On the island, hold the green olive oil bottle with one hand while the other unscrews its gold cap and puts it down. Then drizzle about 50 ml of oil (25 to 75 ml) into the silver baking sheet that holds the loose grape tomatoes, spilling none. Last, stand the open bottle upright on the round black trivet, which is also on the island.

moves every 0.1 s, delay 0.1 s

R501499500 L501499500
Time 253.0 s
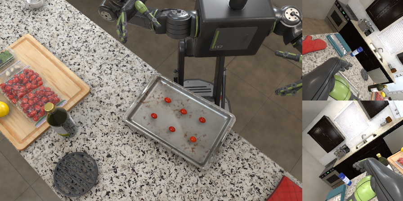C564 R492671395541524412410495457096t515488623i521606624m504606625r487607622l472604602e457723471 L598676358402520509502467594096t515512623i521394624m504394625r487393622l472396602e684724378

R496500496500502497500
R489502489500504493500
R481502482500507489500
R474502478500509487500
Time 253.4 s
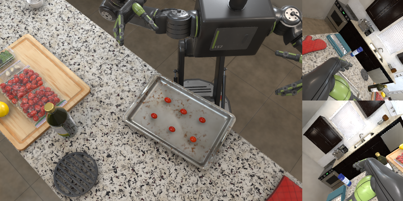C564 R489672392539521410408502461096t515488623i521606624m504606625r487607622l472604602e457723471 L598675358402520509502467594096t515512623i521394624m504394625r487393622l472396602e684724378

R467501476499510487500 L501500500
R461501476498510487500
R457502478498510489500
R455504480498509491500
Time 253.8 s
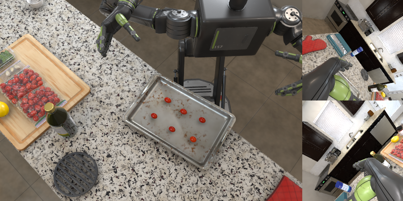C564 R473672381529513405406520474096t515488623i521606624m504606625r487607622l472604602e457721473 L598676358402520509502467594096t515512623i521394624m504394625r487393622l472396602e684724378

R454508484498508494500e503504504
R454513488498507497500e505509507
R455518491499506499500e506511508
R456524494501505501500
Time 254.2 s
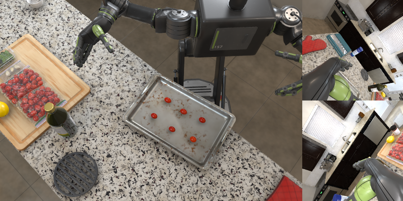C564 R452677374520508402405527483096t515488623i521606624m504606625r487607622l472604602e459723475 L598676358402520509502467594096t515512623i521394624m504394625r487393622l472396602e684724378

R459528496502504503500
R462532497502503504500
R466535499503503504500
R468537500504502505500e508510508
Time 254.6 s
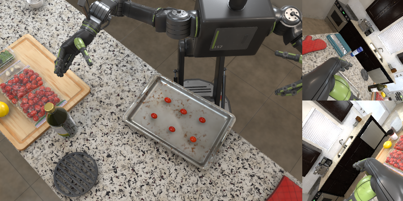C564 R432692372514512402403523489096t515488623i521606624m504606625r487607622l472604602e463728481 L598676358402520509502467594096t515512623i521394624m504394625r487393622l472396602e684724378

R471540500505501506500e508511508
R473542500505500506500e507508507
R475543501505500506500e506507505
R477544502506500506500e505504505
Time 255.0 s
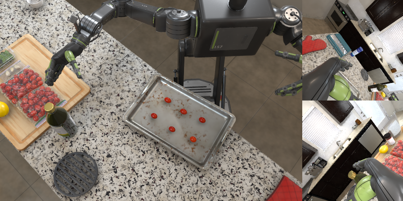C564 R421709372513520403402516490096t515488623i521606624m504606625r487607622l472604602e466731483 L598676358402520509502467594096t515512623i521394624m504394625r487393622l472396602e684725378

R479544503506499506500e504503504
R480545502506498506500e503503503
R482543502506498506500e500501499
R485540502506499506500
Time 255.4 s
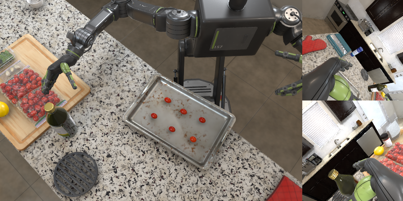C564 R411729373513529405401507489096t515488623i521606624m504606625r487607622l472604602e467733485 L598675358402520509502467594096t515512623i521394624m504394625r487393622l472396602e684725378

R488535502506499506500
R490529502505498505500
R494519502503499503500
R498508501
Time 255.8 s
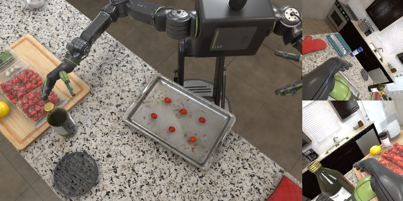C564 R406744374512537408401501487096t515488623i521606624m504606625r487607622l472604602e467731485 L598676358402520509502467594096t515512623i521394624m504394625r487393622l472396602e684725378

Re500503499
hold
hold
R502504491
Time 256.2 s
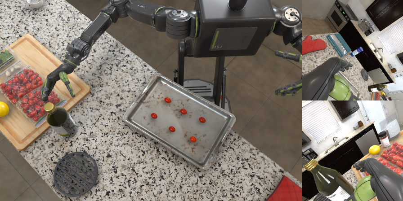C564 R405745374512537408401500487096t515488623i521606624m504606625r487607622l472604602e467732484 L598676358402520509502467594096t515512623i521394624m504394625r487393622l472396602e684725378

R503513477
R504518466
R506517462
R506512464e494523470
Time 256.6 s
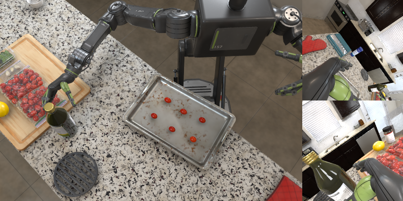C564 R406752363512537408401500487096t515488623i521606624m504606625r487607622l472604602e464737478 L598676358402520509502467594096t515512623i521394624m504394625r487393622l472396602e684724378

R506507468e495519472
R505503474e495511477
R504502481e495506482
R503499488e497503488
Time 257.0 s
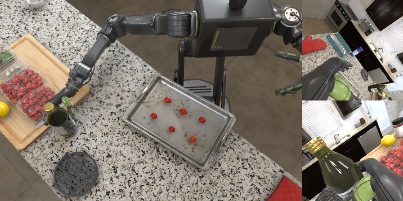C564 R408755349512537408401500487096t515488623i521606624m504606625r487607622l472604602e461745464 L598676357402520509502467594096t515512623i521394624m504394625r487393622l472396602e684725378

R502499496e499502495
R502498499e499500499
Rm500499500r500499500l500499500e499499500
Rm500488500r500488500l500491505
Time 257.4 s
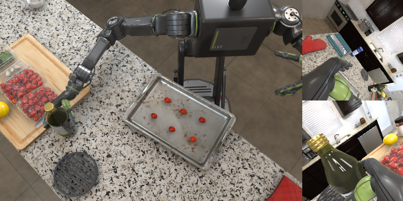C564 R408755348512537408401500488096t515488623i521607624m504606625r487607622l472604602e461746463 L598676358402520509502467594096t515512623i521394624m504394625r487393622l472396602e684725378

hold
Rm500488500r500489500
Rm500488500r500488500l501490504
Rm500488500r500488500l501489502
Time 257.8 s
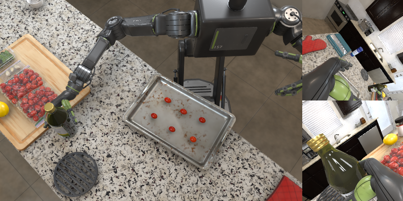C564 R408755348512537408401500488096t515488623i521607624m504592625r488593622l472594608e461746463 L598676358402520509502467594096t515512623i521394624m504394625r487393622l472396602e684725378

Rt500502501i500498501m500501500r500501500l500498501
Rt500526505i500487504m500497500l500507498
Rt502551503i499476505m500492499r500505500
Rt503562497i499469504m500484498r500493500l500503499
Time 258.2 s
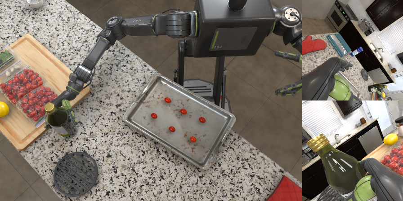C564 R409755348512537408401500487090t514493624i521604625m504591626r487595622l472594607e461746463 L599676358402520509502467594096t515512623i521394624m504394625r487393622l472396602e684725378

Ri499468504m500483497r501490500
Ri499467504m500482497r501489500
Ri500470503r500496500
Rr500499500l500499500
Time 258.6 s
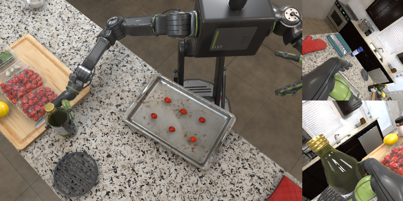C564 R408755348512537408401500487081t515500625i520601626m504589625r488592622l472595607e461746463 L598676358402520509502467594096t515512623i521394624m504394625r487393622l472396602e684725378

hold
Rr500498500l500498501
Rr500496500l500502499
hold
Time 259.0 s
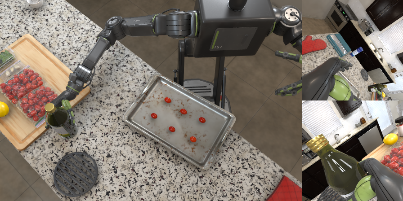C564 R408755348512537408401501487080t515500625i521601626m504589625r488593622l472594608e461746463 L598676358402520509502467594096t515512623i521394624m504394625r487393622l472396602e684725378

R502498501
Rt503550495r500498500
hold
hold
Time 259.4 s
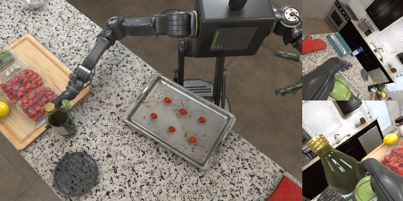C564 R408755348512537408401501487080t515500625i521601626m504589625r488592622l473592608e461746463 L598676358402520509502467594096t515512623i521394624m504394625r487393622l472396602e684725378

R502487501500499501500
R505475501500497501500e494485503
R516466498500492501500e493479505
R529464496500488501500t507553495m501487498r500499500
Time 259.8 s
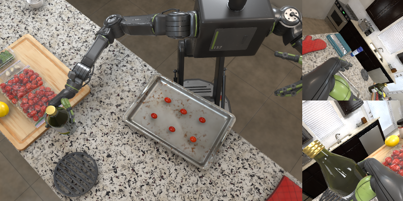C564 R411749348517538409402501482079t510500625i521598627m503589625r487593622l473593608e459741465 L598676357402520509502467594096t515512623i521394624m504394625r487393622l472396602e684725378

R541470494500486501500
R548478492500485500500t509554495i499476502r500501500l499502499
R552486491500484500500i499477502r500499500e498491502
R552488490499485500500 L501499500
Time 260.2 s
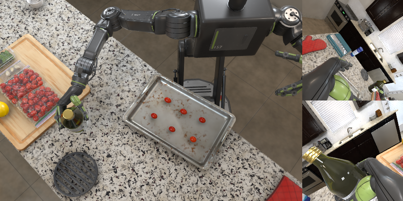C564 R428741345534538414407500464079t509499625i520597627m503590626r487594621l473593608e458735467 L598676357402520509502467594096t515512623i521394624m504394625r487393622l472396602e684725378

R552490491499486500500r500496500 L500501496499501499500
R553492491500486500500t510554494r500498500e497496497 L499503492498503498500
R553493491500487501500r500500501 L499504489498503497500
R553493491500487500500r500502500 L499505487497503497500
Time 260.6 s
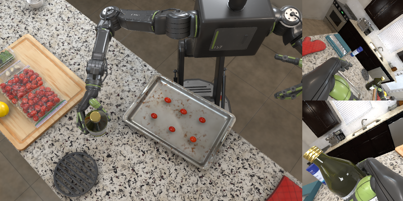C564 R451739340551537423417500445079t511499625i520597627m503589626r487593621l473593608e457733466 L598677354403522512504468595096t515512623i521394624m504394625r487393622l472396602e683725378

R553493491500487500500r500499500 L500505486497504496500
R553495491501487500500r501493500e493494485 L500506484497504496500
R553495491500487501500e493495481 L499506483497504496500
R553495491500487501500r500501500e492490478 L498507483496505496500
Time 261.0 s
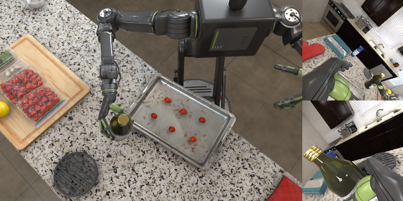C564 R477738335567537436431500428079t512499625i520597627m503589626r488592622l473593608e454730459 L596680346406529517509472596096t515512623i521394624m504394625r487393622l472396602e680726376

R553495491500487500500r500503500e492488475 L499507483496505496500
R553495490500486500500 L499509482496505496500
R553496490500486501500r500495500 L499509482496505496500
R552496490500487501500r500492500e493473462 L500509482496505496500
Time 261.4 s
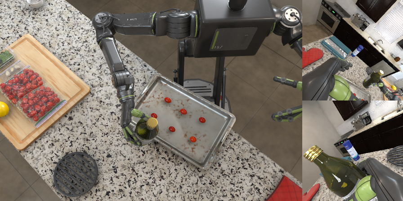C564 R498738331577537449445500417079t511499625i520597627m503589626r487594622l473593608e451726451 L596684339409535522514477596096t515512623i521394624m504394625r487393622l472396602e678727375

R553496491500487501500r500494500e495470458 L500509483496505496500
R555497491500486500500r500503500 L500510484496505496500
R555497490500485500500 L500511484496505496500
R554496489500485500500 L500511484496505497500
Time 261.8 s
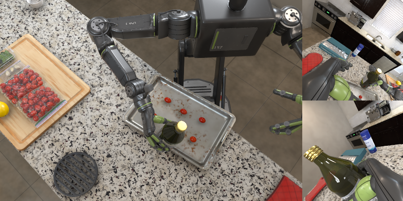C564 R521738327586537466463500407079t512499625i520597627m503589626r487593622l473593608e449714433 L595689331414542527521481596096t515512623i521394624m504394625r487393622l472396602e675727373

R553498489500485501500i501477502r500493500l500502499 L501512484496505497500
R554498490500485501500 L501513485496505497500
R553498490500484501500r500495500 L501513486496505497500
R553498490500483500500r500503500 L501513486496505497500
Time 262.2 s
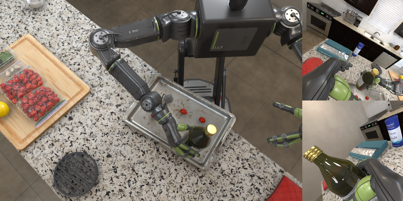C564 R544738322592537487486501401079t512499625i520597627m503589626r487592622l473593608e453706412 L595695323418548531528485595096t515512623i521394624m504394625r487393622l472396602e672728372

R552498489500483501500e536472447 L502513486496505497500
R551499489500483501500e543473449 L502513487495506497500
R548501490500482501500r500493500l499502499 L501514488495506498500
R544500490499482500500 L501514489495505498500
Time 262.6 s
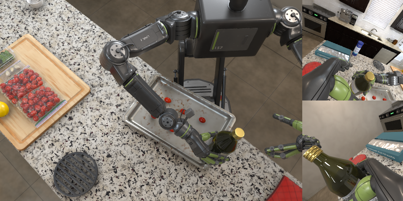C564 R569740317592537516517501401079t511499625i521597627m504589626r487593622l473593608e473692384 L595703316424554536537491593096t515512623i521394624m504394625r487393622l472396602e668728370

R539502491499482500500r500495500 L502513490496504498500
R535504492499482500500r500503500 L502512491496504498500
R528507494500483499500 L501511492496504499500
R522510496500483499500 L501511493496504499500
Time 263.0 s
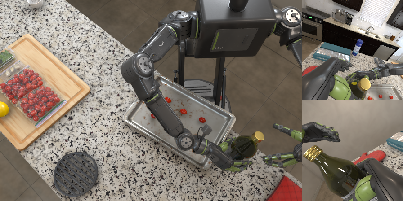C564 R583743314585536537540500408079t512499625i520597627m504589626r487593622l473592608e489690373 L596708311427558537542495591096t515512623i521394624m504394625r487393622l472396602e666729369

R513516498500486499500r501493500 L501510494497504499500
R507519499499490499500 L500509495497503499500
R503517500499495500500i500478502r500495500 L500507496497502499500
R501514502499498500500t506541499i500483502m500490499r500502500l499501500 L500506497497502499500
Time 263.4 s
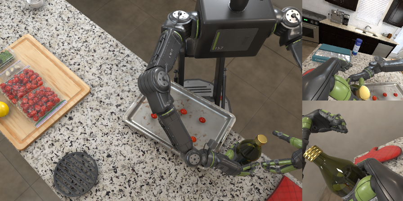C564 R589752313577535553557499418079t512499625i521597627m504589626r488592622l473592608e503699364 L596714308430561538547499588096t515512623i521394624m504394625r487393622l472396602e664730369

R500508503t501514502i500495501m500497500r500501500l500501500 L500503499
R499507503t497499500i499501500m500501500
Rt497497500i499501500m500503500r500503500l500503499
Rt497497499m500505500r500505500l500504498
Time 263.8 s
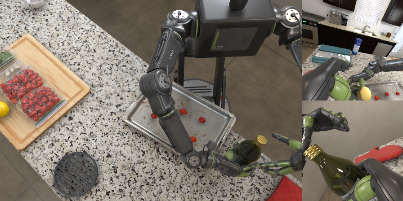C564 R589753313577535553558497418086t514494625i521599626m504591626r488594622l473594608e504701363 L596715307431562538548500588096t515512623i521394624m504394625r487393622l472396602e663730368

Rt499495498i500503499m500517499r500513500l500511495
Rt500495498i500505498
Rt502494499i500507498m500510500l499508496
Rt502497500i500506498m500502500l499505498
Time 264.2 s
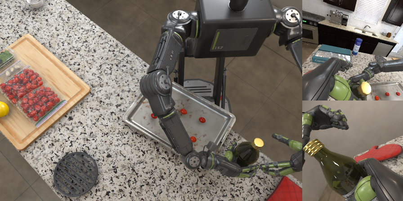C564 R589754313577535553557498418096t513489623i521603625m504607625r488606622l473601604e504701363 L596715307431562538548500588096t515512623i521394624m504394625r487393622l472396602e663730368

R500500503500499500500r500501500
Rm500499500
Rt501503501
R500500501i500496502
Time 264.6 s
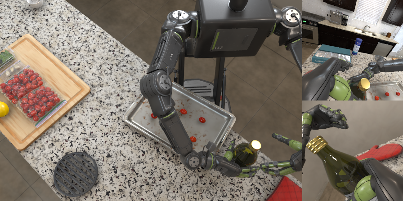C564 R589754314577535554558498419096t515484622i521611622m504607625r488607622l472605602e504701363 L596715307431562538548500588096t515512623i521394624m504394625r487393622l472396602e663730368

R496501498500500502500t501505502i500495502l500499501
R493501495500500503500i500494502
R495500496500500503500t501504501i500494502l499500500
hold
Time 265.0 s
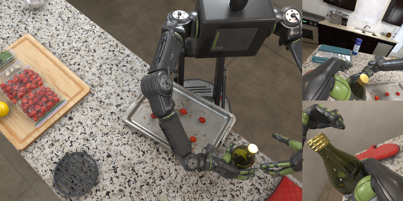C564 R586755311575537554558501419096t515488623i521607624m504606625r488607622l472604602e505701363 L596715307431562538548500588096t515512623i521394624m504394625r487393622l472396602e663730368

Rt501503501i500496502l500501500
hold
hold
hold
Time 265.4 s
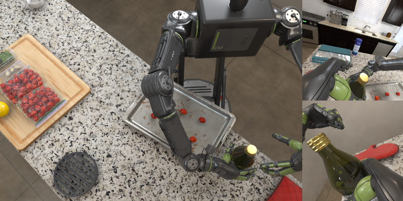C564 R586755311575537554558501419096t515488623i521606624m504606625r488607622l472604602e505701363 L596715307431562538548500588096t515512623i521394624m504394625r487393622l472396602e663730368

L500498502
Ri501496501 L500497503
hold
Ri501496501
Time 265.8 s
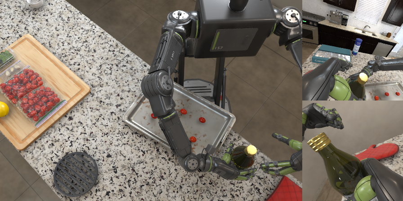C564 R586755311575537554558501419096t515488623i521604624m504606625r488607622l472605602e505701363 L596715307431562538548500588096t515512623i521394624m504394625r487393622l472396602e663730368

L501499502
Ri500496501
Ri500495501
Ri500495501
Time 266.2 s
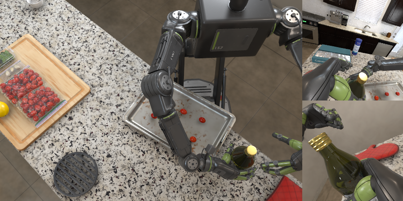C564 R586755311575537554558501419096t515488623i521602625m504606625r488607622l472605602e505701363 L597715307431562538548500588096t515512623i521394624m504394625r487393622l472396602e663730369

Ri500495501
Ri500495501
Ri500494502
Rt500503500i500494502 Lr500501500
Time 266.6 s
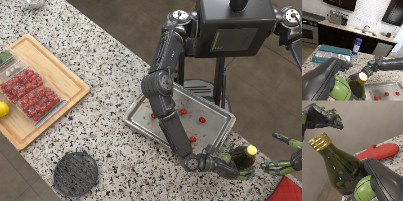C564 R586755311575537554558501419096t515488623i521598625m504606625r488607622l472605602e505701363 L597715307431562538548500588096t515512623i521394624m504394625r487393622l472396602e663730369

Ri500494502 Li501500500m501500500r500518501l500505503
Li502500500r501547490l503533506
Lm502500500r502563461l507560489
Rt501502500i501497500 Li502500500r502546449l507559460
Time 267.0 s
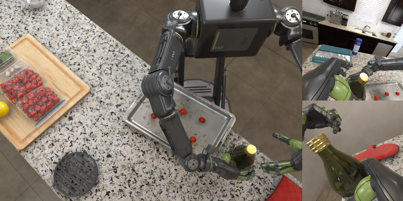C564 R587755311575537554558501419096t515490623i521596627m504606625r488607622l472605602e505701363 L597715307431562538548500588096t515512623i523395624m505394625r488440611l476429608e663730369

Ri501498500 Lr501520456l502532454
Ri501499500 Ll501506468
Lr501500493l500499489
Ll501500498
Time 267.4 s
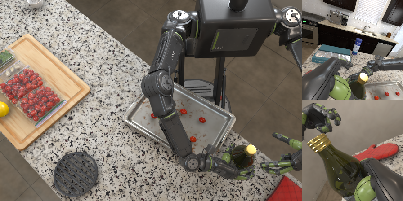C564 R586755311575537554558501419094t516492623i521595627m504606625r488607622l472605602e505701363 L597715307431562538548500588096t515512623i524395624m506394625r489460568l478461562e663730369

Ri499500500 Lr500500499l501500498
Lr500500499
hold
hold
hold
Ri501500500
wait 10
Ri499500500
hold
hold
Ri500499500
hold
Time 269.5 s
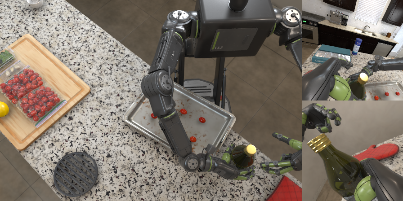C564 R586755311575537554558501419094t516492623i520595626m504606625r488607622l472605602e505701363 L597715307431562538548500588096t515512623i524395624m506394625r490460566l479461560e663730369

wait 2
Ri500499501
hold
Ri501499500
hold
Ri501500500
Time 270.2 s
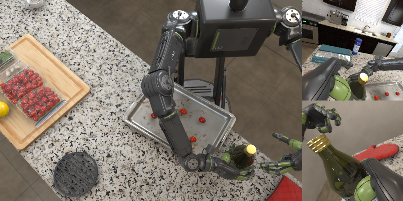C564 R586755311575537554558501419094t516492623i521595627m504606625r488607622l472605602e505701363 L597715307431562538548500588096t515512623i524395624m506394625r490460566l479461560e663730369

hold
hold
hold
Ri500499500
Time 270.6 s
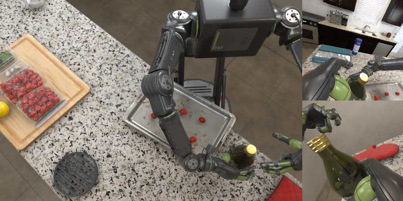C564 R586755311575537554558501419096t516492623i520598626m504606625r488607622l472605602e505701363 L597715307431562538548500588096t515512623i524395624m506394625r490460566l479461560e663730369

hold
Ri499500500
hold
hold
hold
hold
Ri501500500
hold
hold
hold
Ri500501500
hold
hold
Ri499499500
Ri499499500
hold
hold
hold
hold
hold
Rt500501500i501500500
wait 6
Ri500499500
hold
Ri500502500
Ri500506499
Ri500507498
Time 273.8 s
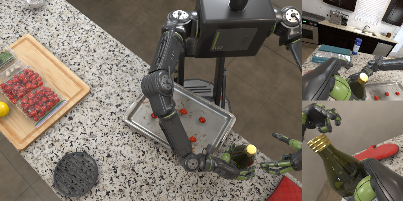C564 R586755311575537554558501419096t516492623i521599626m504606625r488607622l472605602e505701363 L597715307431562538548500588096t515512623i524395624m506394625r490460566l479461560e663730369

hold
Ri500503499
hold
hold
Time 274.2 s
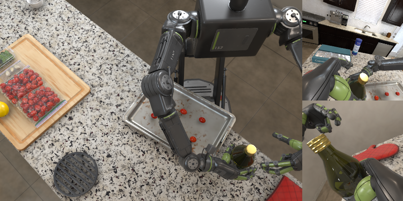C564 R586755311575537554558501419096t516492623i521606624m504606625r488607622l472605602e505701363 L597715307431562538548500588096t515512623i524395624m506394625r490460566l479461560e663730369

hold
Ri500499500
hold
hold
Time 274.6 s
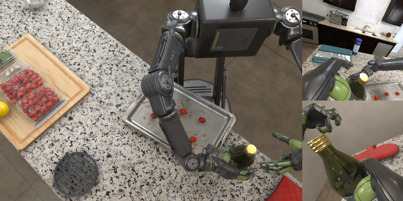C564 R586755311575537554558501419096t516492623i521606624m504606625r488607622l472605602e505701363 L597715307431562538548500588096t515512623i524395624m506394625r490460566l479461560e663730369

hold
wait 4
Rt500497501
Rt500496501
Rt500496500
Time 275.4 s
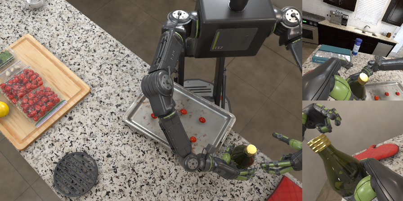C564 R586755311575537554558501419096t515489623i521606624m504606625r488607622l472605602e505701363 L597715307431562538548500588096t515512623i524395624m506394625r490460566l479461560e663730369

Rt500499500
hold
Rt500501500
R500499501
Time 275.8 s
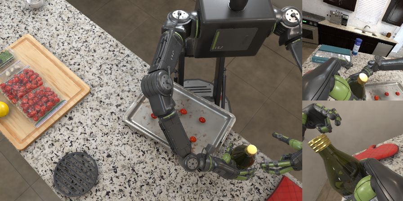C564 R586755311575537554558500419096t515486622i521606624m504606625r488607622l472605602e505701363 L597715307431562538548500588096t515512623i524395624m506394625r490460566l479461560e663730369

R496499499t500502500
R492499497
R488499495
R489499495t500499500
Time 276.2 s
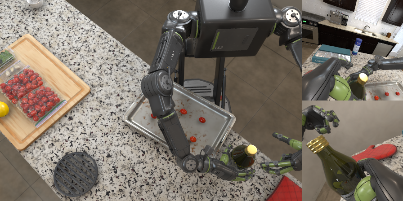C564 R583755310575537554558501419096t515488623i521606624m504606625r488607622l472605602e505702363 L597715307431562538548500588096t515512623i524395624m506394625r490460566l479461560e663730369

R493499497
hold
hold
hold
hold
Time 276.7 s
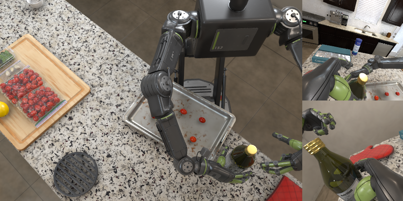C564 R582755309575537554558501419096t515487623i521606624m504606625r488607622l472605602e505702363 L597715307431562538548500588096t515512623i524395624m506394625r490460566l479461560e663730369

hold
R499498502
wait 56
R501499502 L499499501t500499500i500501500m500501500
R503499504 L497499500500501500500t500488501i500515501m500512500
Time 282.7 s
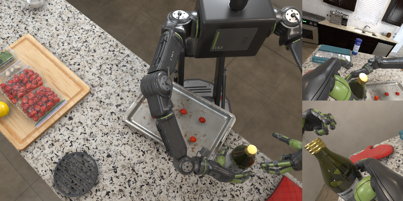C564 R581755309575537554558501419096t515487623i521606624m504606625r488607622l472605602e504702363 L596715307431562538548500588096t515512623i524395624m506394625r490460566l479461560e663730368

R506499506t500511502i500492502m500494500r500494500l500496502 L494500499
R507499507t500518502i500483502m500488500r500488500l500491505 L493500498t500486501i500513500m500512500
R506499507t500517501i500484501m500488500r500488500 L493501498500501500500t500489500i500504500m500511500
R504498505t500512500i500488500m500488500r500488500 L494501498t500494500i500505500m500505500
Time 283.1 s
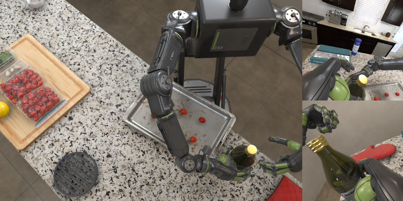C564 R584755311575538554558501419079t515502625i521594625m504596625r488597622l472598606e504701363 L594715306431561539549500587072t515497624i524411625m506409625r490460566l479461560e661729367

Rt500498500i500504500m500488500r500488500l500491503 L493500498t500495500m500505500
Rt501522500i500490501m500495500r500498500l500495502 L493499498t500495500m500501500
Rt503545494i499478500m500491500r500496500 L494499499499501500500t501485499i499506500m500507499r500500498l500500498
Rt505563483i499467497m501488499r501493500 L496499501t500496500i500503500m500502500r500500499l500500499
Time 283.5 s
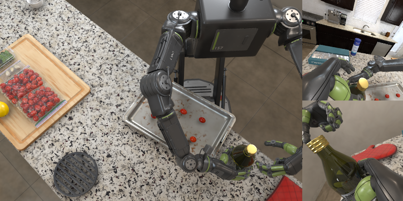C564 R584755311575537554558500419075t515503624i521591626m504594625r487594621l472591608e504701363 L591716304432562540550500587059t515489624i524415625m506414625r490460566l479461560e658728366

Rt505559483i499470497m501485499 L499499501500500500500t500503500i500499500r500500501
Ri499468496m501483498l500499500 Lr500500501l500500501
Ri499468497
Rr501490501l500496501 L500499502
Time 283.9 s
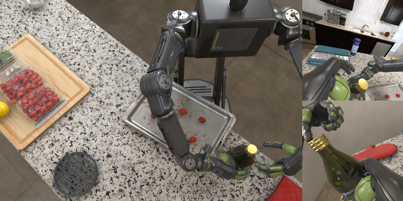C564 R584755311575538554558500419073t515505624i521592625m504594625r487595621l472591608e504701363 L591716304432562540550500587061t515491624i524415625m506415625r490460566l479461560e658727366

Rl500498501 Lt500501500
hold
hold
R500499501l501497501 L491508508
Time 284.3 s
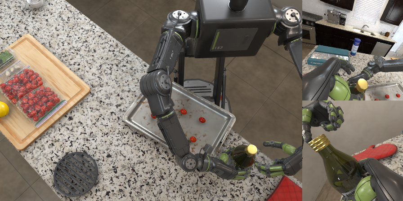C564 R584755311575538554558500419073t515505624i521592625m504594625r487595621l472591609e504701363 L590716304432562540550500587062t515492624i524414625m506415625r490460566l479461560e658728366

R500500501 L481517514
L477521516
L479519515
L487511510
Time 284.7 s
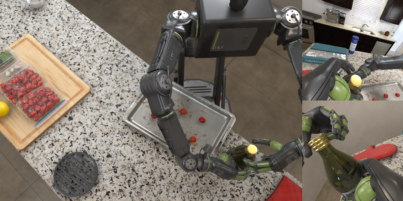C564 R585755311575538554558500419073t516505624i521592625m504594625r487594621l473590609e504701363 L583723309432562539550500587062t515492624i524414625m506415625r490460566l479461560e657734368

L496503504
hold
L501499501t500495500i500505500m500505500
hold
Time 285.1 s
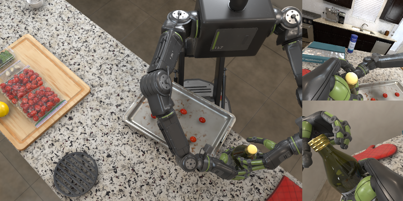C564 R584755311575538554558500419073t516505624i521592625m504594625r487594621l473590609e504701363 L581725311432562540550500587062t515492624i524414625m506415625r490460566l479461560e657737369

Lt500495500i500505500m500505500
Lt500496500i500505500m500505500
Lt500496500i500505500m500505500
Lt500496500i500505500m500505500
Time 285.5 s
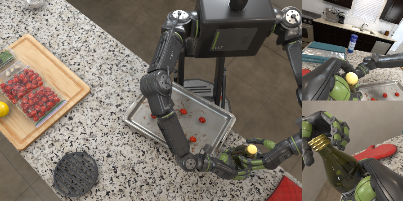C564 R584755311575538554558500419073t516505624i521592625m504594625r488594621l473590609e504701363 L581725311432562540550500587048t515485624i524422625m506422625r490460566l479461560e657737369

Lt500496500i500505500m500505500
Lt500496500i500505500m500505500
Lt500496500i500505500m500505500
Lt500496500i500505500m500505500
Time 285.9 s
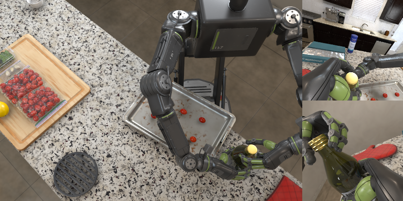C564 R584755311575538554558500419073t516505624i521592625m504594625r488594621l473590609e504701363 L581725311432562540550500587039t515481624i524427625m506428625r490460566l479461560e657737369

Lt500496500i500505500m500505500
Lt500496500i500505500m500505500
Rt503557483i499467497l499499500 Lt500496500i500505500m500505500
Lt500495500i500505500m500505500
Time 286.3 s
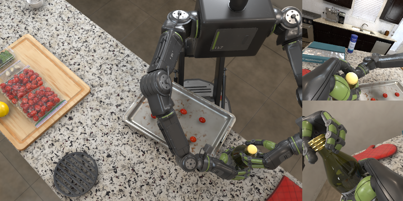C564 R584755311575538554558500419073t516505624i521592625m504594625r488594621l473590609e504701363 L581725311432562540550500587027t515476624i524434625m506434626r490460566l479461560e657737369

Lt500495500i500505500m500505500
Lt499495500i500505500m500500499
Lt499495500i500505500m500499499
Lt499500500i500506500
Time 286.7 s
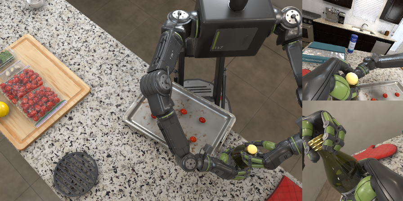C564 R584755311575538554558500419073t516505624i522592625m504594625r488594621l472590609e504701363 L581725311432562540550500587020t515472625i524440626m506435625r490460566l479461560e657737369

Lt500501500i500506500
Li500506500
Lt501489497i499504498m500504498
Lt503470489i497512494m500512495r500500497l500500498
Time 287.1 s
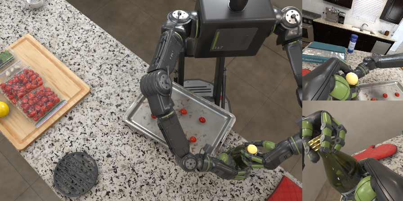C564 R584755311575538554558500419073t516505624i522592625m504594625r488594621l472590609e504701363 L581725311432562540550500587018t515472625i524444626m506435625r490460566l479461560e657737369

Lt506454477i495521489m499520491l501500497
Lt507451470i495524487m499524487r500500497
L501499500500499500500t506456472i495522488r500500497l501499497
R499500503500503499500 L502499500500492500500t507458474r500500497
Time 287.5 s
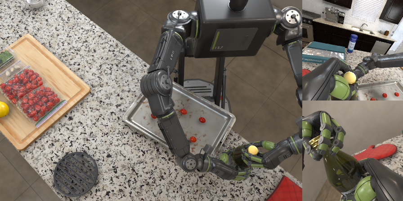C564 R585755311575538554558500419073t517506624i521592625m504594625r488594621l472589609e504701363 L580725311432562540550500587003t515462621i522449622m505439623r490460563l479461557e656738369

R499500503500505499500t500556483i499466497l501500500 L503499499500485500500t507461476i496519490m500522488r500500497l500500498
R498500504500505500500 L504499499500481500500t506465478i496517491r500499497l500500498
R498500504500506500500 L503499499500480500500
R498500503500506499500 L503498499500480500500t506466480i495520490m498518490r500499497l500499498
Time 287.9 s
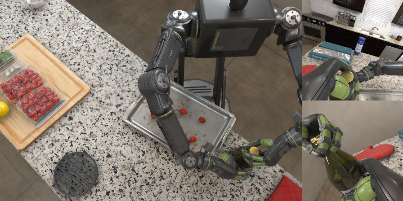C564 R585755311578538549553501415073t518507624i521593625m504595625r487595622l473590609e502700364 L580725311425561525531500595000t515457619i523450622m507445622r490459559l479460554e660741371

R497500503500506499500t498555483r502490500l500499500 L503499498500480500500m498516491r499499498l500499498
R496500502499507499500 L503498498500480500500t506465479i495521489
R496500501499508499500 L504498498500480500500t507463477l500499498e505501502
R496500500499508499500 L505498498500479500500
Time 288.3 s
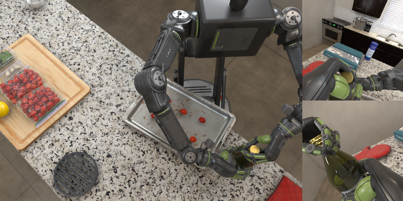C564 R586755311581538544547501412073t517506624i522593625m504595625r488595621l473590609e499699365 L579725310421561504505500600000t515458620i523452623m505449622r489455557l478459552e663744373

R496500500499508499500 L506498498500479499500
R495500499499509499500 L506498498500479499500
R495500499500509499500 L505498498500478499500
R494500498500509499500 L505498498500478499500i494521488r500501499
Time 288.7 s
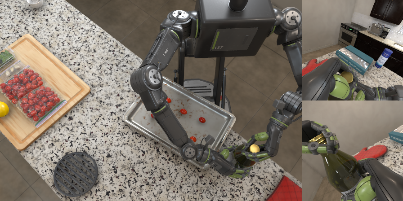C564 R586755312585538537540501408073t517506624i522593625m504594625r488595621l473590609e496699366 L579725309423561483478500597000t515458620i523451623m505451622r489456557l478459551e662745373

R494500498499509499500 L505498499500479499500
R494500498499509499500 L505498499500479499500
R494499497499509500500t498557483 L505498499500479498500e485493493
R494499496499509499500 L504498500500479499500e488487492
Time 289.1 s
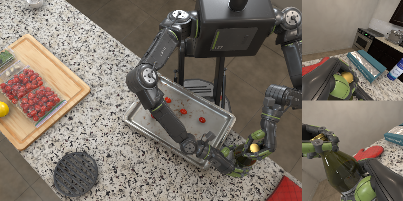C564 R586755312588538529531501405073t516505624i522592625m504594625r489594621l473590609e491701368 L580725307432561459448500586000t515458620i523452623m504451622r489455557l478459551e655744371

R494500496499509499500 L504498500500479499500e490483491
R494500497500509499500 L504498500501479499500e489480490
R494500497500509500500 L505498500501480499500t505463477e488480490
L505498501500487499500e493487494
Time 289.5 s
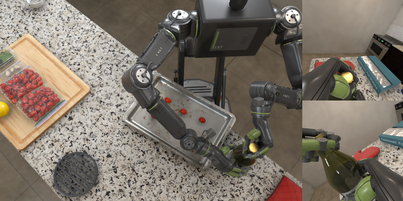C564 R586755312590537523524501403073t515505624i522591625m505594625r489594621l473590609e488704370 L580725306444561444429500571000t515458620i523452623m504451622r489455557l478459551e652739368

L505498502500494500500
L505498501501497500500
R496500496
Lm500512490
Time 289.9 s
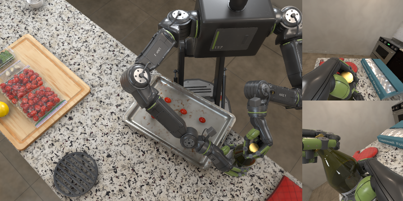C564 R586755312590538521522501402073t515505624i522591625m505594625r489594621l473590609e486705371 L581725306448561440425500566000t515458620i523452623m504451622r489455557l478459551e650736367

Lt503471485i495515492m501509493
Lt501489496i498505498m500503498r500501500
Lt500501500i500499500m500499500r500500501
Lt500503500i500497500m500497499r500500501
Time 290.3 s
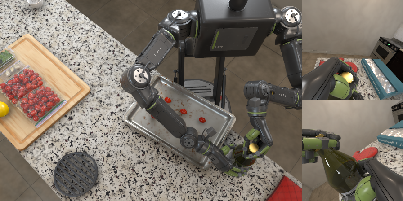C564 R586755312590538521522501402073t515505624i522591625m505593625r489594621l473590609e486705371 L581725306448561440424500566000t515459621i523451623m504450623r489455557l478459551e649736367

Rt501557483i498468497l499501500 Lt500504500i500496500m500495500
Lt500520502i503479501m499478501r500501502l500501503
Lt500535502i501468501m500469501r501504505
Lt500537501i501472502m501465499r500502504l501502506
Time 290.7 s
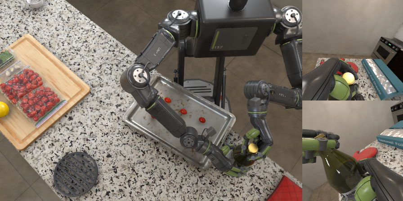C564 R585755311590538520521501402073t515505624i522592625m504594625r489594621l473591609e486706371 L581725306449562440424500565019t515471623i525439624m504436624r489456559l478459552e649736367

Lt500516501i498485501m502482500r501503505l501501503
Lt500499501m502497501
L500499501t500492501i499499500m501505502r500502503l500500502
Lr500500502
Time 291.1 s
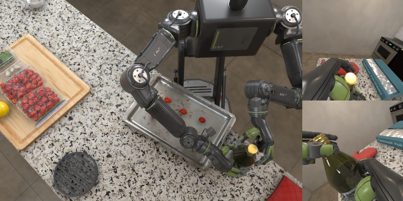C564 R585755311591537519520501402073t515505624i522592625m504594625r488594621l472591609e486706371 L582725306449562440424500565061t515492625i524417625m506414625r490460564l479461556e650736367

hold
Lr500500501l500500502
L500499501500502500500
L501499502502510498500e516494501
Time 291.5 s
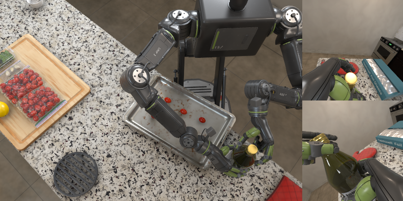C564 R585755311591537519520501402073t515505624i522592625m504594625r488594621l472591609e486706371 L582725306449562441424500565059t515490625i524417625m506416626r490460566l478461559e650736367

L503499503505521495500l501500501
L505497503506530492500
L504496502506535491500
L504495501505537490500
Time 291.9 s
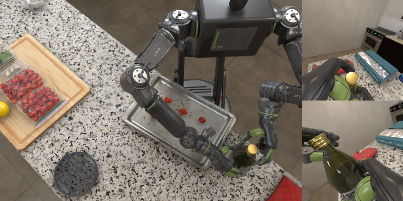C564 R585755311591537519520501402073t515505624i522592625m504594625r488594621l472591609e486706371 L582725308438570464450500587059t515490625i524417625m506416626r490460566l479461560e658734368

L504494500503539488500
L503492499501540488500
L502491498500540488500
L501492498498539487500
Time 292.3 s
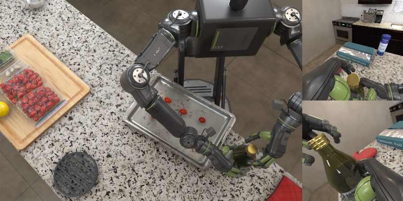C564 R585755311591538519520501402073t515505624i522592625m504594625r488594621l472591609e485706371 L584723309442582504506500600059t515490625i524417625m506416626r490460566l479461560e666728369

L500493498496539487500
L498493498494540488500
L497494499492540489500e473472491
Re501502499 L497496501490540490500e472472493
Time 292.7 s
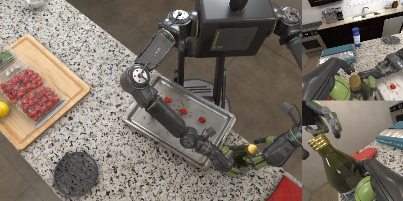C564 R585755311591538519520501402073t515505624i522592625m504594625r488594621l472591609e485706371 L584720309471592526567500574059t515490625i524417625m506416626r490460566l479461560e655715364

L498497501488539491500
L498498502487539493500
L498499503486539494500
Rt501557483i499467497r500490501l501500500 L498499503486537496500
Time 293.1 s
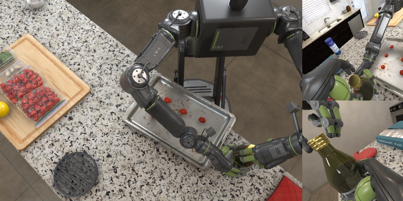C564 R585755311591538519520501402073t515505624i522592625m504594625r488594621l472591609e485706371 L584720309495598518597500525059t515490625i524417625m506416626r490460566l479461560e642705363

L499499504487535498500
L500499504489530500500e481483503
L501499503491524501500e487484504
L502499502494513501500
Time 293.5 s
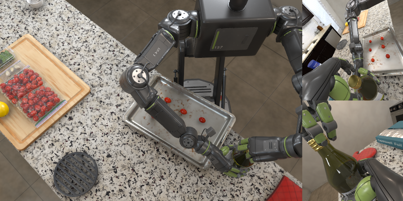C564 R585755311591537519520501402073t516505624i522591625m504594625r488594622l473591608e485707371 L584720309500600502598500480059t515490625i524417625m506416626r490460566l479461560e634698364

hold
L501500501500501500500
hold
hold
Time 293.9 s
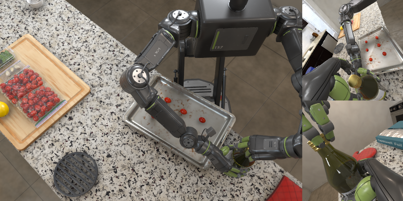C564 R585755311591538519520501402073t515505624i522591625m504594625r488594622l473591608e485707371 L584720309500600500597500476059t515490625i524417625m506416626r490460566l479461560e633697364

L498499502
L497499502t500495500i500506500m501506500
L498499502t500489500i500512500m501512500
Lt500489500i500512500m500512500
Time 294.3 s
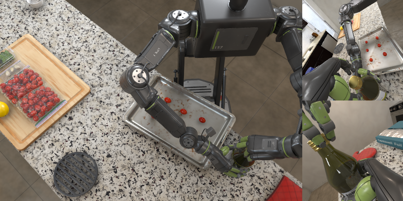C564 R585755311591538519520501402073t515505624i522592625m504594625r488594622l473591608e485707371 L583720309500600500597500476054t515488625i524420625m506419626r490460566l479461560e632697364

Lt500489500i500512500m500513500
Lt500490500i500511500m500511500
Lt500502500i500505500m500506500
Lt500499499i500503499
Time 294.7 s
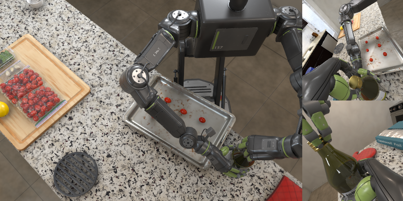C564 R585755311591538519520501402073t515505624i522592625m504594625r488594622l473591608e485707371 L583720309500600500597500476029t515478625i524434626m507435626r490460566l479461560e632697364

Lt501491498i499503499m500503499r500500499l500500499
Lt501481496i499506498m500506497r500500497l500500497
Lt502477494i498509498m499509496
L501499502500499500500t502479494i499509497r500500497
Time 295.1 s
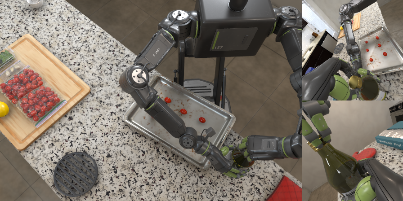C564 R585755311591538519520501402073t515505624i522592625m504594625r488594622l473591608e485706371 L583720309500600500597500476026t515476624i524434625m506436625r490460564l479461557e632697364

Rt502557483i498467497r501491501l499500500 L501499502500489500500t502482496i499509498r500500497l501499498e519507498
L500499502499478500500t501485497i499508498m500507497l501499498
L502499502499473500500r500500497l501499498
L502499502500467501500r500500497l500500498
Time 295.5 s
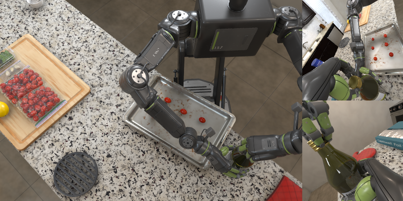C564 R585755311591538519520501402073t515505624i522592625m504594625r488594622l473591609e485707371 L583720309501600500600499497026t514477624i524435625m506436625r490460561l479460555e640700363

L501499501500459501500t503484496l500500498
L500499501500455501500t504484496r500499497l500500498
L500499502500455501500t504482496i499508498m500508497l500499498e519493504
L501499502500455500500t504480495i498509498m500509497
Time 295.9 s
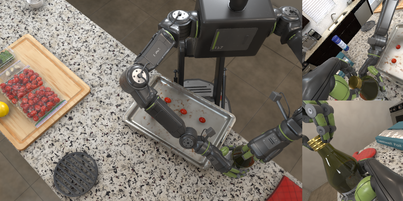C564 R585755311591538519520500402073t515505624i521592625m504594625r488594622l473591609e485706371 L583720309500600500579500561026t514476624i524435625m506436625r490459558l479459552e656703365

L501499502500454500500t504478494i498510497m500510496r499499499l500499499
L500499502500453500500l500499499
L500499502500454500500r500499499
L501499501500454500500t505479494r500499499
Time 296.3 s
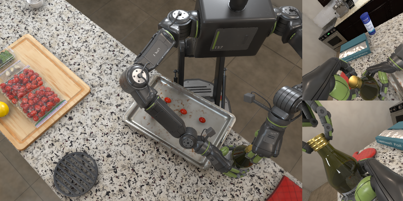C564 R585755311591538519520500402073t515505624i521592625m504594625r488594622l473591609e485706371 L583720309500600500531500595026t514476624i524435625m506436625r490459557l478458551e656699366

L501499501500454500500t504481495i499510497m500509496e468485498
L500499502500467500500t502491499i499504499m500504499
L500499502500485499500t499500500i500499500m500499500r500501501
Lt500503500i500497500m500497500
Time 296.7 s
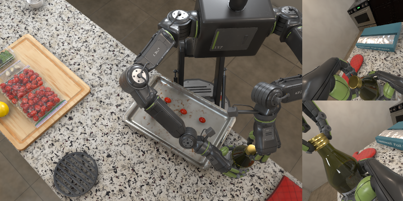C564 R585755311591538519520500402073t515505624i521592625m504594625r488595622l473591609e485706371 L583719309500600500477500597027t514476625i524434626m507435625r490458556l478458551e646693365

Lt500504500i500496500m500496500
Lt501511500i500487500m500486500r500501502l500501501
Lt501509500i500489500r500499504l501502505
Lt501505500m500491500r500500505l500501504
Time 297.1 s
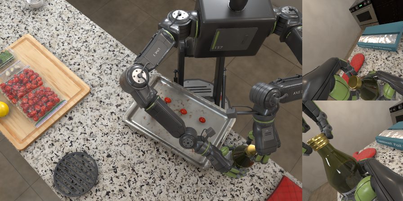C564 R585755311591538519520500402073t515505624i521592625m504594625r488595622l473591609e485706371 L583720309500600500476500597047t514485625i524423626m506423626r490459559l478459552e644693365

Lt501500500r500501504l501503504
Lr500500502l501502503
Lr500500502l501501503
L501499501500514500500r500500502l500500502
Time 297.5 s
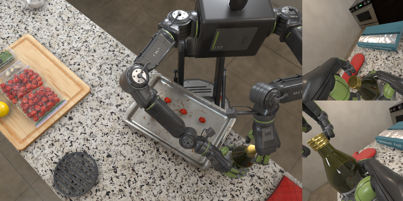C564 R585755311591538519520500402073t515505624i521592625m504594625r488595622l473591609e485706371 L583720309500600500476500597050t515485625i524421626m506421626r490459563l479462557e644693365

L501499501500532500500r500500502
L501499501500543501500r500500502l500500501e529512502
Rt503557483 L501499501501546501500l500500501
L500499501500546500500
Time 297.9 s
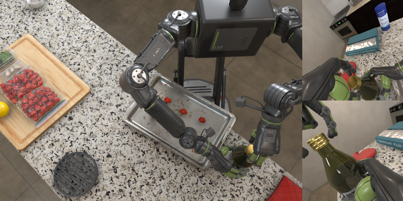C564 R585755311591538518520500402073t515505624i521592625m504594625r488595622l473591609e485706371 L583720309500600501532499595050t515485625i524421626m506421626r490459565l479461559e655698366

L499499501500546500500
L499499501500545500500
L500499501500546501500
L500499502500546500500
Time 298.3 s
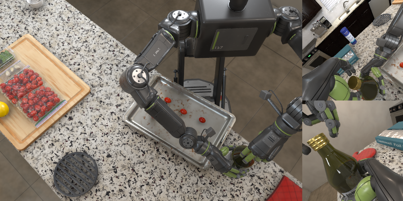C564 R585755311591538518520500402073t515505624i521592625m504594625r488595622l473591609e485706371 L583719309500600500585500553050t515485625i524421626m506421626r490459565l479461559e655703365

L500499502500546500500
L500499502500540500500
L500499501499533500500
L501499501499528500500
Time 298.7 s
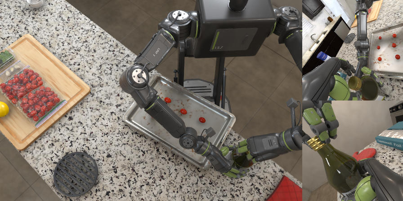C564 R585755310591538519520500402073t515505624i521592625m504594625r488594622l473591609e485706371 L583720309500600500600500496050t515485625i524421626m506421626r490459565l479461559e642701363

L501499502500523500500
L501499502500512499500
hold
L503499502499500500500
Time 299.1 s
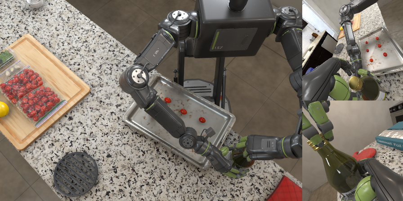C564 R585755311591538519520500402073t515505624i521592625m504594625r488595622l473591609e485706371 L582719309500600501597500476050t515485625i524421626m506421626r490459565l479461559e632696364

Lt500490500i500510500m500510500
L502500502500500500500t500488500i500512500m500513500
L501500502t500488500i500513500m500513500
Li500506500m500506500
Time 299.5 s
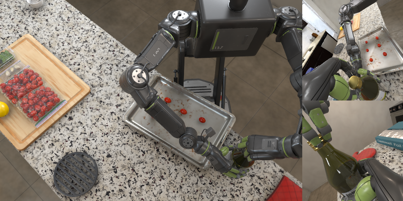C564 R585755311591538518520500402073t515505624i521592625m504594625r488594622l473591609e485706371 L583720309500600500597500475032t515477625i524430626m506431626r490459565l479461559e632696364

Lt500502500i500506500m500506500
Lt501492498i499503499m500503498
Lt501484496i499506498m499506497r500500498l501499498
Lt502475493i498508497m499508496r500500497
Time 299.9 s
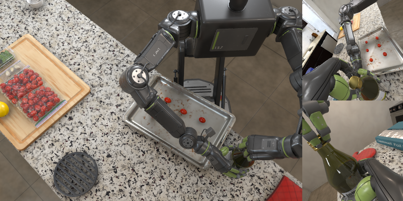C564 R585755311591538518520500402073t515505624i521592625m504594625r488594622l473591609e485707371 L583719309500600500597500475028t515477625i524434626m507435626r490459565l479461559e632696364

L501499502500496500500t502477493i499509497l501499497e508501500
L501499502500485500500i499511497m500509497r500500497e528508498
R501500501 L501499502500476501500r500500497l500500498
L502499503500473501500t504479494i498511497l500500498
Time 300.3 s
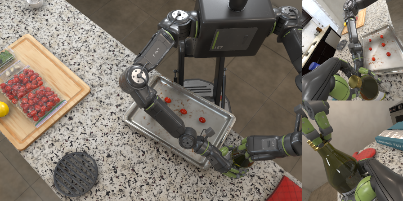C564 R585755310591538518520500402073t515505624i521592625m504594625r488594622l473591609e485706371 L583719309500600500600500495026t513475624i525434625m506435625r490459561l479460556e642699363

L501499502499466500500r500500497l500500498
L500499501499459500500
L501499501500455501500r500499497l500499498
L501499502500454501500e519490506
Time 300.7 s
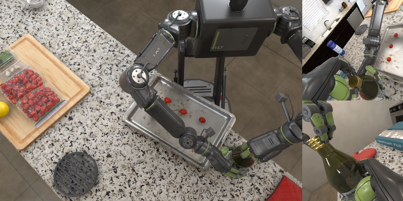C564 R585755311591538518520500402073t515505624i521592625m504594625r488594622l473591609e485706371 L583719309501600500590500543026t513475624i524434625m506435625r490459559l479460554e653702364

L501499502500454500500
L501499502500454500500t505478494r499499498l500499498
L501500501500454500500
L501500501500454500500
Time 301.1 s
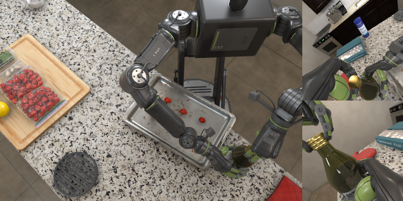C564 R585755311591538519520500402073t515505624i521592625m504594625r488594622l473591609e485706371 L583719309500600500536500593026t513475624i524434625m506435625r490458556l478459551e657695367

L501499501500454500500
L501499501500456500500e468483499
L501499501500471499500
Rt504557483i499466497r501492500l500502499 L501499502500488499500
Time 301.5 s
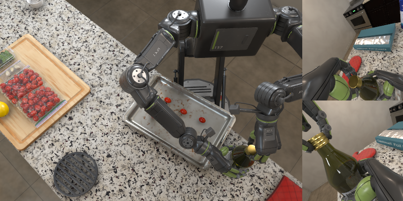C564 R585755311591538519520500402073t515505624i521592625m504594625r488594622l473591609e485706371 L583719309499600500481500598026t515475624i524434625m506435625r490458556l478459551e648690366

hold
hold
L501456501
Rr501491501 L501419500
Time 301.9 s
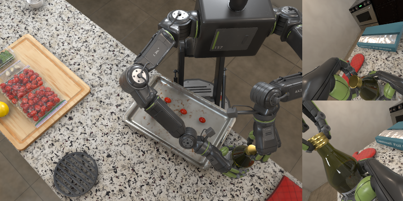C564 R585755310591538518520500402073t516505624i522592625m504594625r488594621l473591609e485706371 L584718309500600500476500597026t515475624i524434626m506435625r490458556l478459551e646689366

L500436503
L500479503
L502498500
L503500500500499500500
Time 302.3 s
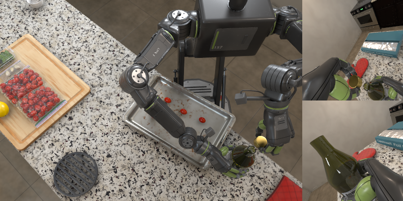C564 R585755311591538518520500402073t516505624i522592625m504594625r488594622l473591609e485707371 L583697309500600500477500597026t515475624i524434626m506435625r490458556l478459551e639678370

L502499501
hold
L502499501500501500500
L507500500500505500500
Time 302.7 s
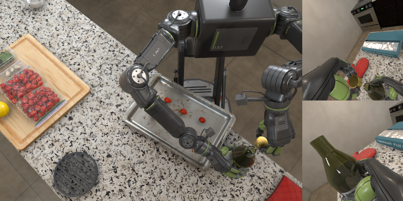C564 R585755311591538518520500402073t516505624i522592625m504594625r488594622l473591609e485707371 L584697309500600500476500597026t515475624i524434626m506435625r490458556l478459551e639678370

L513501498500509500500
L519502497500511500500
L523504497500513500500
L525508496500516501500e532511500
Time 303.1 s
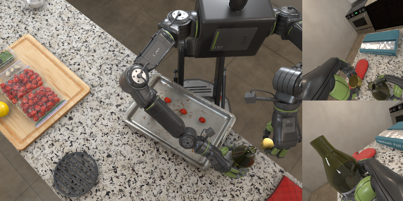C564 R585755310591538518520500402073t516505624i522592625m504594625r488594622l473591609e485707371 L591698308501600500492500600026t515475624i524434626m506435625r490458556l478459551e648681370

L526511496500518501500
L526515496500518500500
L525518496500518500500t502479494i498512496r500499500
L523523496500518500500
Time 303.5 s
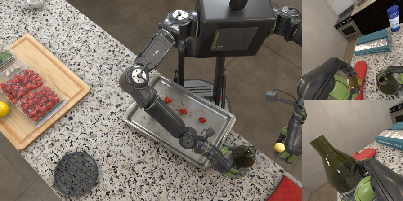C564 R585755310591538518520500402073t516505624i522592625m504594625r488594622l473591609e485707371 L600703305500600500516500599026t515475624i524434626m506435625r490458556l478459551e659686370

L521527496500518500500
L518532497500519500500
L516536497501519500500
L512540498501518500500
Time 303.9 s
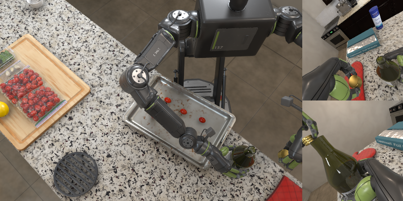C564 R585755310591538518520500402073t516505624i522592625m504594625r488594622l473591609e485707371 L609716303500600500543500590026t515475624i524434625m506435625r490457556l478459551e671697371

L510544498500518501500e514529504
L508549499500518501500e512528504
L506550500500517500500
L503551500500512500500
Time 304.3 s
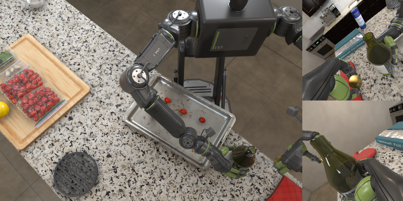C564 R585755310591538518520500402073t516505624i522592625m504594625r488594622l473591609e485707371 L613737302500600500565500576026t515475624i524434625m506435625r490457556l478459551e677709373

L502552500500507500500
L501549501
L500546501
L499540501
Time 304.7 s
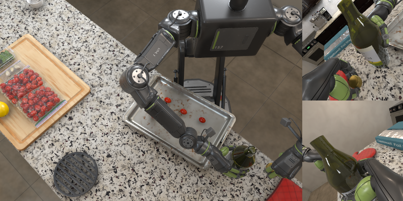C564 R585755310591538518520500402073t516505624i522592625m504594625r488594622l473591608e485707371 L613759302500600501572500569026t515475624i524434625m506435625r490457556l478459551e679721375

L499534501e499514502
L500529501
L500523501
L500518502
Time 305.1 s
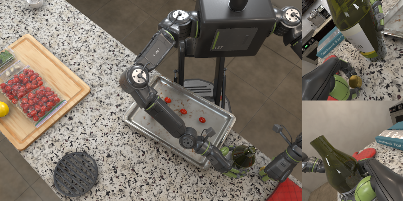C564 R585755310591538518520500402073t516505624i522592625m504594625r488594622l473591608e485707371 L613775302500600501572500570026t515475624i524434625m506435625r490457556l478459551e679730376

L499513502
L500507501
hold
Lt501479494
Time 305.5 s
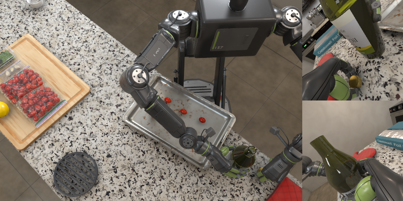C564 R585755311591538518520500402073t516505624i522592625m504594625r488594622l473591608e485707371 L613779302500600500572500570026t515475624i524434625m506435625r490457556l478459551e679731376

hold
R500498501i498466497m500484498r501492500l500496501 Lt501484496i498509498m500506498
R500491501 Lt501495499i499503499m500502499
R499482500 Lt501501500i500499500m500499500
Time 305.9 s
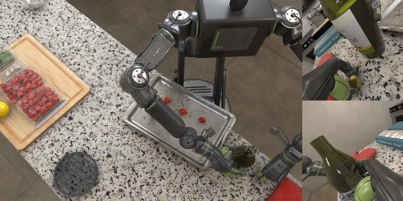C564 R585755310590538518520501402073t515505624i521592625m504594625r488594621l473590609e485706371 L613779302500600500572500570026t514476624i524434625m506435625r490457556l478459551e679731376

R497471499r501491500l500499500 Lt501503500i500497500m500497500
R494465498498499499500 Lt500504500i500495500m500495500
R489466500495498501500 Lt500516500i500482500m500480500r500501502l500500503
R484470501491498502500 L500497503t500514500m500482500r500502506l500501503
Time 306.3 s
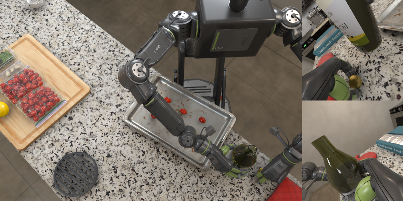C564 R583746309591538519520499402073t515505624i521592625m504594625r488594621l472589609e485699373 L613779301500600501572500570034t515479624i524430625m506431625r490457556l478459551e679731376

R480478503488499503500 L500489502t500510500m500487500r500501505l501502506
R477487505485499505500 L500479502i500497500r500501503l500501504
R475491508483498505500 L502470503500500501500r500502503l500500503
R473494509483498505500 L504465506502500502500r500502503l500500502
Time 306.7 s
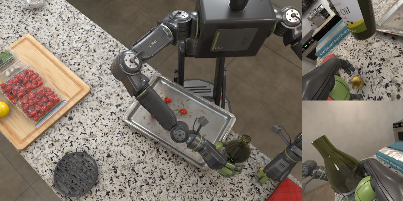C564 R572739310587547511523479405073t515505624i520592625m504594625r488594621l472589609e476695380 L613771302499600500572500569062t515492625i524415625m506415625r490459562l478460557e680729376

R471498511482499506500r501491500l502500500 L507461508506499505500t500499500r500500504
R469499512482499506500 L509460510509498509500r500500502
R468500513482499506500 L510464510511497512500l500500501e505488501
R467502513482499506500 L510471509512497512500r500500501
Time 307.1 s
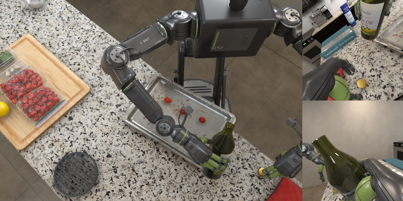C564 R558740314583556498527457414073t515505624i520592625m504594625r488594621l473590609e465701390 L616755306487598512570500571061t515491625i524415626m506415625r490460565l478460558e683723377

R465503514482499506500 L510476509512497513500
R463504514482499506500 L510479509512497513500
R463504515482499506500 L510481510512497513500l501501501
R464504514482499506500 L510482510512497513500
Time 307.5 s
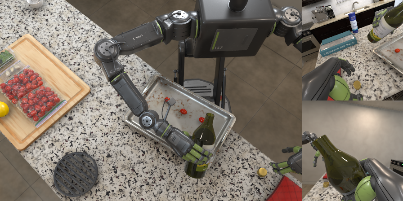C564 R542743319578561483533439428073t515505624i520591625m504593625r488594621l473590609e457708404 L619746310468590528567500574061t515491625i524415626m506415625r490460566l478460559e685722379

R471504510484499505500 L510484510512497513500
R479505505485500504500 L510485511511497513500
R490505501486500504500 L510487511510497512500
R497505498488500504500 L510488511510498511500
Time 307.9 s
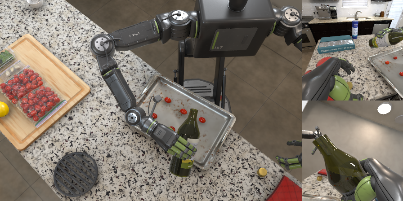C564 R532747321574560470537426443073t517505624i520591625m504593625r488593621l473590609e454712410 L622739314451577540563500577061t515491625i524415626m506415625r490460566l479461560e687724381

R500503497489500504500e503504492 L509488512508498510500
R500503498490500503500 L508490512506498507500
R500502499492500503500t501558483m501484498r501491500 L506494509503499504500
R500501500493500503500 L502497505
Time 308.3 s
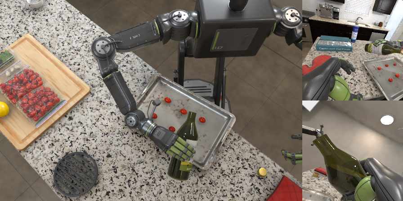C564 R532750319571559462540421453073t517505624i520591625m504593625r488593621l474590609e454714409 L625735318442567546561499579061t515491625i524415626m506415625r490460566l479461560e690725383

R500499501l499499500
hold
R501496502499500500500
hold
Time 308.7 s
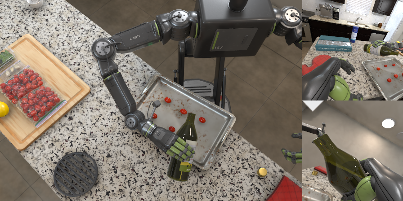C564 R531751318570559460541420456073t517504624i520591625m504593625r488593621l473588609e454715408 L625735318442567546561500579061t515491625i524415626m506415625r490460566l479461560e690726384

hold
R500496502t499558483l500501500
hold
hold
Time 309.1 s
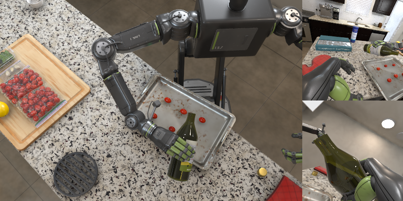C564 R531751318570558460541420456073t517504624i520591625m504593625r488593621l473588609e454715408 L625735318442567546561500579061t515491625i524415626m506415625r490460566l479461560e690726384

L502499502
hold
hold
hold
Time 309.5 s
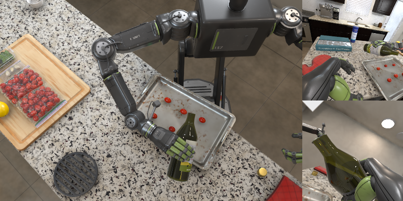C564 R531751318570558460541420456073t516504624i520591625m504593625r488593621l473589609e454715408 L625735318442567546561500579061t515491625i524415626m506415625r490460566l479461560e690726384

R500502501492500503500
R500508499485500505500
R500511499484499505500t505561479i500464494m501479497r500491500l500498501
R500508500485499504500
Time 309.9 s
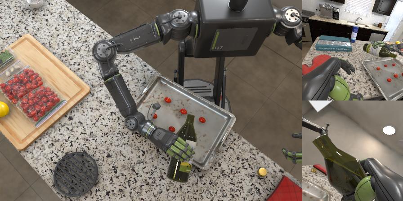C564 R531754317568555451545416469073t516504624i521591625m504593625r488593621l473589609e455718407 L625735319442567546561500579061t515491625i524415626m506415625r490460566l479461560e690726384

R501504502488500504500
R501500503492500503500
R501497503495500502500
hold
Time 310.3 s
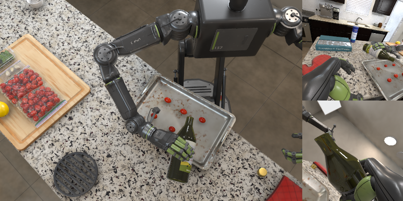C564 R531756317566551445549415480072t520504624i521591625m504592625r487592621l473588610e456720406 L625735318442567546561500579061t515491625i524415626m506415625r490460566l479461560e690726384

R501496502
R501496501500500500500
hold
hold
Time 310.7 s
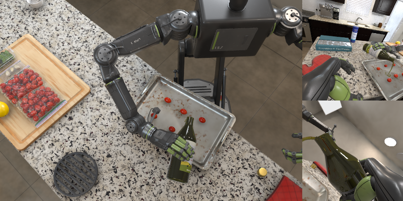C564 R531756317566551444549415480072t520504624i521591625m504592625r487592621l473588610e456720406 L625735318442567546561500579061t515491625i524415626m506415625r490460566l479461560e690726384

hold
hold
hold
R501496503
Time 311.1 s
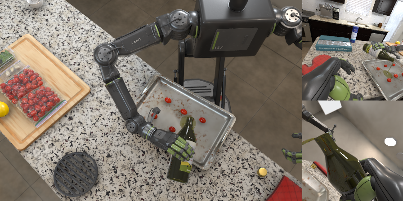C564 R531756317566551444549415480072t520504624i521591625m504592625r487592621l473588610e456720406 L625735319442567546561500579061t515491625i524415626m506415625r490460566l479461560e690726384

hold
hold
hold
hold
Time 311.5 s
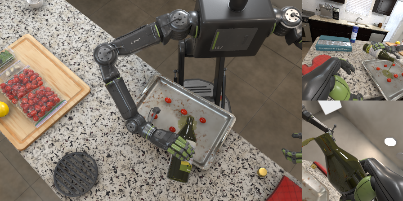C564 R531756317566551444549415480072t520504624i521591625m504592625r487592621l473588610e456720406 L625735318442567546561500579061t515491625i524415626m506415625r490460566l479461560e690726384

hold
hold
hold
hold
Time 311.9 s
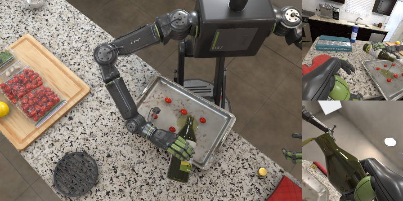C564 R531756317566551444549415480072t520504624i521591625m504592625r487592621l473588610e456720406 L625735318442567546561500579061t515491625i524415626m506415625r490460566l479461560e690726384

hold
hold
hold
hold
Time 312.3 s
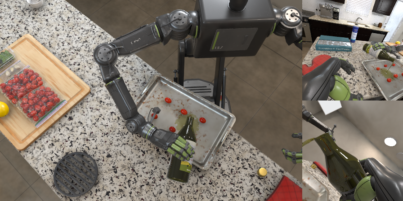C564 R531756317566551444549415480072t520504624i521591625m504592625r487592621l473588610e456720406 L625735318442567546561500579061t515491625i524415626m506415625r490460566l479461560e690726384

hold
hold
hold
hold
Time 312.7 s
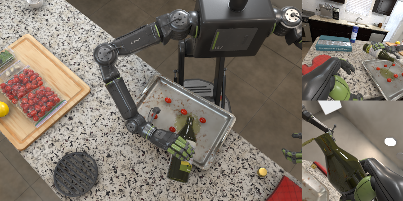C564 R531756317566551444549415480072t520504624i521591625m504592625r487592621l473588610e456720406 L625735318442567546561500579061t515491625i524415626m506415625r490460566l479461560e690726384

hold
hold
hold
hold
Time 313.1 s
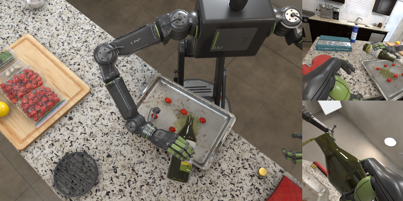C564 R531756317566551444549415480072t520504624i521591625m504592625r487592621l473588610e456720406 L625735318442567546561500579061t515491625i524415626m506415625r490460566l479461560e690726384

hold
hold
R500495502501500500500
R500492502506500498500
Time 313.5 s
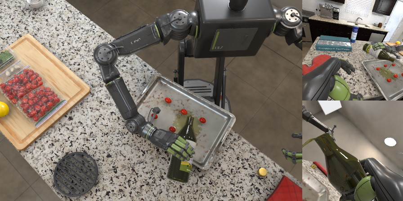C564 R531756317566551445548415479072t520504624i521591625m504592625r487592621l473588610e456720406 L625735318442567546561500579061t515491625i524415626m506415625r490460566l479461560e690726384

R501487502512500496500
R501483503515500496500
R501481504516500496500
R501482506516500496500
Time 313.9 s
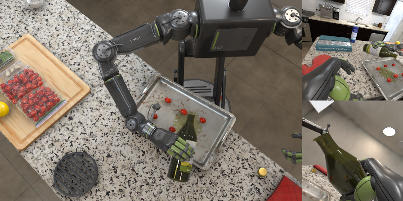C564 R531752318569557455544418463072t520504624i521591625m504592625r487592621l473588610e455717407 L625735318442567546561500579061t515491625i524415626m506415625r490460566l479461560e690726384

R502483506515500496500
R501488505509501497500
hold
hold
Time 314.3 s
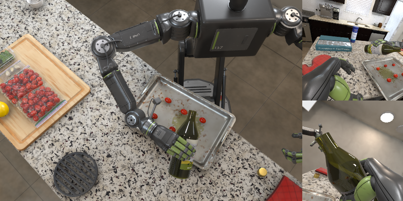C564 R532748320572560465539424449072t520504624i521591625m504592625r487592621l473588610e454714410 L625735319442567546561500579061t515491625i524415626m506415625r490460566l479461560e690726384

hold
hold
hold
hold
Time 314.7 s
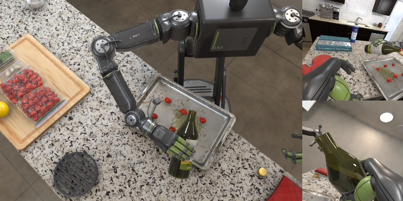C564 R532748320572560465539423449072t520504624i521591625m504592625r487592621l473588610e454714410 L625735318442567546562500579061t515491625i524415626m506415625r490460566l479461560e690726384

hold
hold
hold
hold
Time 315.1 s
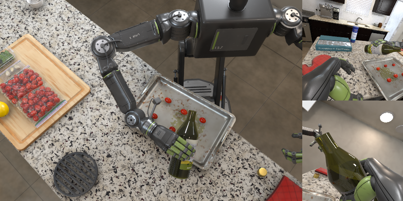C564 R532748320572560465539423449072t520504624i521591625m504592625r487592621l473588610e454714410 L625735319442567546561500579061t515491625i524415626m506415625r490460566l479461560e690726384

hold
hold
hold
hold
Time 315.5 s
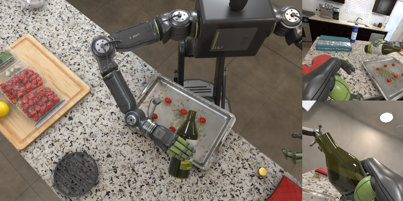C564 R532748320572560465539423449072t520504624i521591625m504592625r487592621l473588610e454714410 L625735318442567546561500579061t515491625i524415626m506415625r490460566l479461560e690726384

hold
hold
hold
hold
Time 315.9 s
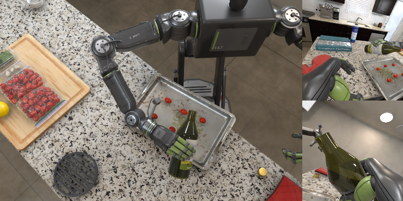C564 R532748320572560465539423449072t520504624i521591625m504592625r487592621l473588610e454714410 L625735318442567546561500579061t515491625i524415626m506415625r490460566l479461560e690726384

hold
hold
hold
hold
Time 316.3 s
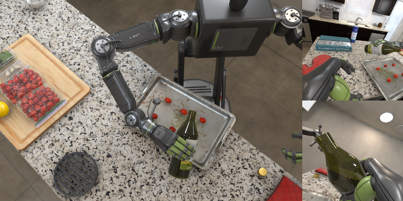C564 R532748320572560465539423449072t520504624i521591625m504592625r487592621l473588610e454714410 L625735318442567546561500579061t515491625i524415626m506415625r490460566l479461560e690726384

hold
hold
hold
hold
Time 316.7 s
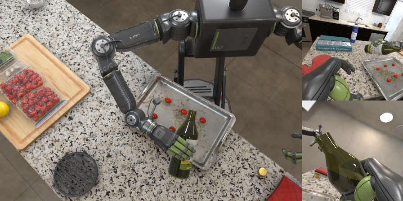C564 R532748320572560465539423449072t520504624i521591625m504592625r487592621l473588610e454714410 L625735318442567546561500579061t515491625i524415626m506415625r490460566l479461560e690726384

hold
hold
hold
hold
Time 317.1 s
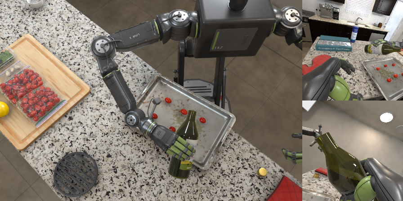C564 R532748320572560465539423449072t520504624i521591625m504592625r487592621l473588610e454714410 L625735318442567546561500579061t515491625i524415626m506415625r490460566l479461560e690726384

hold
hold
hold
hold
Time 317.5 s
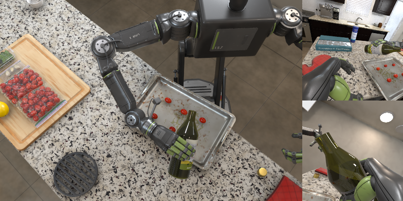C564 R532748320572560465539423449072t520504624i521591625m504592625r487592621l473588610e454714410 L625735318442567546561500579061t515491625i524415626m506415625r490460566l479461560e690726384

hold
hold
hold
hold
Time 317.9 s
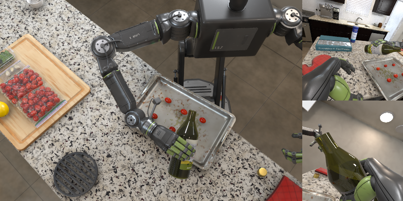C564 R532748320572560465539423449072t520504624i521591625m504592625r487592621l473588610e454714410 L625735318442567546561500579061t515491625i524415626m506415625r490460566l479461560e690726384

hold
hold
hold
hold
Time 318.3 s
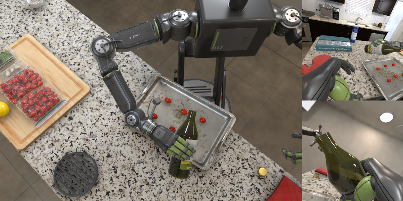C564 R532748320572560465539423449072t520504624i521591625m504592625r487592621l473588610e454714410 L625735318442567546561500579061t515491625i524415626m506415625r490460566l479461560e690726384

hold
hold
hold
hold
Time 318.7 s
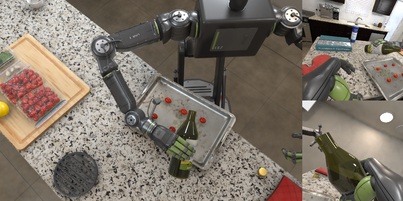C564 R532748320572560465539423449072t520504624i521591625m504592625r487592621l473588610e454714410 L625735318442567546561500579061t515491625i524415626m506415625r490460566l479461560e690726384

hold
hold
hold
hold
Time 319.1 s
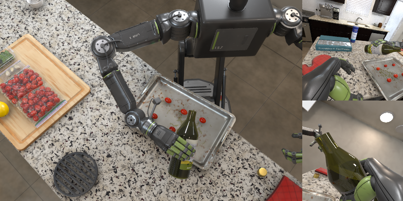C564 R532748320572560465539423449072t520504624i521591625m504592625r487592621l473588610e454714410 L625735318442567546561500579061t515491625i524415626m506415625r490460566l479461560e690726384

hold
hold
hold
hold
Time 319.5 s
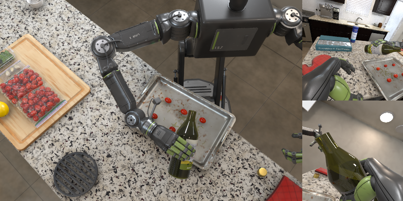C564 R532748320572560465539423449072t520504624i521591625m504592625r487592621l473588610e454714410 L625735318442567546561500579061t515491625i524415626m506415625r490460566l479461560e690726384

hold
hold
hold
hold
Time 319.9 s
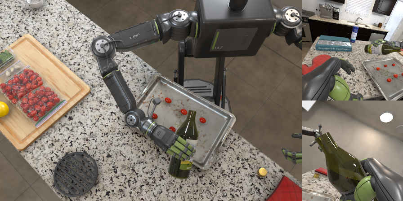C564 R532748320572560465539423449072t520504624i521591625m504592625r487592621l473588610e454714410 L625735318442567546561500579061t515491625i524415626m506415625r490460566l479461560e690726384

hold
hold
hold
hold
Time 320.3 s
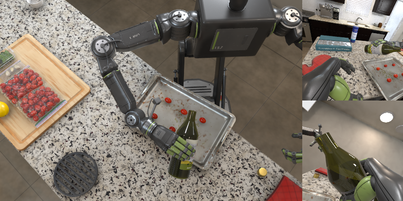C564 R532748320572560465539423449072t520504624i521591625m504592625r487592621l473588610e454714410 L625735318442567546561500579061t515491625i524415626m506415625r490460566l479461560e690726384

hold
hold
hold
hold
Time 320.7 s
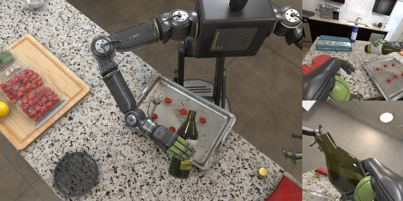C564 R532748320572560465539423449072t520504624i521591625m504592625r487592621l473588610e454714410 L625735318442567546561500579061t515491625i524415626m506415625r490460566l479461560e690726384

hold
hold
hold
hold
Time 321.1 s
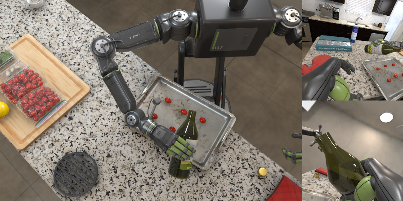C564 R532748320572560465539423449072t520504624i521591625m504592625r487592621l473588610e454714410 L625735318442567546561500579061t515491625i524415626m506415625r490460566l479461560e690726384

hold
hold
hold
hold
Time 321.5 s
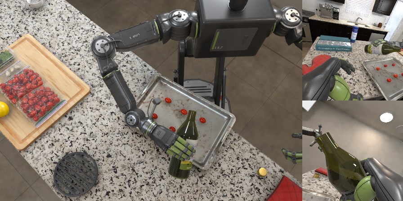C564 R532748320572560465539423449072t520504624i521591625m504592625r487592621l473588610e454714410 L625735318442567546561500579061t515491625i524415626m506415625r490460566l479461560e690726384

hold
hold
hold
hold
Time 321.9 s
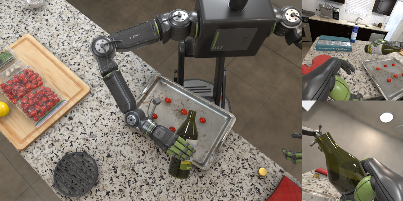C564 R532748320572560465539423449072t520504624i521591625m504592625r487592621l473588610e454714410 L625735318442567546561500579061t515491625i524415626m506415625r490460566l479461560e690726384

hold
hold
hold
hold
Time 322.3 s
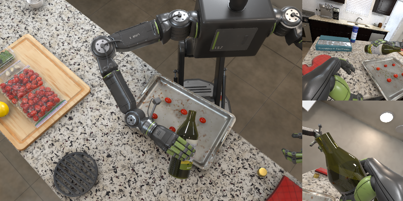C564 R532748320572560465539423449072t520504624i521591625m504592625r487592621l473588610e454714410 L625735318442567546561500579061t515491625i524415626m506415625r490460566l479461560e690726384

hold
hold
hold
hold
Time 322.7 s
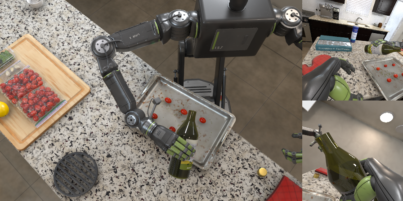C564 R532748320572560465539423449072t520504624i521591625m504592625r487592621l473588610e454714410 L625735318442567546561500579061t515491625i524415626m506415625r490460566l479461560e690726384

hold
hold
hold
hold
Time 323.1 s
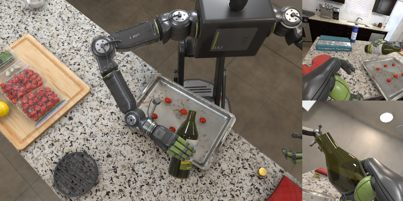C564 R532748320572560465539423449072t520504624i521591625m504592625r487592621l473588610e454714410 L625735318442567546561500579061t515491625i524415626m506415625r490460566l479461560e690726384

hold
hold
hold
hold
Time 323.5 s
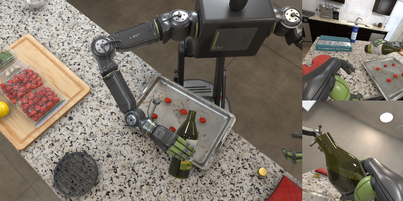C564 R532748320572560465539423449072t520504624i521591625m504592625r487592621l473588610e454714410 L625735318442567546561500579061t515491625i524415626m506415625r490460566l479461560e690726384

hold
hold
hold
hold
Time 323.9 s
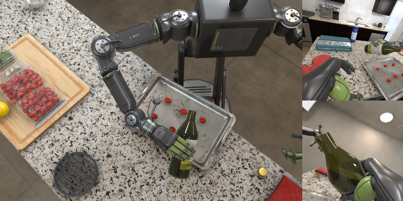C564 R532748320572560465539423449072t520504624i521591625m504592625r487592621l473588610e454714410 L625735318442567546561500579061t515491625i524415626m506415625r490460566l479461560e690726384

hold
hold
hold
hold
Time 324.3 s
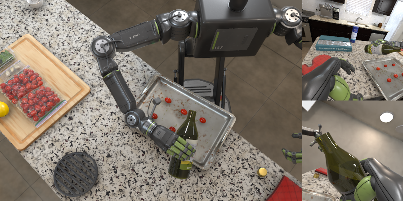C564 R532748320572560465539423449072t520504624i521591625m504592625r487592621l473588610e454714410 L625735318442567546561500579061t515491625i524415626m506415625r490460566l479461560e690726384

hold
hold
hold
hold
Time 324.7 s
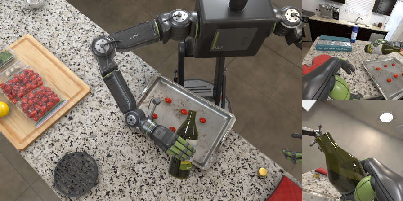C564 R532748320572560465539423449072t520504624i521591625m504592625r487592621l473588610e454714410 L625735318442567546561500579061t515491625i524415626m506415625r490460566l479461560e690726384

hold
hold
hold
hold
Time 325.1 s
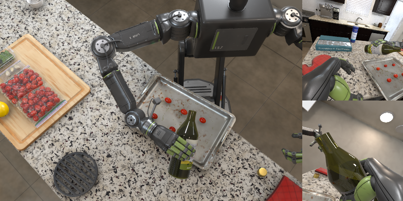C564 R532748320572560465539423449072t520504624i521591625m504592625r487592621l473588610e454714410 L625735318442567546561500579061t515491625i524415626m506415625r490460566l479461560e690726384

hold
hold
hold
hold
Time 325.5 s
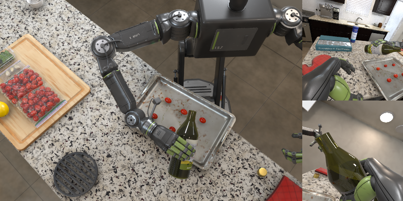C564 R532748320572560465539423449072t520504624i521591625m504592625r487592621l473588610e454714410 L625735318442567546561500579061t515491625i524415626m506415625r490460566l479461560e690726384

hold
hold
hold
hold
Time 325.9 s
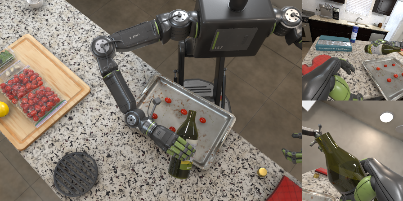C564 R532748320572560465539423449072t520504624i521591625m504592625r487592621l473588610e454714410 L625735318442567546561500579061t515491625i524415626m506415625r490460566l479461560e690726384

hold
hold
hold
hold
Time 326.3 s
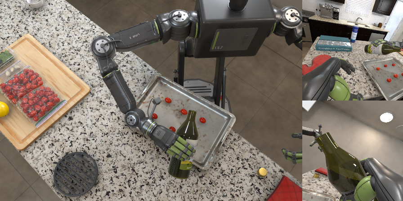C564 R532748320572560465539423449072t520504624i521591625m504592625r487592621l473588610e454714410 L625735318442567546561500579061t515491625i524415626m506415625r490460566l479461560e690726384

hold
hold
hold
hold
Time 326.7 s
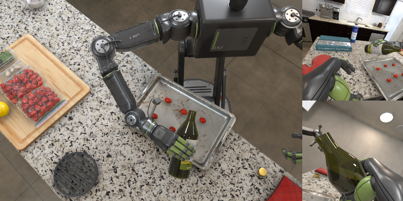C564 R532748320572560465539423449072t520504624i521591625m504592625r487592621l473588610e454714410 L625735318442567546561500579061t515491625i524415626m506415625r490460566l479461560e690726384

hold
hold
hold
hold
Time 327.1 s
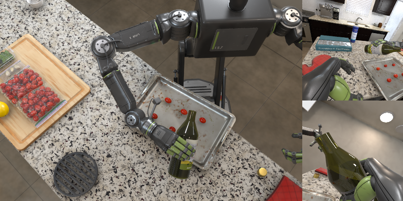C564 R532748320572560465539423449072t520504624i521591625m504592625r487592621l473588610e454714410 L625735318442567546561500579061t515491625i524415626m506415625r490460566l479461560e690726384

hold
hold
hold
hold
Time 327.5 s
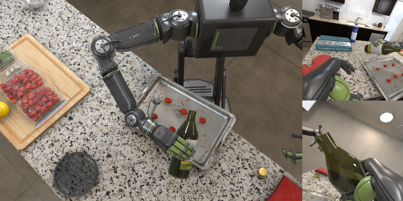C564 R532748320572560465539423449072t520504624i521591625m504592625r487592621l473588610e454714410 L625735318442567546561500579061t515491625i524415626m506415625r490460566l479461560e690726384

hold
hold
hold
hold
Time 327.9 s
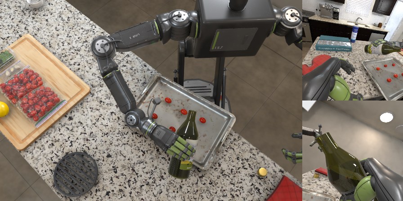C564 R532748320572560465539423449072t520504624i521591625m504592625r487592621l473588610e454714410 L625735318442567546561500579061t515491625i524415626m506415625r490460566l479461560e690726384

hold
hold
hold
hold
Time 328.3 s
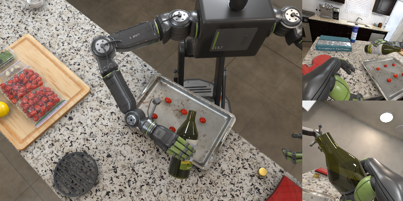C564 R532748320572560465539423449072t520504624i521591625m504592625r487592621l473588610e454714410 L625735318442567546561500579061t515491625i524415626m506415625r490460566l479461560e690726384

hold
hold
hold
hold
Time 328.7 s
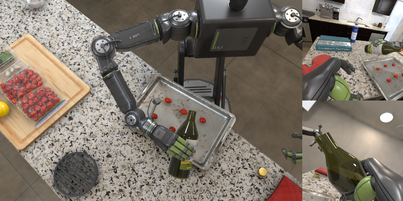C564 R532748320572560465539423449072t520504624i521591625m504592625r487592621l473588610e454714410 L625735318442567546561500579061t515491625i524415626m506415625r490460566l479461560e690726384

hold
hold
hold
hold
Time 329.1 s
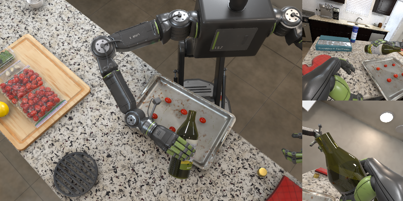C564 R532748320572560465539423449072t520504624i521591625m504592625r487592621l473588610e454714410 L625735318442567546561500579061t515491625i524415626m506415625r490460566l479461560e690726384

hold
hold
hold
hold
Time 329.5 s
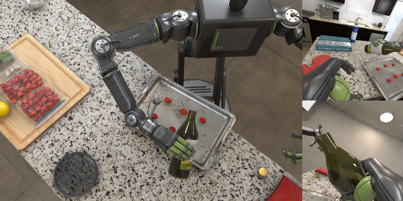C564 R532748320572560465539423449072t520504624i521591625m504592625r487592621l473588610e454714410 L625735318442567546561500579061t515491625i524415626m506415625r490460566l479461560e690726384

hold
hold
hold
hold
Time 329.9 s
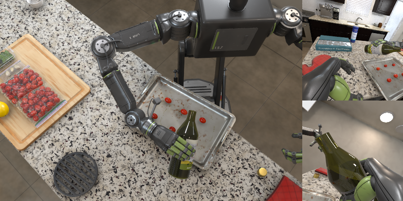C564 R532748320572560465539423449072t520504624i521591625m504592625r487592621l473588610e454714410 L625735318442567546561500579061t515491625i524415626m506415625r490460566l479461560e690726384

hold
hold
hold
hold
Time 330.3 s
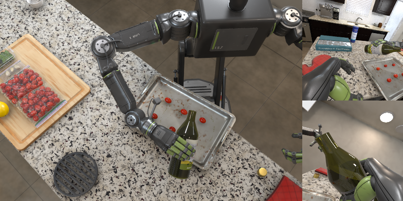C564 R532748320572560465539423449072t520504624i521591625m504592625r487592621l473588610e454714410 L625735318442567546561500579061t515491625i524415626m506415625r490460566l479461560e690726384

hold
hold
hold
hold
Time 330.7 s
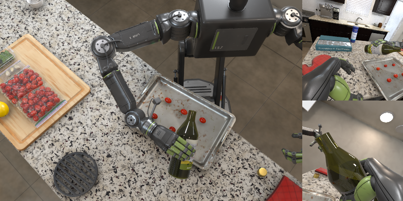C564 R532748320572560465539423449072t520504624i521591625m504592625r487592621l473588610e454714410 L625735318442567546561500579061t515491625i524415626m506415625r490460566l479461560e690726384

hold
hold
hold
hold
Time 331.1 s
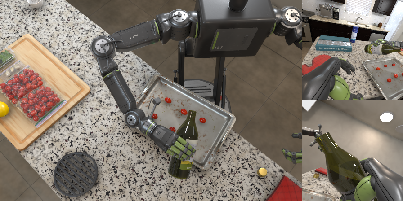C564 R532748320572560465539423449072t520504624i521591625m504592625r487592621l473588610e454714410 L625735318442567546561500579061t515491625i524415626m506415625r490460566l479461560e690726384

hold
hold
hold
hold
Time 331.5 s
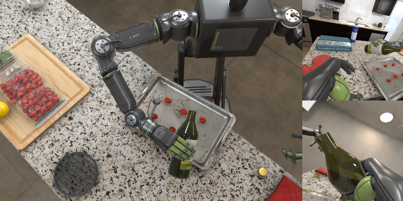C564 R532748320572560465539423449072t520504624i521591625m504592625r487592621l473588610e454714410 L625735318442567546561500579061t515491625i524415626m506415625r490460566l479461560e690726384

hold
hold
hold
hold
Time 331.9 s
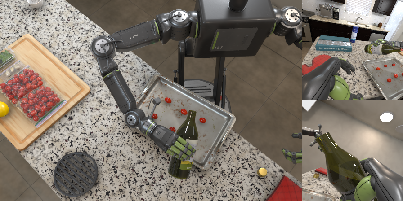C564 R532748320572560465539423449072t520504624i521591625m504592625r487592621l473588610e454714410 L625735318442567546561500579061t515491625i524415626m506415625r490460566l479461560e690726384

hold
hold
hold
hold
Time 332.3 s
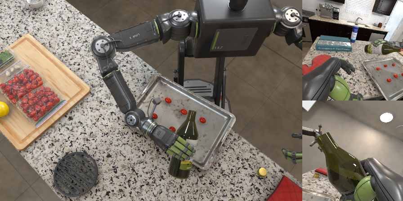C564 R532748320572560465539423449072t520504624i521591625m504592625r487592621l473588610e454714410 L625735318442567546561500579061t515491625i524415626m506415625r490460566l479461560e690726384

hold
hold
hold
hold
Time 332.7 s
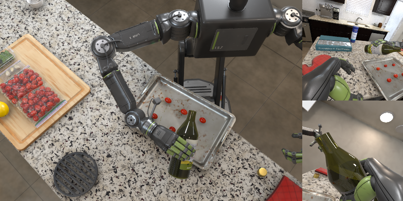C564 R532748320572560465539423449072t520504624i521591625m504592625r487592621l473588610e454714410 L625735318442567546561500579061t515491625i524415626m506415625r490460566l479461560e690726384

hold
hold
hold
hold
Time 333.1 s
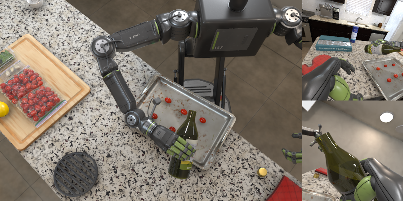C564 R532748320572560465539423449072t520504624i521591625m504592625r487592621l473588610e454714410 L625735318442567546561500579061t515491625i524415626m506415625r490460566l479461560e690726384

hold
hold
hold
hold
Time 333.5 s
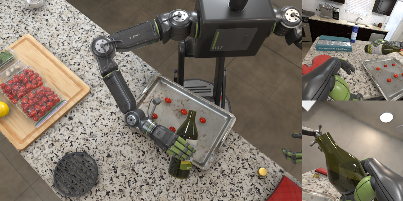C564 R532748320572560465539423449072t520504624i521591625m504592625r487592621l473588610e454714410 L625735318442567546561500579061t515491625i524415626m506415625r490460566l479461560e690726384

hold
R495493498503500499500
R489490495508500498500e502490495 Le498500498
R480488491510501496500e502489496
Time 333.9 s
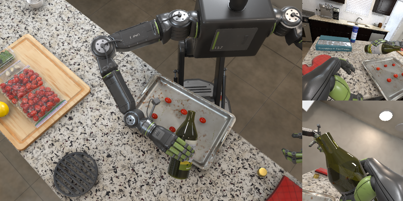C564 R530747319573560467538425446072t520504624i521591625m504592625r487592621l473588610e454713409 L625735319442567546561500579061t515491625i524415626m506415625r490460566l479461560e690726384

R474488488511502495500e502491496
R465489484513504493500e502493496
R460488482513505492500e503493494
R455488482513507491500e503494493
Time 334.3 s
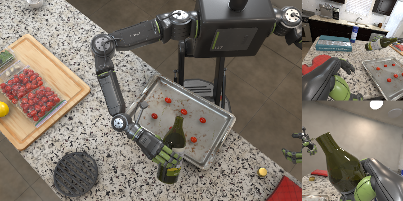C564 R515744312578558477527435429072t520504624i521591625m504592625r487592621l473588610e455709408 L625735318442567546561500579061t515491625i524415626m506415625r490460566l479461560e690726384

R453488483513508491500
R451489484512509491500
R451490484512510491500t502562478i500463495m501479497r501491500
R452491485511511492500
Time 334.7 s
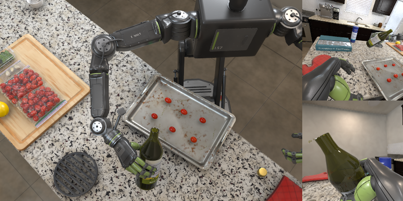C564 R497740305583551477511446417072t519504624i520591625m504592625r487592621l473588610e455707406 L625735318442567546561500579061t515491625i524415626m506415625r490460566l479461560e690726384

R452491487511512492500
R452492489511512492500
R453492491511512493500
R454493492511513494500
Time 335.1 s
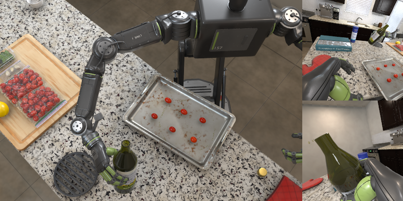C564 R475738298585545471489461408072t518504624i520591625m504592625r487592621l473588610e457707403 L625735318442567546561500579061t515491625i524415626m506415625r490460566l479461560e691726384

R455494494510514494500
R456495496510514495500
R457495498510514496500t505562479l499499500
R459495500510515496500
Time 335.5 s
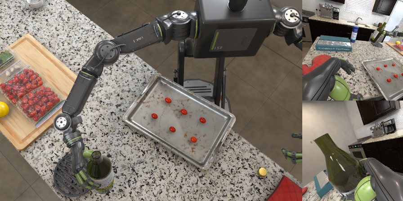C564 R455738295582543462468478408072t518505624i520591625m504592625r487592621l473588609e458707400 L625735318442567546561500579061t515491625i524415626m506415625r490460566l479461560e691726384

R459497502509515497500
R462498505507515498500t505562478l500497501
R466500508506514499500
R469502512503513499500
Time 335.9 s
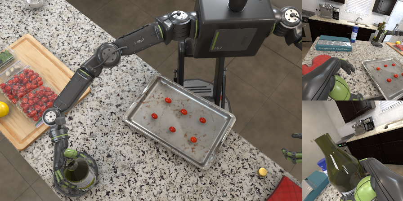C564 R435739295573545449446493416072t519505624i520591625m504592625r487592621l472587610e459707399 L625735318442567546561500579061t515491625i524415626m506415625r490460566l479461560e691726384

R474503514500512500500
R482507513500509501500t505562478l500499500
R489508511500506501500
R496504506
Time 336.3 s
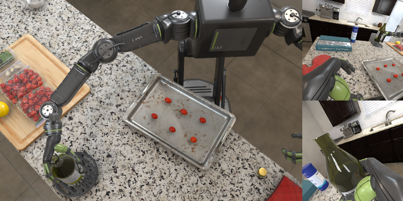C564 R425744299565545439435494425072t519505624i520591625m504592625r487592621l472587610e456708404 L625735319442567546561500579061t515491625i524415626m506415625r490460566l479461560e691726384

R501499503
Rl501497501
R502495503500501500500
hold
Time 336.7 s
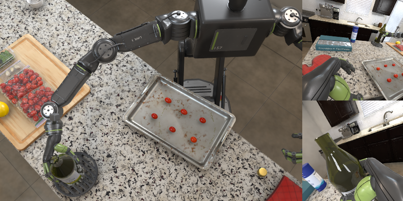C564 R425744299565545439434494425072t519505624i520591625m504592625r487592621l472587610e456708404 L625735318442567546561499579061t515491625i524415626m506415625r490460566l479461560e691726384

Rt505562478r500491500l500499500
hold
hold
R503495502
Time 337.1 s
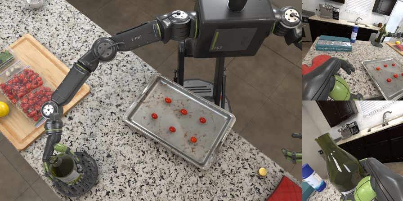C564 R424744299565545438433494426072t520505624i520591625m503592625r486592621l472587610e456708405 L625735318442567546561500579061t515491625i524415626m506415625r490460566l479461560e691726384

R504495502l501498500
R503495503501500500500
hold
hold
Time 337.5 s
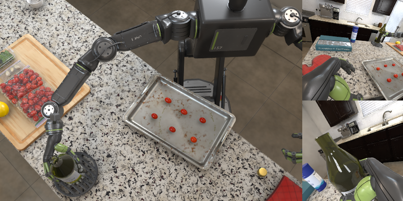C564 R425744299565545439433495426072t520505624i520591625m503592625r486592621l472587609e456708405 L625735318442567546561500579061t515491625i524415626m506415625r490460566l479461560e691726384

R502495502m501479497l501497501
hold
hold
hold
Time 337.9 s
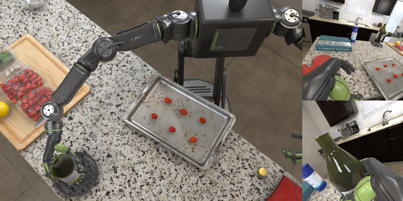C564 R425744299565545439434495425072t520505624i520591625m503592625r486592621l473587610e456708405 L625735318442567546561500579061t515491625i524415626m506415625r490460566l479461560e691726384

hold
Rl500499500
hold
hold
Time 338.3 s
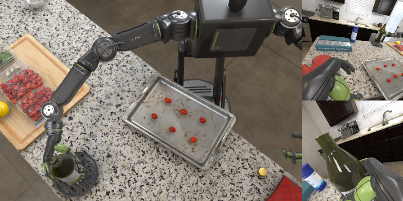C564 R425744299565545439434495425072t520505624i520591625m503592625r486592621l472587609e456708405 L625735318442567546561500579061t515491625i524415626m506415625r490460566l479461560e691726384

Rr501491500l501498500
hold
hold
Rl501497501
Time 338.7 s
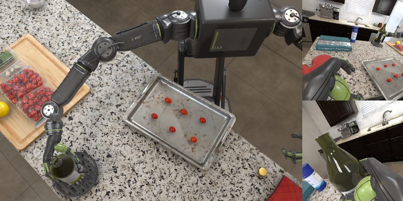C564 R425744299565545439434495425072t520505624i520591625m503592625r487592621l473587609e456708405 L625735318442567546561500579061t515491625i524415626m506415625r490460566l479461560e691726384

hold
hold
hold
hold
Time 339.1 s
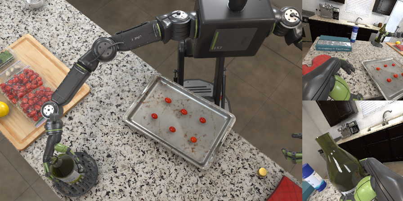C564 R425744299565545439434495425072t520505624i520591625m503592625r487592621l473587610e456708405 L625735318442567546561500579061t515491625i524415626m506415625r490460566l479461560e691726384

hold
hold
hold
hold
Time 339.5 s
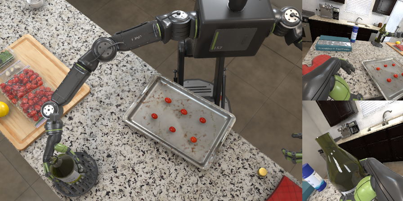C564 R425744299565545439434495425072t520505624i520591625m503592625r487592621l473587610e456708405 L625735318442567546561500579061t515491625i524415626m506415625r490460566l479461560e691726384

hold
hold
hold
hold
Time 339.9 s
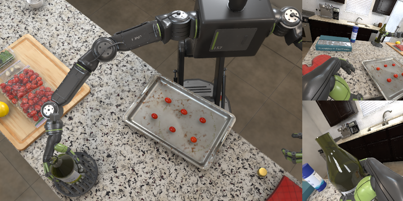C564 R425744299565545439434495425072t520505624i520591625m503592625r487592621l473587610e456708405 L625735318442567546561500579061t515491625i524415626m506415625r490460566l479461560e691726384

hold
hold
hold
hold
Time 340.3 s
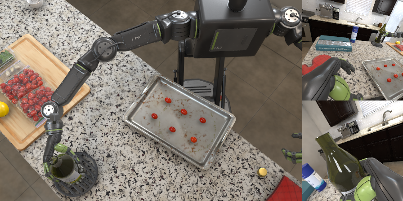C564 R425744299565545439434495425072t520505624i520591625m503592625r487592621l473587610e456708405 L625735318442567546561500579061t515491625i524415626m506415625r490460566l479461560e691726384

hold
hold
hold
Rt503562478l500498500
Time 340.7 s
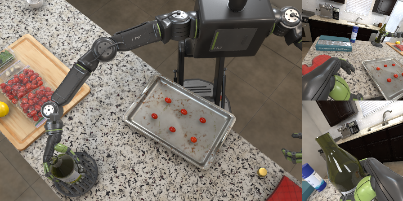C564 R425744299565545439434495425072t520505624i520591625m503592625r487592621l473587610e456708405 L625735318442567546561500579061t515491625i524415626m506415625r490460566l479461560e691726384

hold
hold
hold
hold
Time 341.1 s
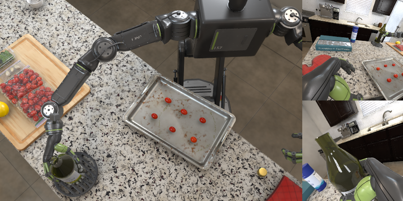C564 R425744299565545439434495425072t520505624i520591625m503592625r487592621l472587609e456708405 L625735318442567546561500579061t515491625i524415626m506415625r490460566l479461560e691726384

Rl501497501
hold
hold
hold
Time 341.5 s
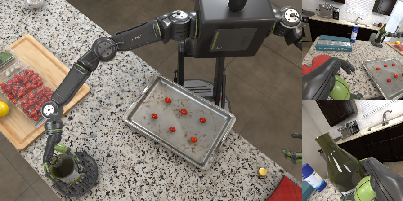C564 R425744299565545439434495425072t520505624i520591625m503592625r487592621l472587610e456708405 L625735318442567546561500579061t515491625i524415626m506415625r490460566l479461560e691726384

hold
hold
hold
hold
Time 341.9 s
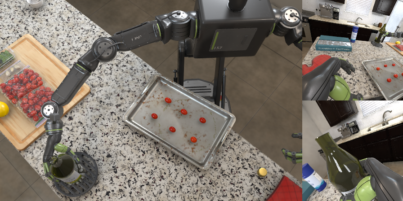C564 R425744299565545439434495425072t520505624i520591625m503592625r487592621l472587610e456708405 L625735318442567546561500579061t515491625i524415626m506415625r490460566l479461560e691726384

hold
hold
hold
hold
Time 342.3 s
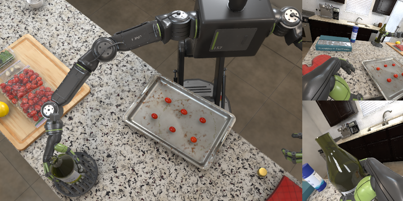C564 R425744299565545439434495425072t520505624i520591625m503592625r487592621l472587610e456708405 L625735318442567546561500579061t515491625i524415626m506415625r490460566l479461560e691726384

hold
hold
hold
hold
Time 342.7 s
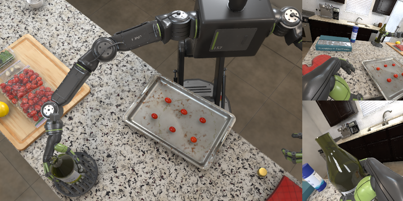C564 R425744299565545439434495425072t520505624i520591625m503592625r487592621l472587610e456708405 L625735318442567546561500579061t515491625i524415626m506415625r490460566l479461560e691726384

hold
hold
hold
hold
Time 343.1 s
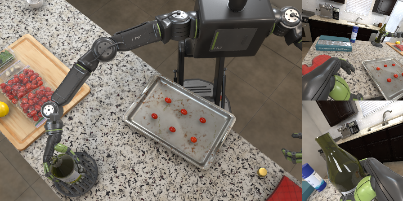C564 R425744299565545439434495425072t520505624i520591625m503592625r487592621l472587610e456708405 L625735318442567546561500579061t515491625i524415626m506415625r490460566l479461560e691726384

hold
hold
hold
hold
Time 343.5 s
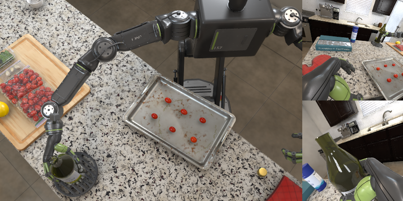C564 R425744299565545439434495425072t520505624i520591625m503592625r487592621l472587610e456708405 L625735318442567546561500579061t515491625i524415626m506415625r490460566l479461560e691726384

hold
hold
hold
hold
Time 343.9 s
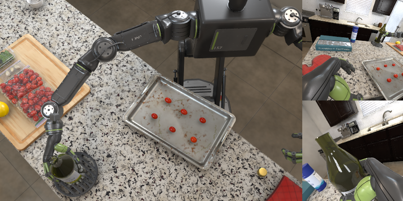C564 R425744299565545439434495425072t520505624i520591625m503592625r487592621l472587610e456708405 L625735318442567546561500579061t515491625i524415626m506415625r490460566l479461560e691726384

hold
hold
hold
hold
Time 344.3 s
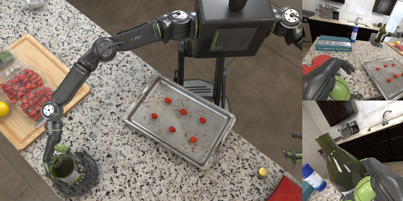C564 R425744299565545439434495425072t520505624i520591625m503592625r487592621l472587610e456708405 L625735318442567546561500579061t515491625i524415626m506415625r490460566l479461560e691726384

hold
hold
hold
hold
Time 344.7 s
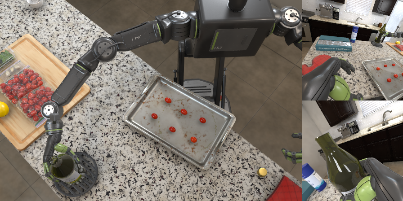C564 R425744299565545439434495425072t520505624i520591625m503592625r487592621l472587610e456708405 L625735318442567546561500579061t515491625i524415626m506415625r490460566l479461560e691726384

hold
hold
hold
hold
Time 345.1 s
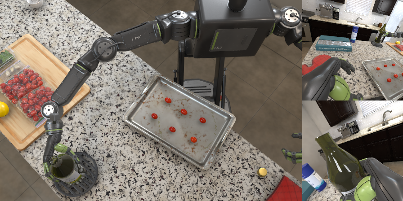C564 R425744299565545439434495425072t520505624i520591625m503592625r487592621l472587610e456708405 L625735318442567546561500579061t515491625i524415626m506415625r490460566l479461560e691726384

hold
hold
Rt502562478l501498500
hold
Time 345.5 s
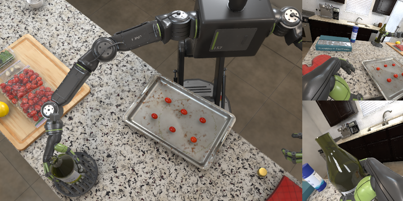C564 R425744299565545439434495425072t520505624i520591625m503592625r487592621l472587610e456708405 L625735318442567546561500579061t515491625i524415626m506415625r490460566l479461560e691726384

hold
hold
Rr502491500l501496501
hold
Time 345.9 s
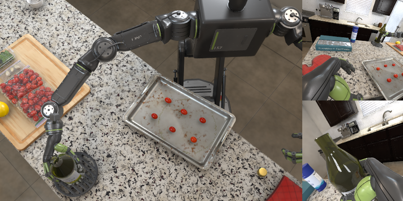C564 R425744299565545439434495425072t519505624i520591625m503592625r487592621l473587609e456708405 L625735318442567546561500579061t515491625i524415626m506415625r490460566l479461560e691726384

hold
hold
hold
hold
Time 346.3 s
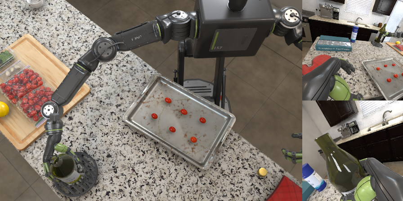C564 R425744299565545439434495425072t519505624i520591625m503592625r487592621l473587609e456708405 L625735318442567546561500579061t515491625i524415626m506415625r490460566l479461560e691726384

hold
hold
Rt504562478i499463494r501491500
hold
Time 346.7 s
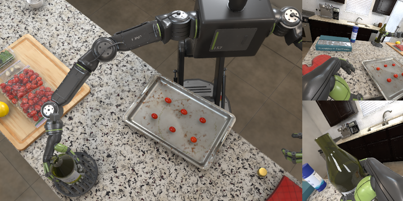C564 R425744299565545439434495425072t519505624i520591625m503592625r487592621l473587609e456708405 L625735318442567546561500579061t515491625i524415626m506415625r490460566l479461560e691726384

hold
hold
hold
hold
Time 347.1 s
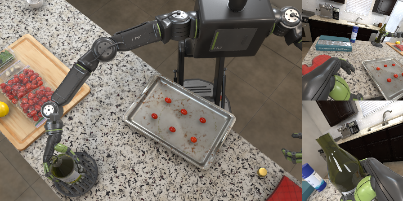C564 R425744299565545439434495425072t519505624i519591625m503592625r487592621l472587609e456708405 L625735318442567546561500579061t515491625i524415626m506415625r490460566l479461560e691726384

R503501504
R504507505
R503509505
R503507504
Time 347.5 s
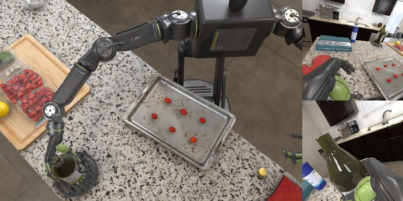C564 R425748300565545439434495425072t519505624i519591625m503592625r487592621l472587609e456709406 L625735319442567546561500579061t515491625i524415626m506415625r490460566l479461560e691726384

R502504504
R502502503
R502500503
R502499502
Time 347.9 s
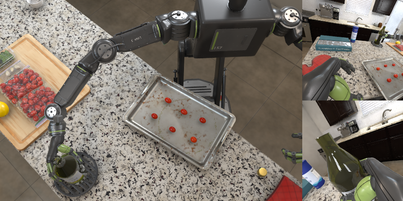C564 R426751300565545439433495426072t519505624i519591625m503592625r487592621l472587609e456711405 L625735319442567546561500579061t515491625i524415626m506415625r490460566l479461560e691726384

hold
hold
hold
hold
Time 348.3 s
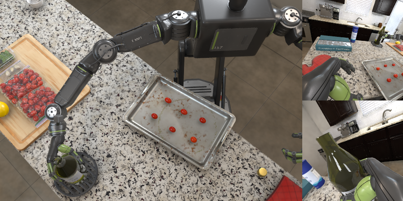C564 R426751300565545439433494426072t520505624i519591625m503592625r487592621l472586610e456711405 L625735319442567546561500579061t515491625i524415626m506415625r490460566l479461560e690726384

hold
hold
R502498502r500491500
hold
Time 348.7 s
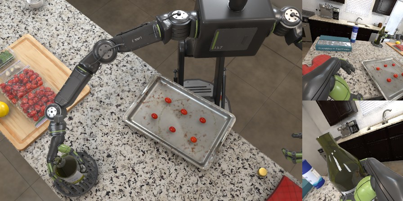C564 R426751300565545439433494426072t520505624i519591625m503592625r486592621l472586610e456711405 L625735319442567546561500579061t515491625i524415626m506415625r490460566l479461560e690726384

hold
hold
hold
hold
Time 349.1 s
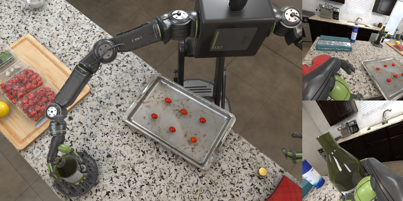C564 R426751301565545439433494426072t520505624i519591625m503592625r486592621l472586610e456711405 L625735319442567546561500579061t515491625i524415626m506415625r490460566l479461560e690726384

hold
hold
hold
hold
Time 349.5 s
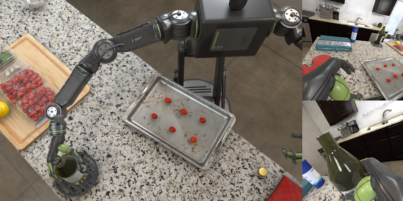C564 R426751301565545439433494426072t521505624i519591625m503592625r486592621l472586610e456711405 L625735319442567546561500579061t515491625i524415626m506415625r490460566l479461560e690726384

hold
hold
Rt501561479i501462495r501491500l501498500
hold
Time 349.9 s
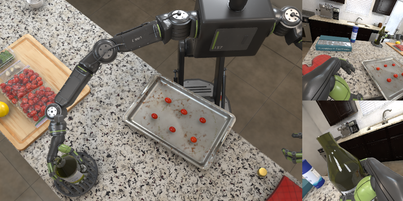C564 R426751301565545439433494426072t521505624i519591625m503592625r486592621l472586610e456711405 L625735319442567546561500579061t515491625i524415626m506415625r490460566l479461560e690726384

hold
hold
Rt500561479l500496501
hold
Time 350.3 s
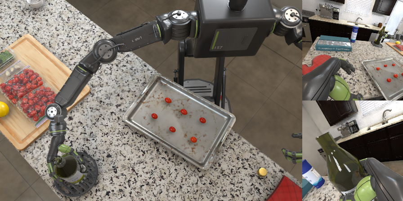C564 R426751301565545439433494426072t520505624i520591625m503592625r486592621l472586609e456711405 L625735319442567546561500579061t515491625i524415626m506415625r490460566l479461560e690726384

hold
hold
hold
hold
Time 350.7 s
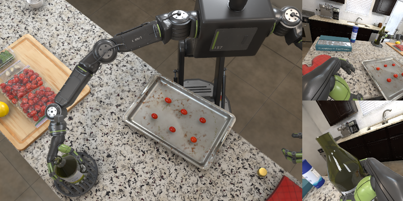C564 R426751301565545439433494426072t520505624i520591625m503592625r486592621l472586609e456711405 L625735319442567546561500579061t515491625i524415626m506415625r490460566l479461560e690726384

R502499501t499534495i500481500m501489499r501495500l501499500
Rt501500500i500500501m500499500r500499500l500500499
Rt500498500i500502500m500502500r500502500l500501500
R501499501t500496499i500504500m500504500r500504500l500504500
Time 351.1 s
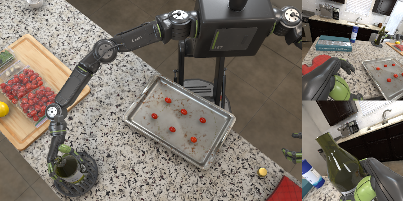C564 R426751301565545439433494426075t520503624i520593625m503593625r486592621l472587609e456711405 L625735319442567546561500579061t515491625i524415626m506415625r490460566l479461560e690726384

Rt499488499i500509500m500510500r500508500l500507499
Rt497480497i501514499m500513500r501511500l500514494
Rt496485498i501509499m501509500r501508500
Rt496495499r501506500
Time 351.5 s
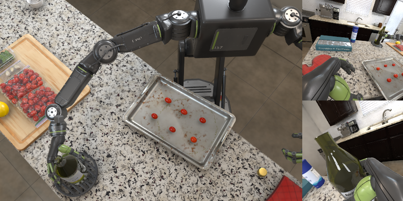C564 R426751300565545439433495426096t519487623i520605624m503605626r487602621l472596606e456711405 L625735319442567546561500579061t515491625i524415626m506415625r490460566l479461560e690726384

Rt498503501r500503500l499507496
Rl499506497
Rt499502501i500499501r500501500
hold
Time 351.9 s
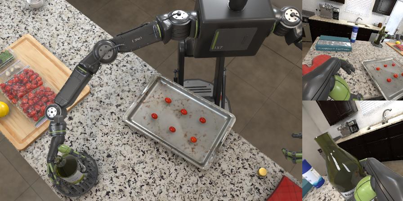C564 R426751300565545439433495426096t516487623i521607624m504606626r487606621l472602604e456711405 L625735319442567546561500579061t515491625i524415626m506415625r490460566l479461560e690726384

Ri500498501
hold
hold
hold
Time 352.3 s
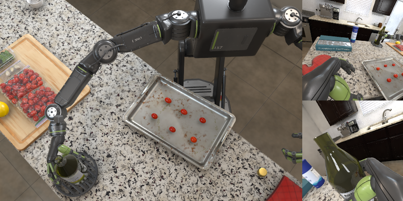C564 R426751300565545439434495425096t515488623i521606624m504606626r487607621l472604602e456711405 L625735319442567546561500579061t515491625i524415626m506415625r490460566l479461560e690726384

hold
hold
R501499501
hold
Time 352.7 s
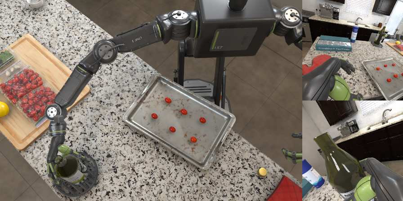C564 R426751300565545439433495426096t515488623i521606624m504606626r487607621l472604602e456711405 L625735319442567546561500579061t515491625i524415626m506415625r490460566l479461560e690726384

hold
Ri501500500
hold
hold
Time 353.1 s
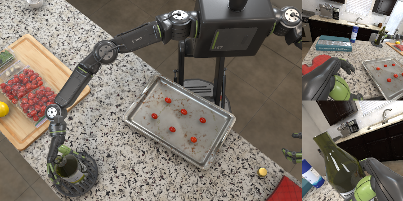C564 R426752300565545439434495425096t515488623i522605624m504606626r487607621l472604602e456711404 L625735319442567546561500579061t515491625i524415626m506415625r490460566l479461560e690726384

hold
Ri499500500
hold
hold
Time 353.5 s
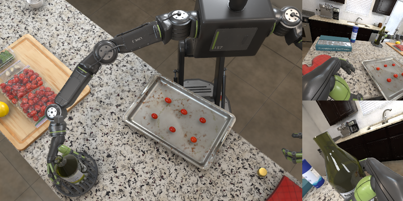C564 R426752300565545439434495425096t515488623i521606624m504606626r487607621l472604602e456711404 L625735319442567546561500579061t515491625i524415626m506415625r490460566l479461560e690726384

hold
hold
hold
hold
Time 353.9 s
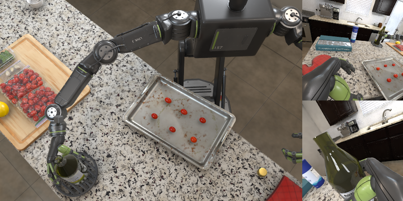C564 R426752300565545439434495426096t515488623i521606624m504606626r487607621l472604602e456711404 L625735319442567546561500579061t515491625i524415626m506415625r490460566l479461560e690726384

hold
hold
hold
Ri501500500
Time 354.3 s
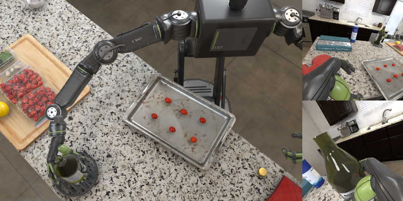C564 R426752300565545439433495426096t515488623i521606624m504606626r487607621l472604602e456711404 L625735319442567546561500579061t515491625i524415626m506415625r490460566l479461560e690726384

hold
hold
hold
Ri499500500
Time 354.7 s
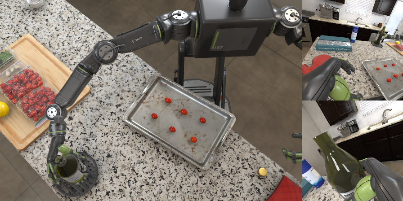C564 R426752300565545439434495425096t515488623i522606624m504606626r487607621l472604602e456711404 L625735319442567546561500579061t515491625i524415626m506415625r490460566l479461560e690726384

hold
hold
hold
hold
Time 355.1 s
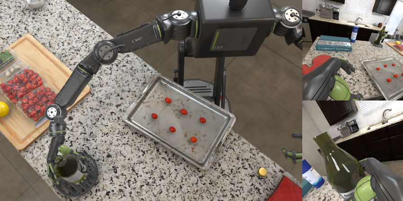C564 R426752300565545439433495426096t515488623i521606624m504606626r487607621l472604602e456711404 L625735319442567546561500579061t515491625i524415626m506415625r490460566l479461560e690726384

hold
hold
hold
hold
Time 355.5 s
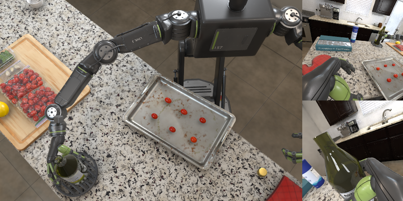C564 R426752300565545439433495426096t515488623i521606624m504606626r487607621l472604602e456711404 L625735319442567546561500579061t515491625i524415626m506415625r490460566l479461560e690726384

Ri501500500
hold
hold
hold
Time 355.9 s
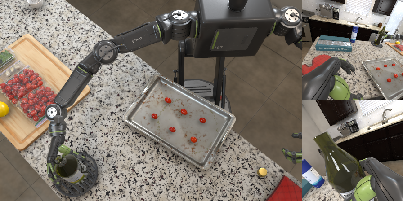C564 R426752300565545439434495425096t515488623i522606624m504606626r487607621l472604602e456711404 L625735319442567546561500579061t515491625i524415626m506415625r490460566l479461560e690726384

Ri499500500
hold
hold
hold
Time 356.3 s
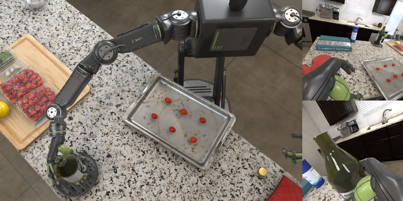C564 R426752300565545439433495426096t515488623i521606624m504606626r487607621l472604602e456711404 L625735319442567546561500579061t515491625i524415626m506415625r490460566l479461560e690726384

hold
hold
hold
Ri501499500
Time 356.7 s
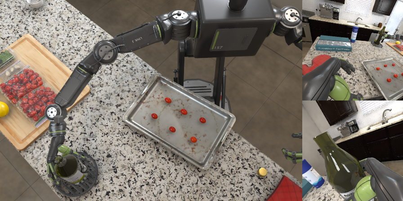C564 R426752300565545439433495426096t515488623i521606624m504606626r487607621l472604602e456711404 L625735319442567546561500579061t515491625i524415626m506415625r490460566l479461560e690726384

hold
hold
Ri500501500
hold
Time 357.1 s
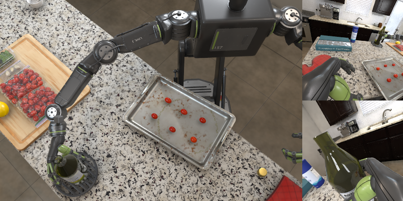C564 R426752300565545439434495425096t515488623i522605624m504606626r487607621l472604602e456711404 L625735319442567546561500579061t515491625i524415626m506415625r490460566l479461560e690726384

hold
hold
hold
hold
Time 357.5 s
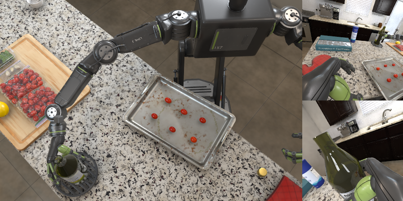C564 R426752300565545439433495426096t515488623i522606624m504606626r487607621l472604602e456711404 L625735319442567546561500579061t515491625i524415626m506415625r490460566l479461560e690726384

Ri499499500
hold
hold
Ri500501500
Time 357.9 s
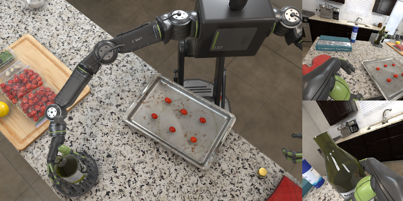C564 R426752300565545439434495425096t515488623i521605624m504606626r487607621l472604602e456711404 L625735319442567546561500579061t515491625i524415626m506415625r490460566l479461560e690726384

hold
hold
hold
hold
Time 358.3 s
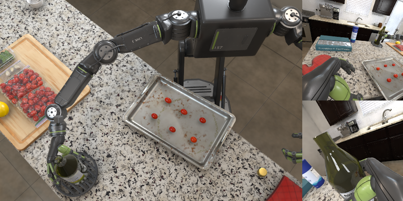C564 R426752300565545439433495426096t515488623i521606624m504606626r487607621l472604602e456711404 L625735319442567546561500579061t515491625i524415626m506415625r490460566l479461560e690726384

hold
hold
Ri501499500
R498498505
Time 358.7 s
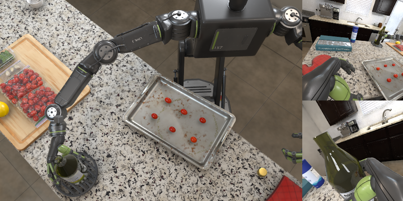C564 R426752300565545439434495425096t515488623i521606624m504606626r487607621l472604602e456711404 L625735319442567546561500579061t515491625i524415626m506415625r490460566l479461560e690726384

R492497511
R485496518i500501500
R480495524
R477492529
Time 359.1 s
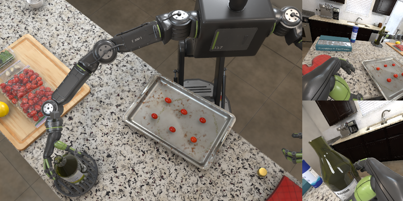C564 R421751305565545439433495426096t515488623i522606624m504606626r487607621l472604602e456712406 L625735319442567546561500579061t515491625i524415626m506415625r490460566l479461560e690726384

R476488533
R477484534
R480481534
R486479530
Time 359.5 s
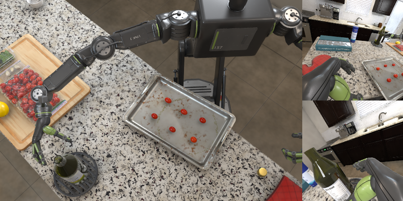C564 R410746319565546439433495426096t515488623i521606624m504606626r487607621l472604602e454712410 L625735319442567546561500579061t515491625i524415626m506415625r490460566l479461560e690726384

R490479526
R495484518
R499491509
hold
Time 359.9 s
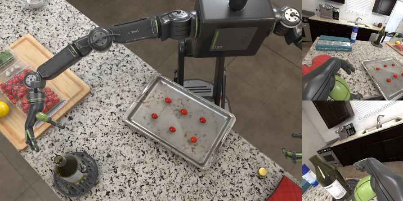C564 R405739328565545439433495426096t515488623i521606624m504606626r487607621l472604602e451710417 L625735319442567546561500579061t515491625i524415626m506415625r490460566l479461560e690726384

hold
hold
hold
R502498502
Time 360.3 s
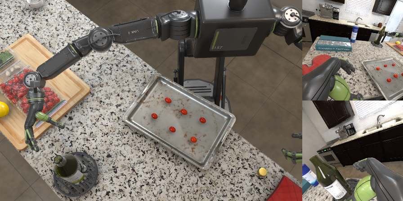C564 R405739328565546439434495425096t515488623i521606624m504606626r487607621l472604602e451710418 L625735319442567546562500579061t515491625i524415626m506415625r490460566l479461560e690726384

hold
hold
hold
hold
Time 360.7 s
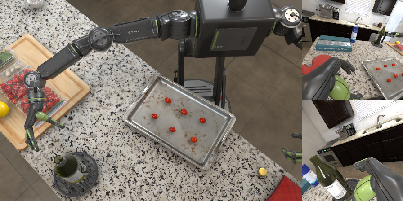C564 R405739328565545439434495425096t515488623i521606624m504606626r487607621l472604602e451710418 L625735319442567546561500579061t515491625i524415626m506415625r490460566l479461560e690726384

hold
hold
hold
hold
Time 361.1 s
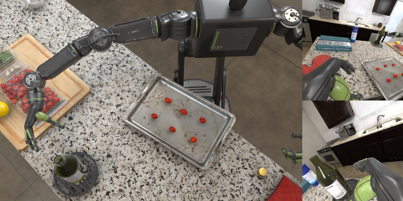C564 R405739328565545439434495425096t515488623i521606624m504606626r487607621l472604602e451710418 L625735319442567546561500579061t515491625i524415626m506415625r490460566l479461560e690726384

hold
hold
hold
hold
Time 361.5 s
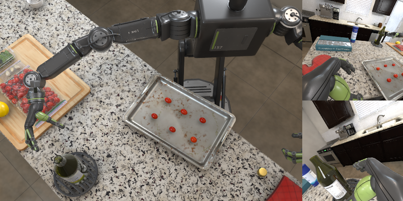C564 R405739328565545439434495425096t515488623i521606624m504606626r487607621l472604602e451710418 L625735319442567546561500579061t515491625i524415626m506415625r490460566l479461560e690726384

hold
hold
hold
hold
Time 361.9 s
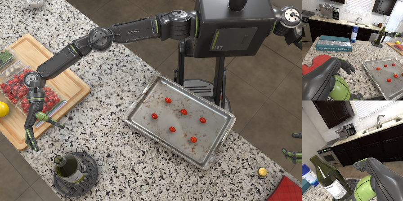C564 R405739328565545439434495425096t515488623i521606624m504606626r487607621l472604602e451710418 L625735319442567546561500579061t515491625i524415626m506415625r490460566l479461560e690726384

hold
hold
hold
hold
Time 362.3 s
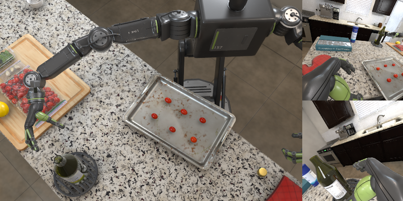C564 R405739328565545439434495425096t515488623i521606624m504606626r487607621l472604602e451710418 L625735319442567546561500579061t515491625i524415626m506415625r490460566l479461560e690726384

hold
hold
hold
hold
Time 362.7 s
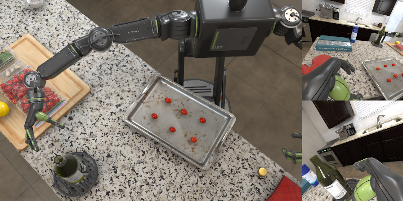C564 R405739328565545439434495425096t515488623i521606624m504606626r487607621l472604602e451710418 L625735319442567546561500579061t515491625i524415626m506415625r490460566l479461560e690726384

hold
hold
hold
hold
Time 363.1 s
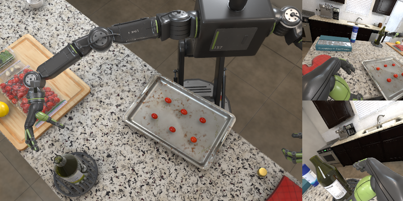C564 R405739328565545439434495425096t515488623i521606624m504606626r487607621l472604602e451710418 L625735319442567546561500579061t515491625i524415626m506415625r490460566l479461560e690726384

hold
hold
hold
hold
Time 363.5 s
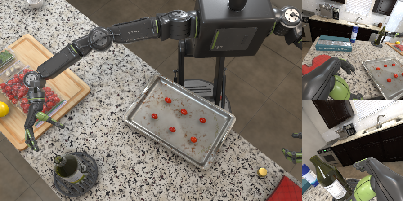C564 R405739328565545439434495425096t515488623i521606624m504606626r487607621l472604602e451710418 L625735319442567546561500579061t515491625i524415626m506415625r490460566l479461560e690726384

hold
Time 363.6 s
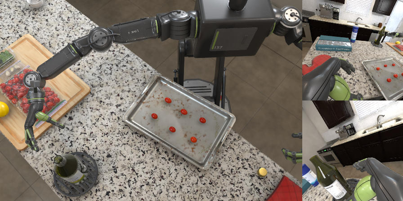C564 R405739328565545439434495425096t515488623i521606624m504606626r487607621l472604602e451710418 L625735319442567546561500579061t515491625i524415626m506415625r490460566l479461560e690726384

hold
hold
hold
hold
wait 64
done
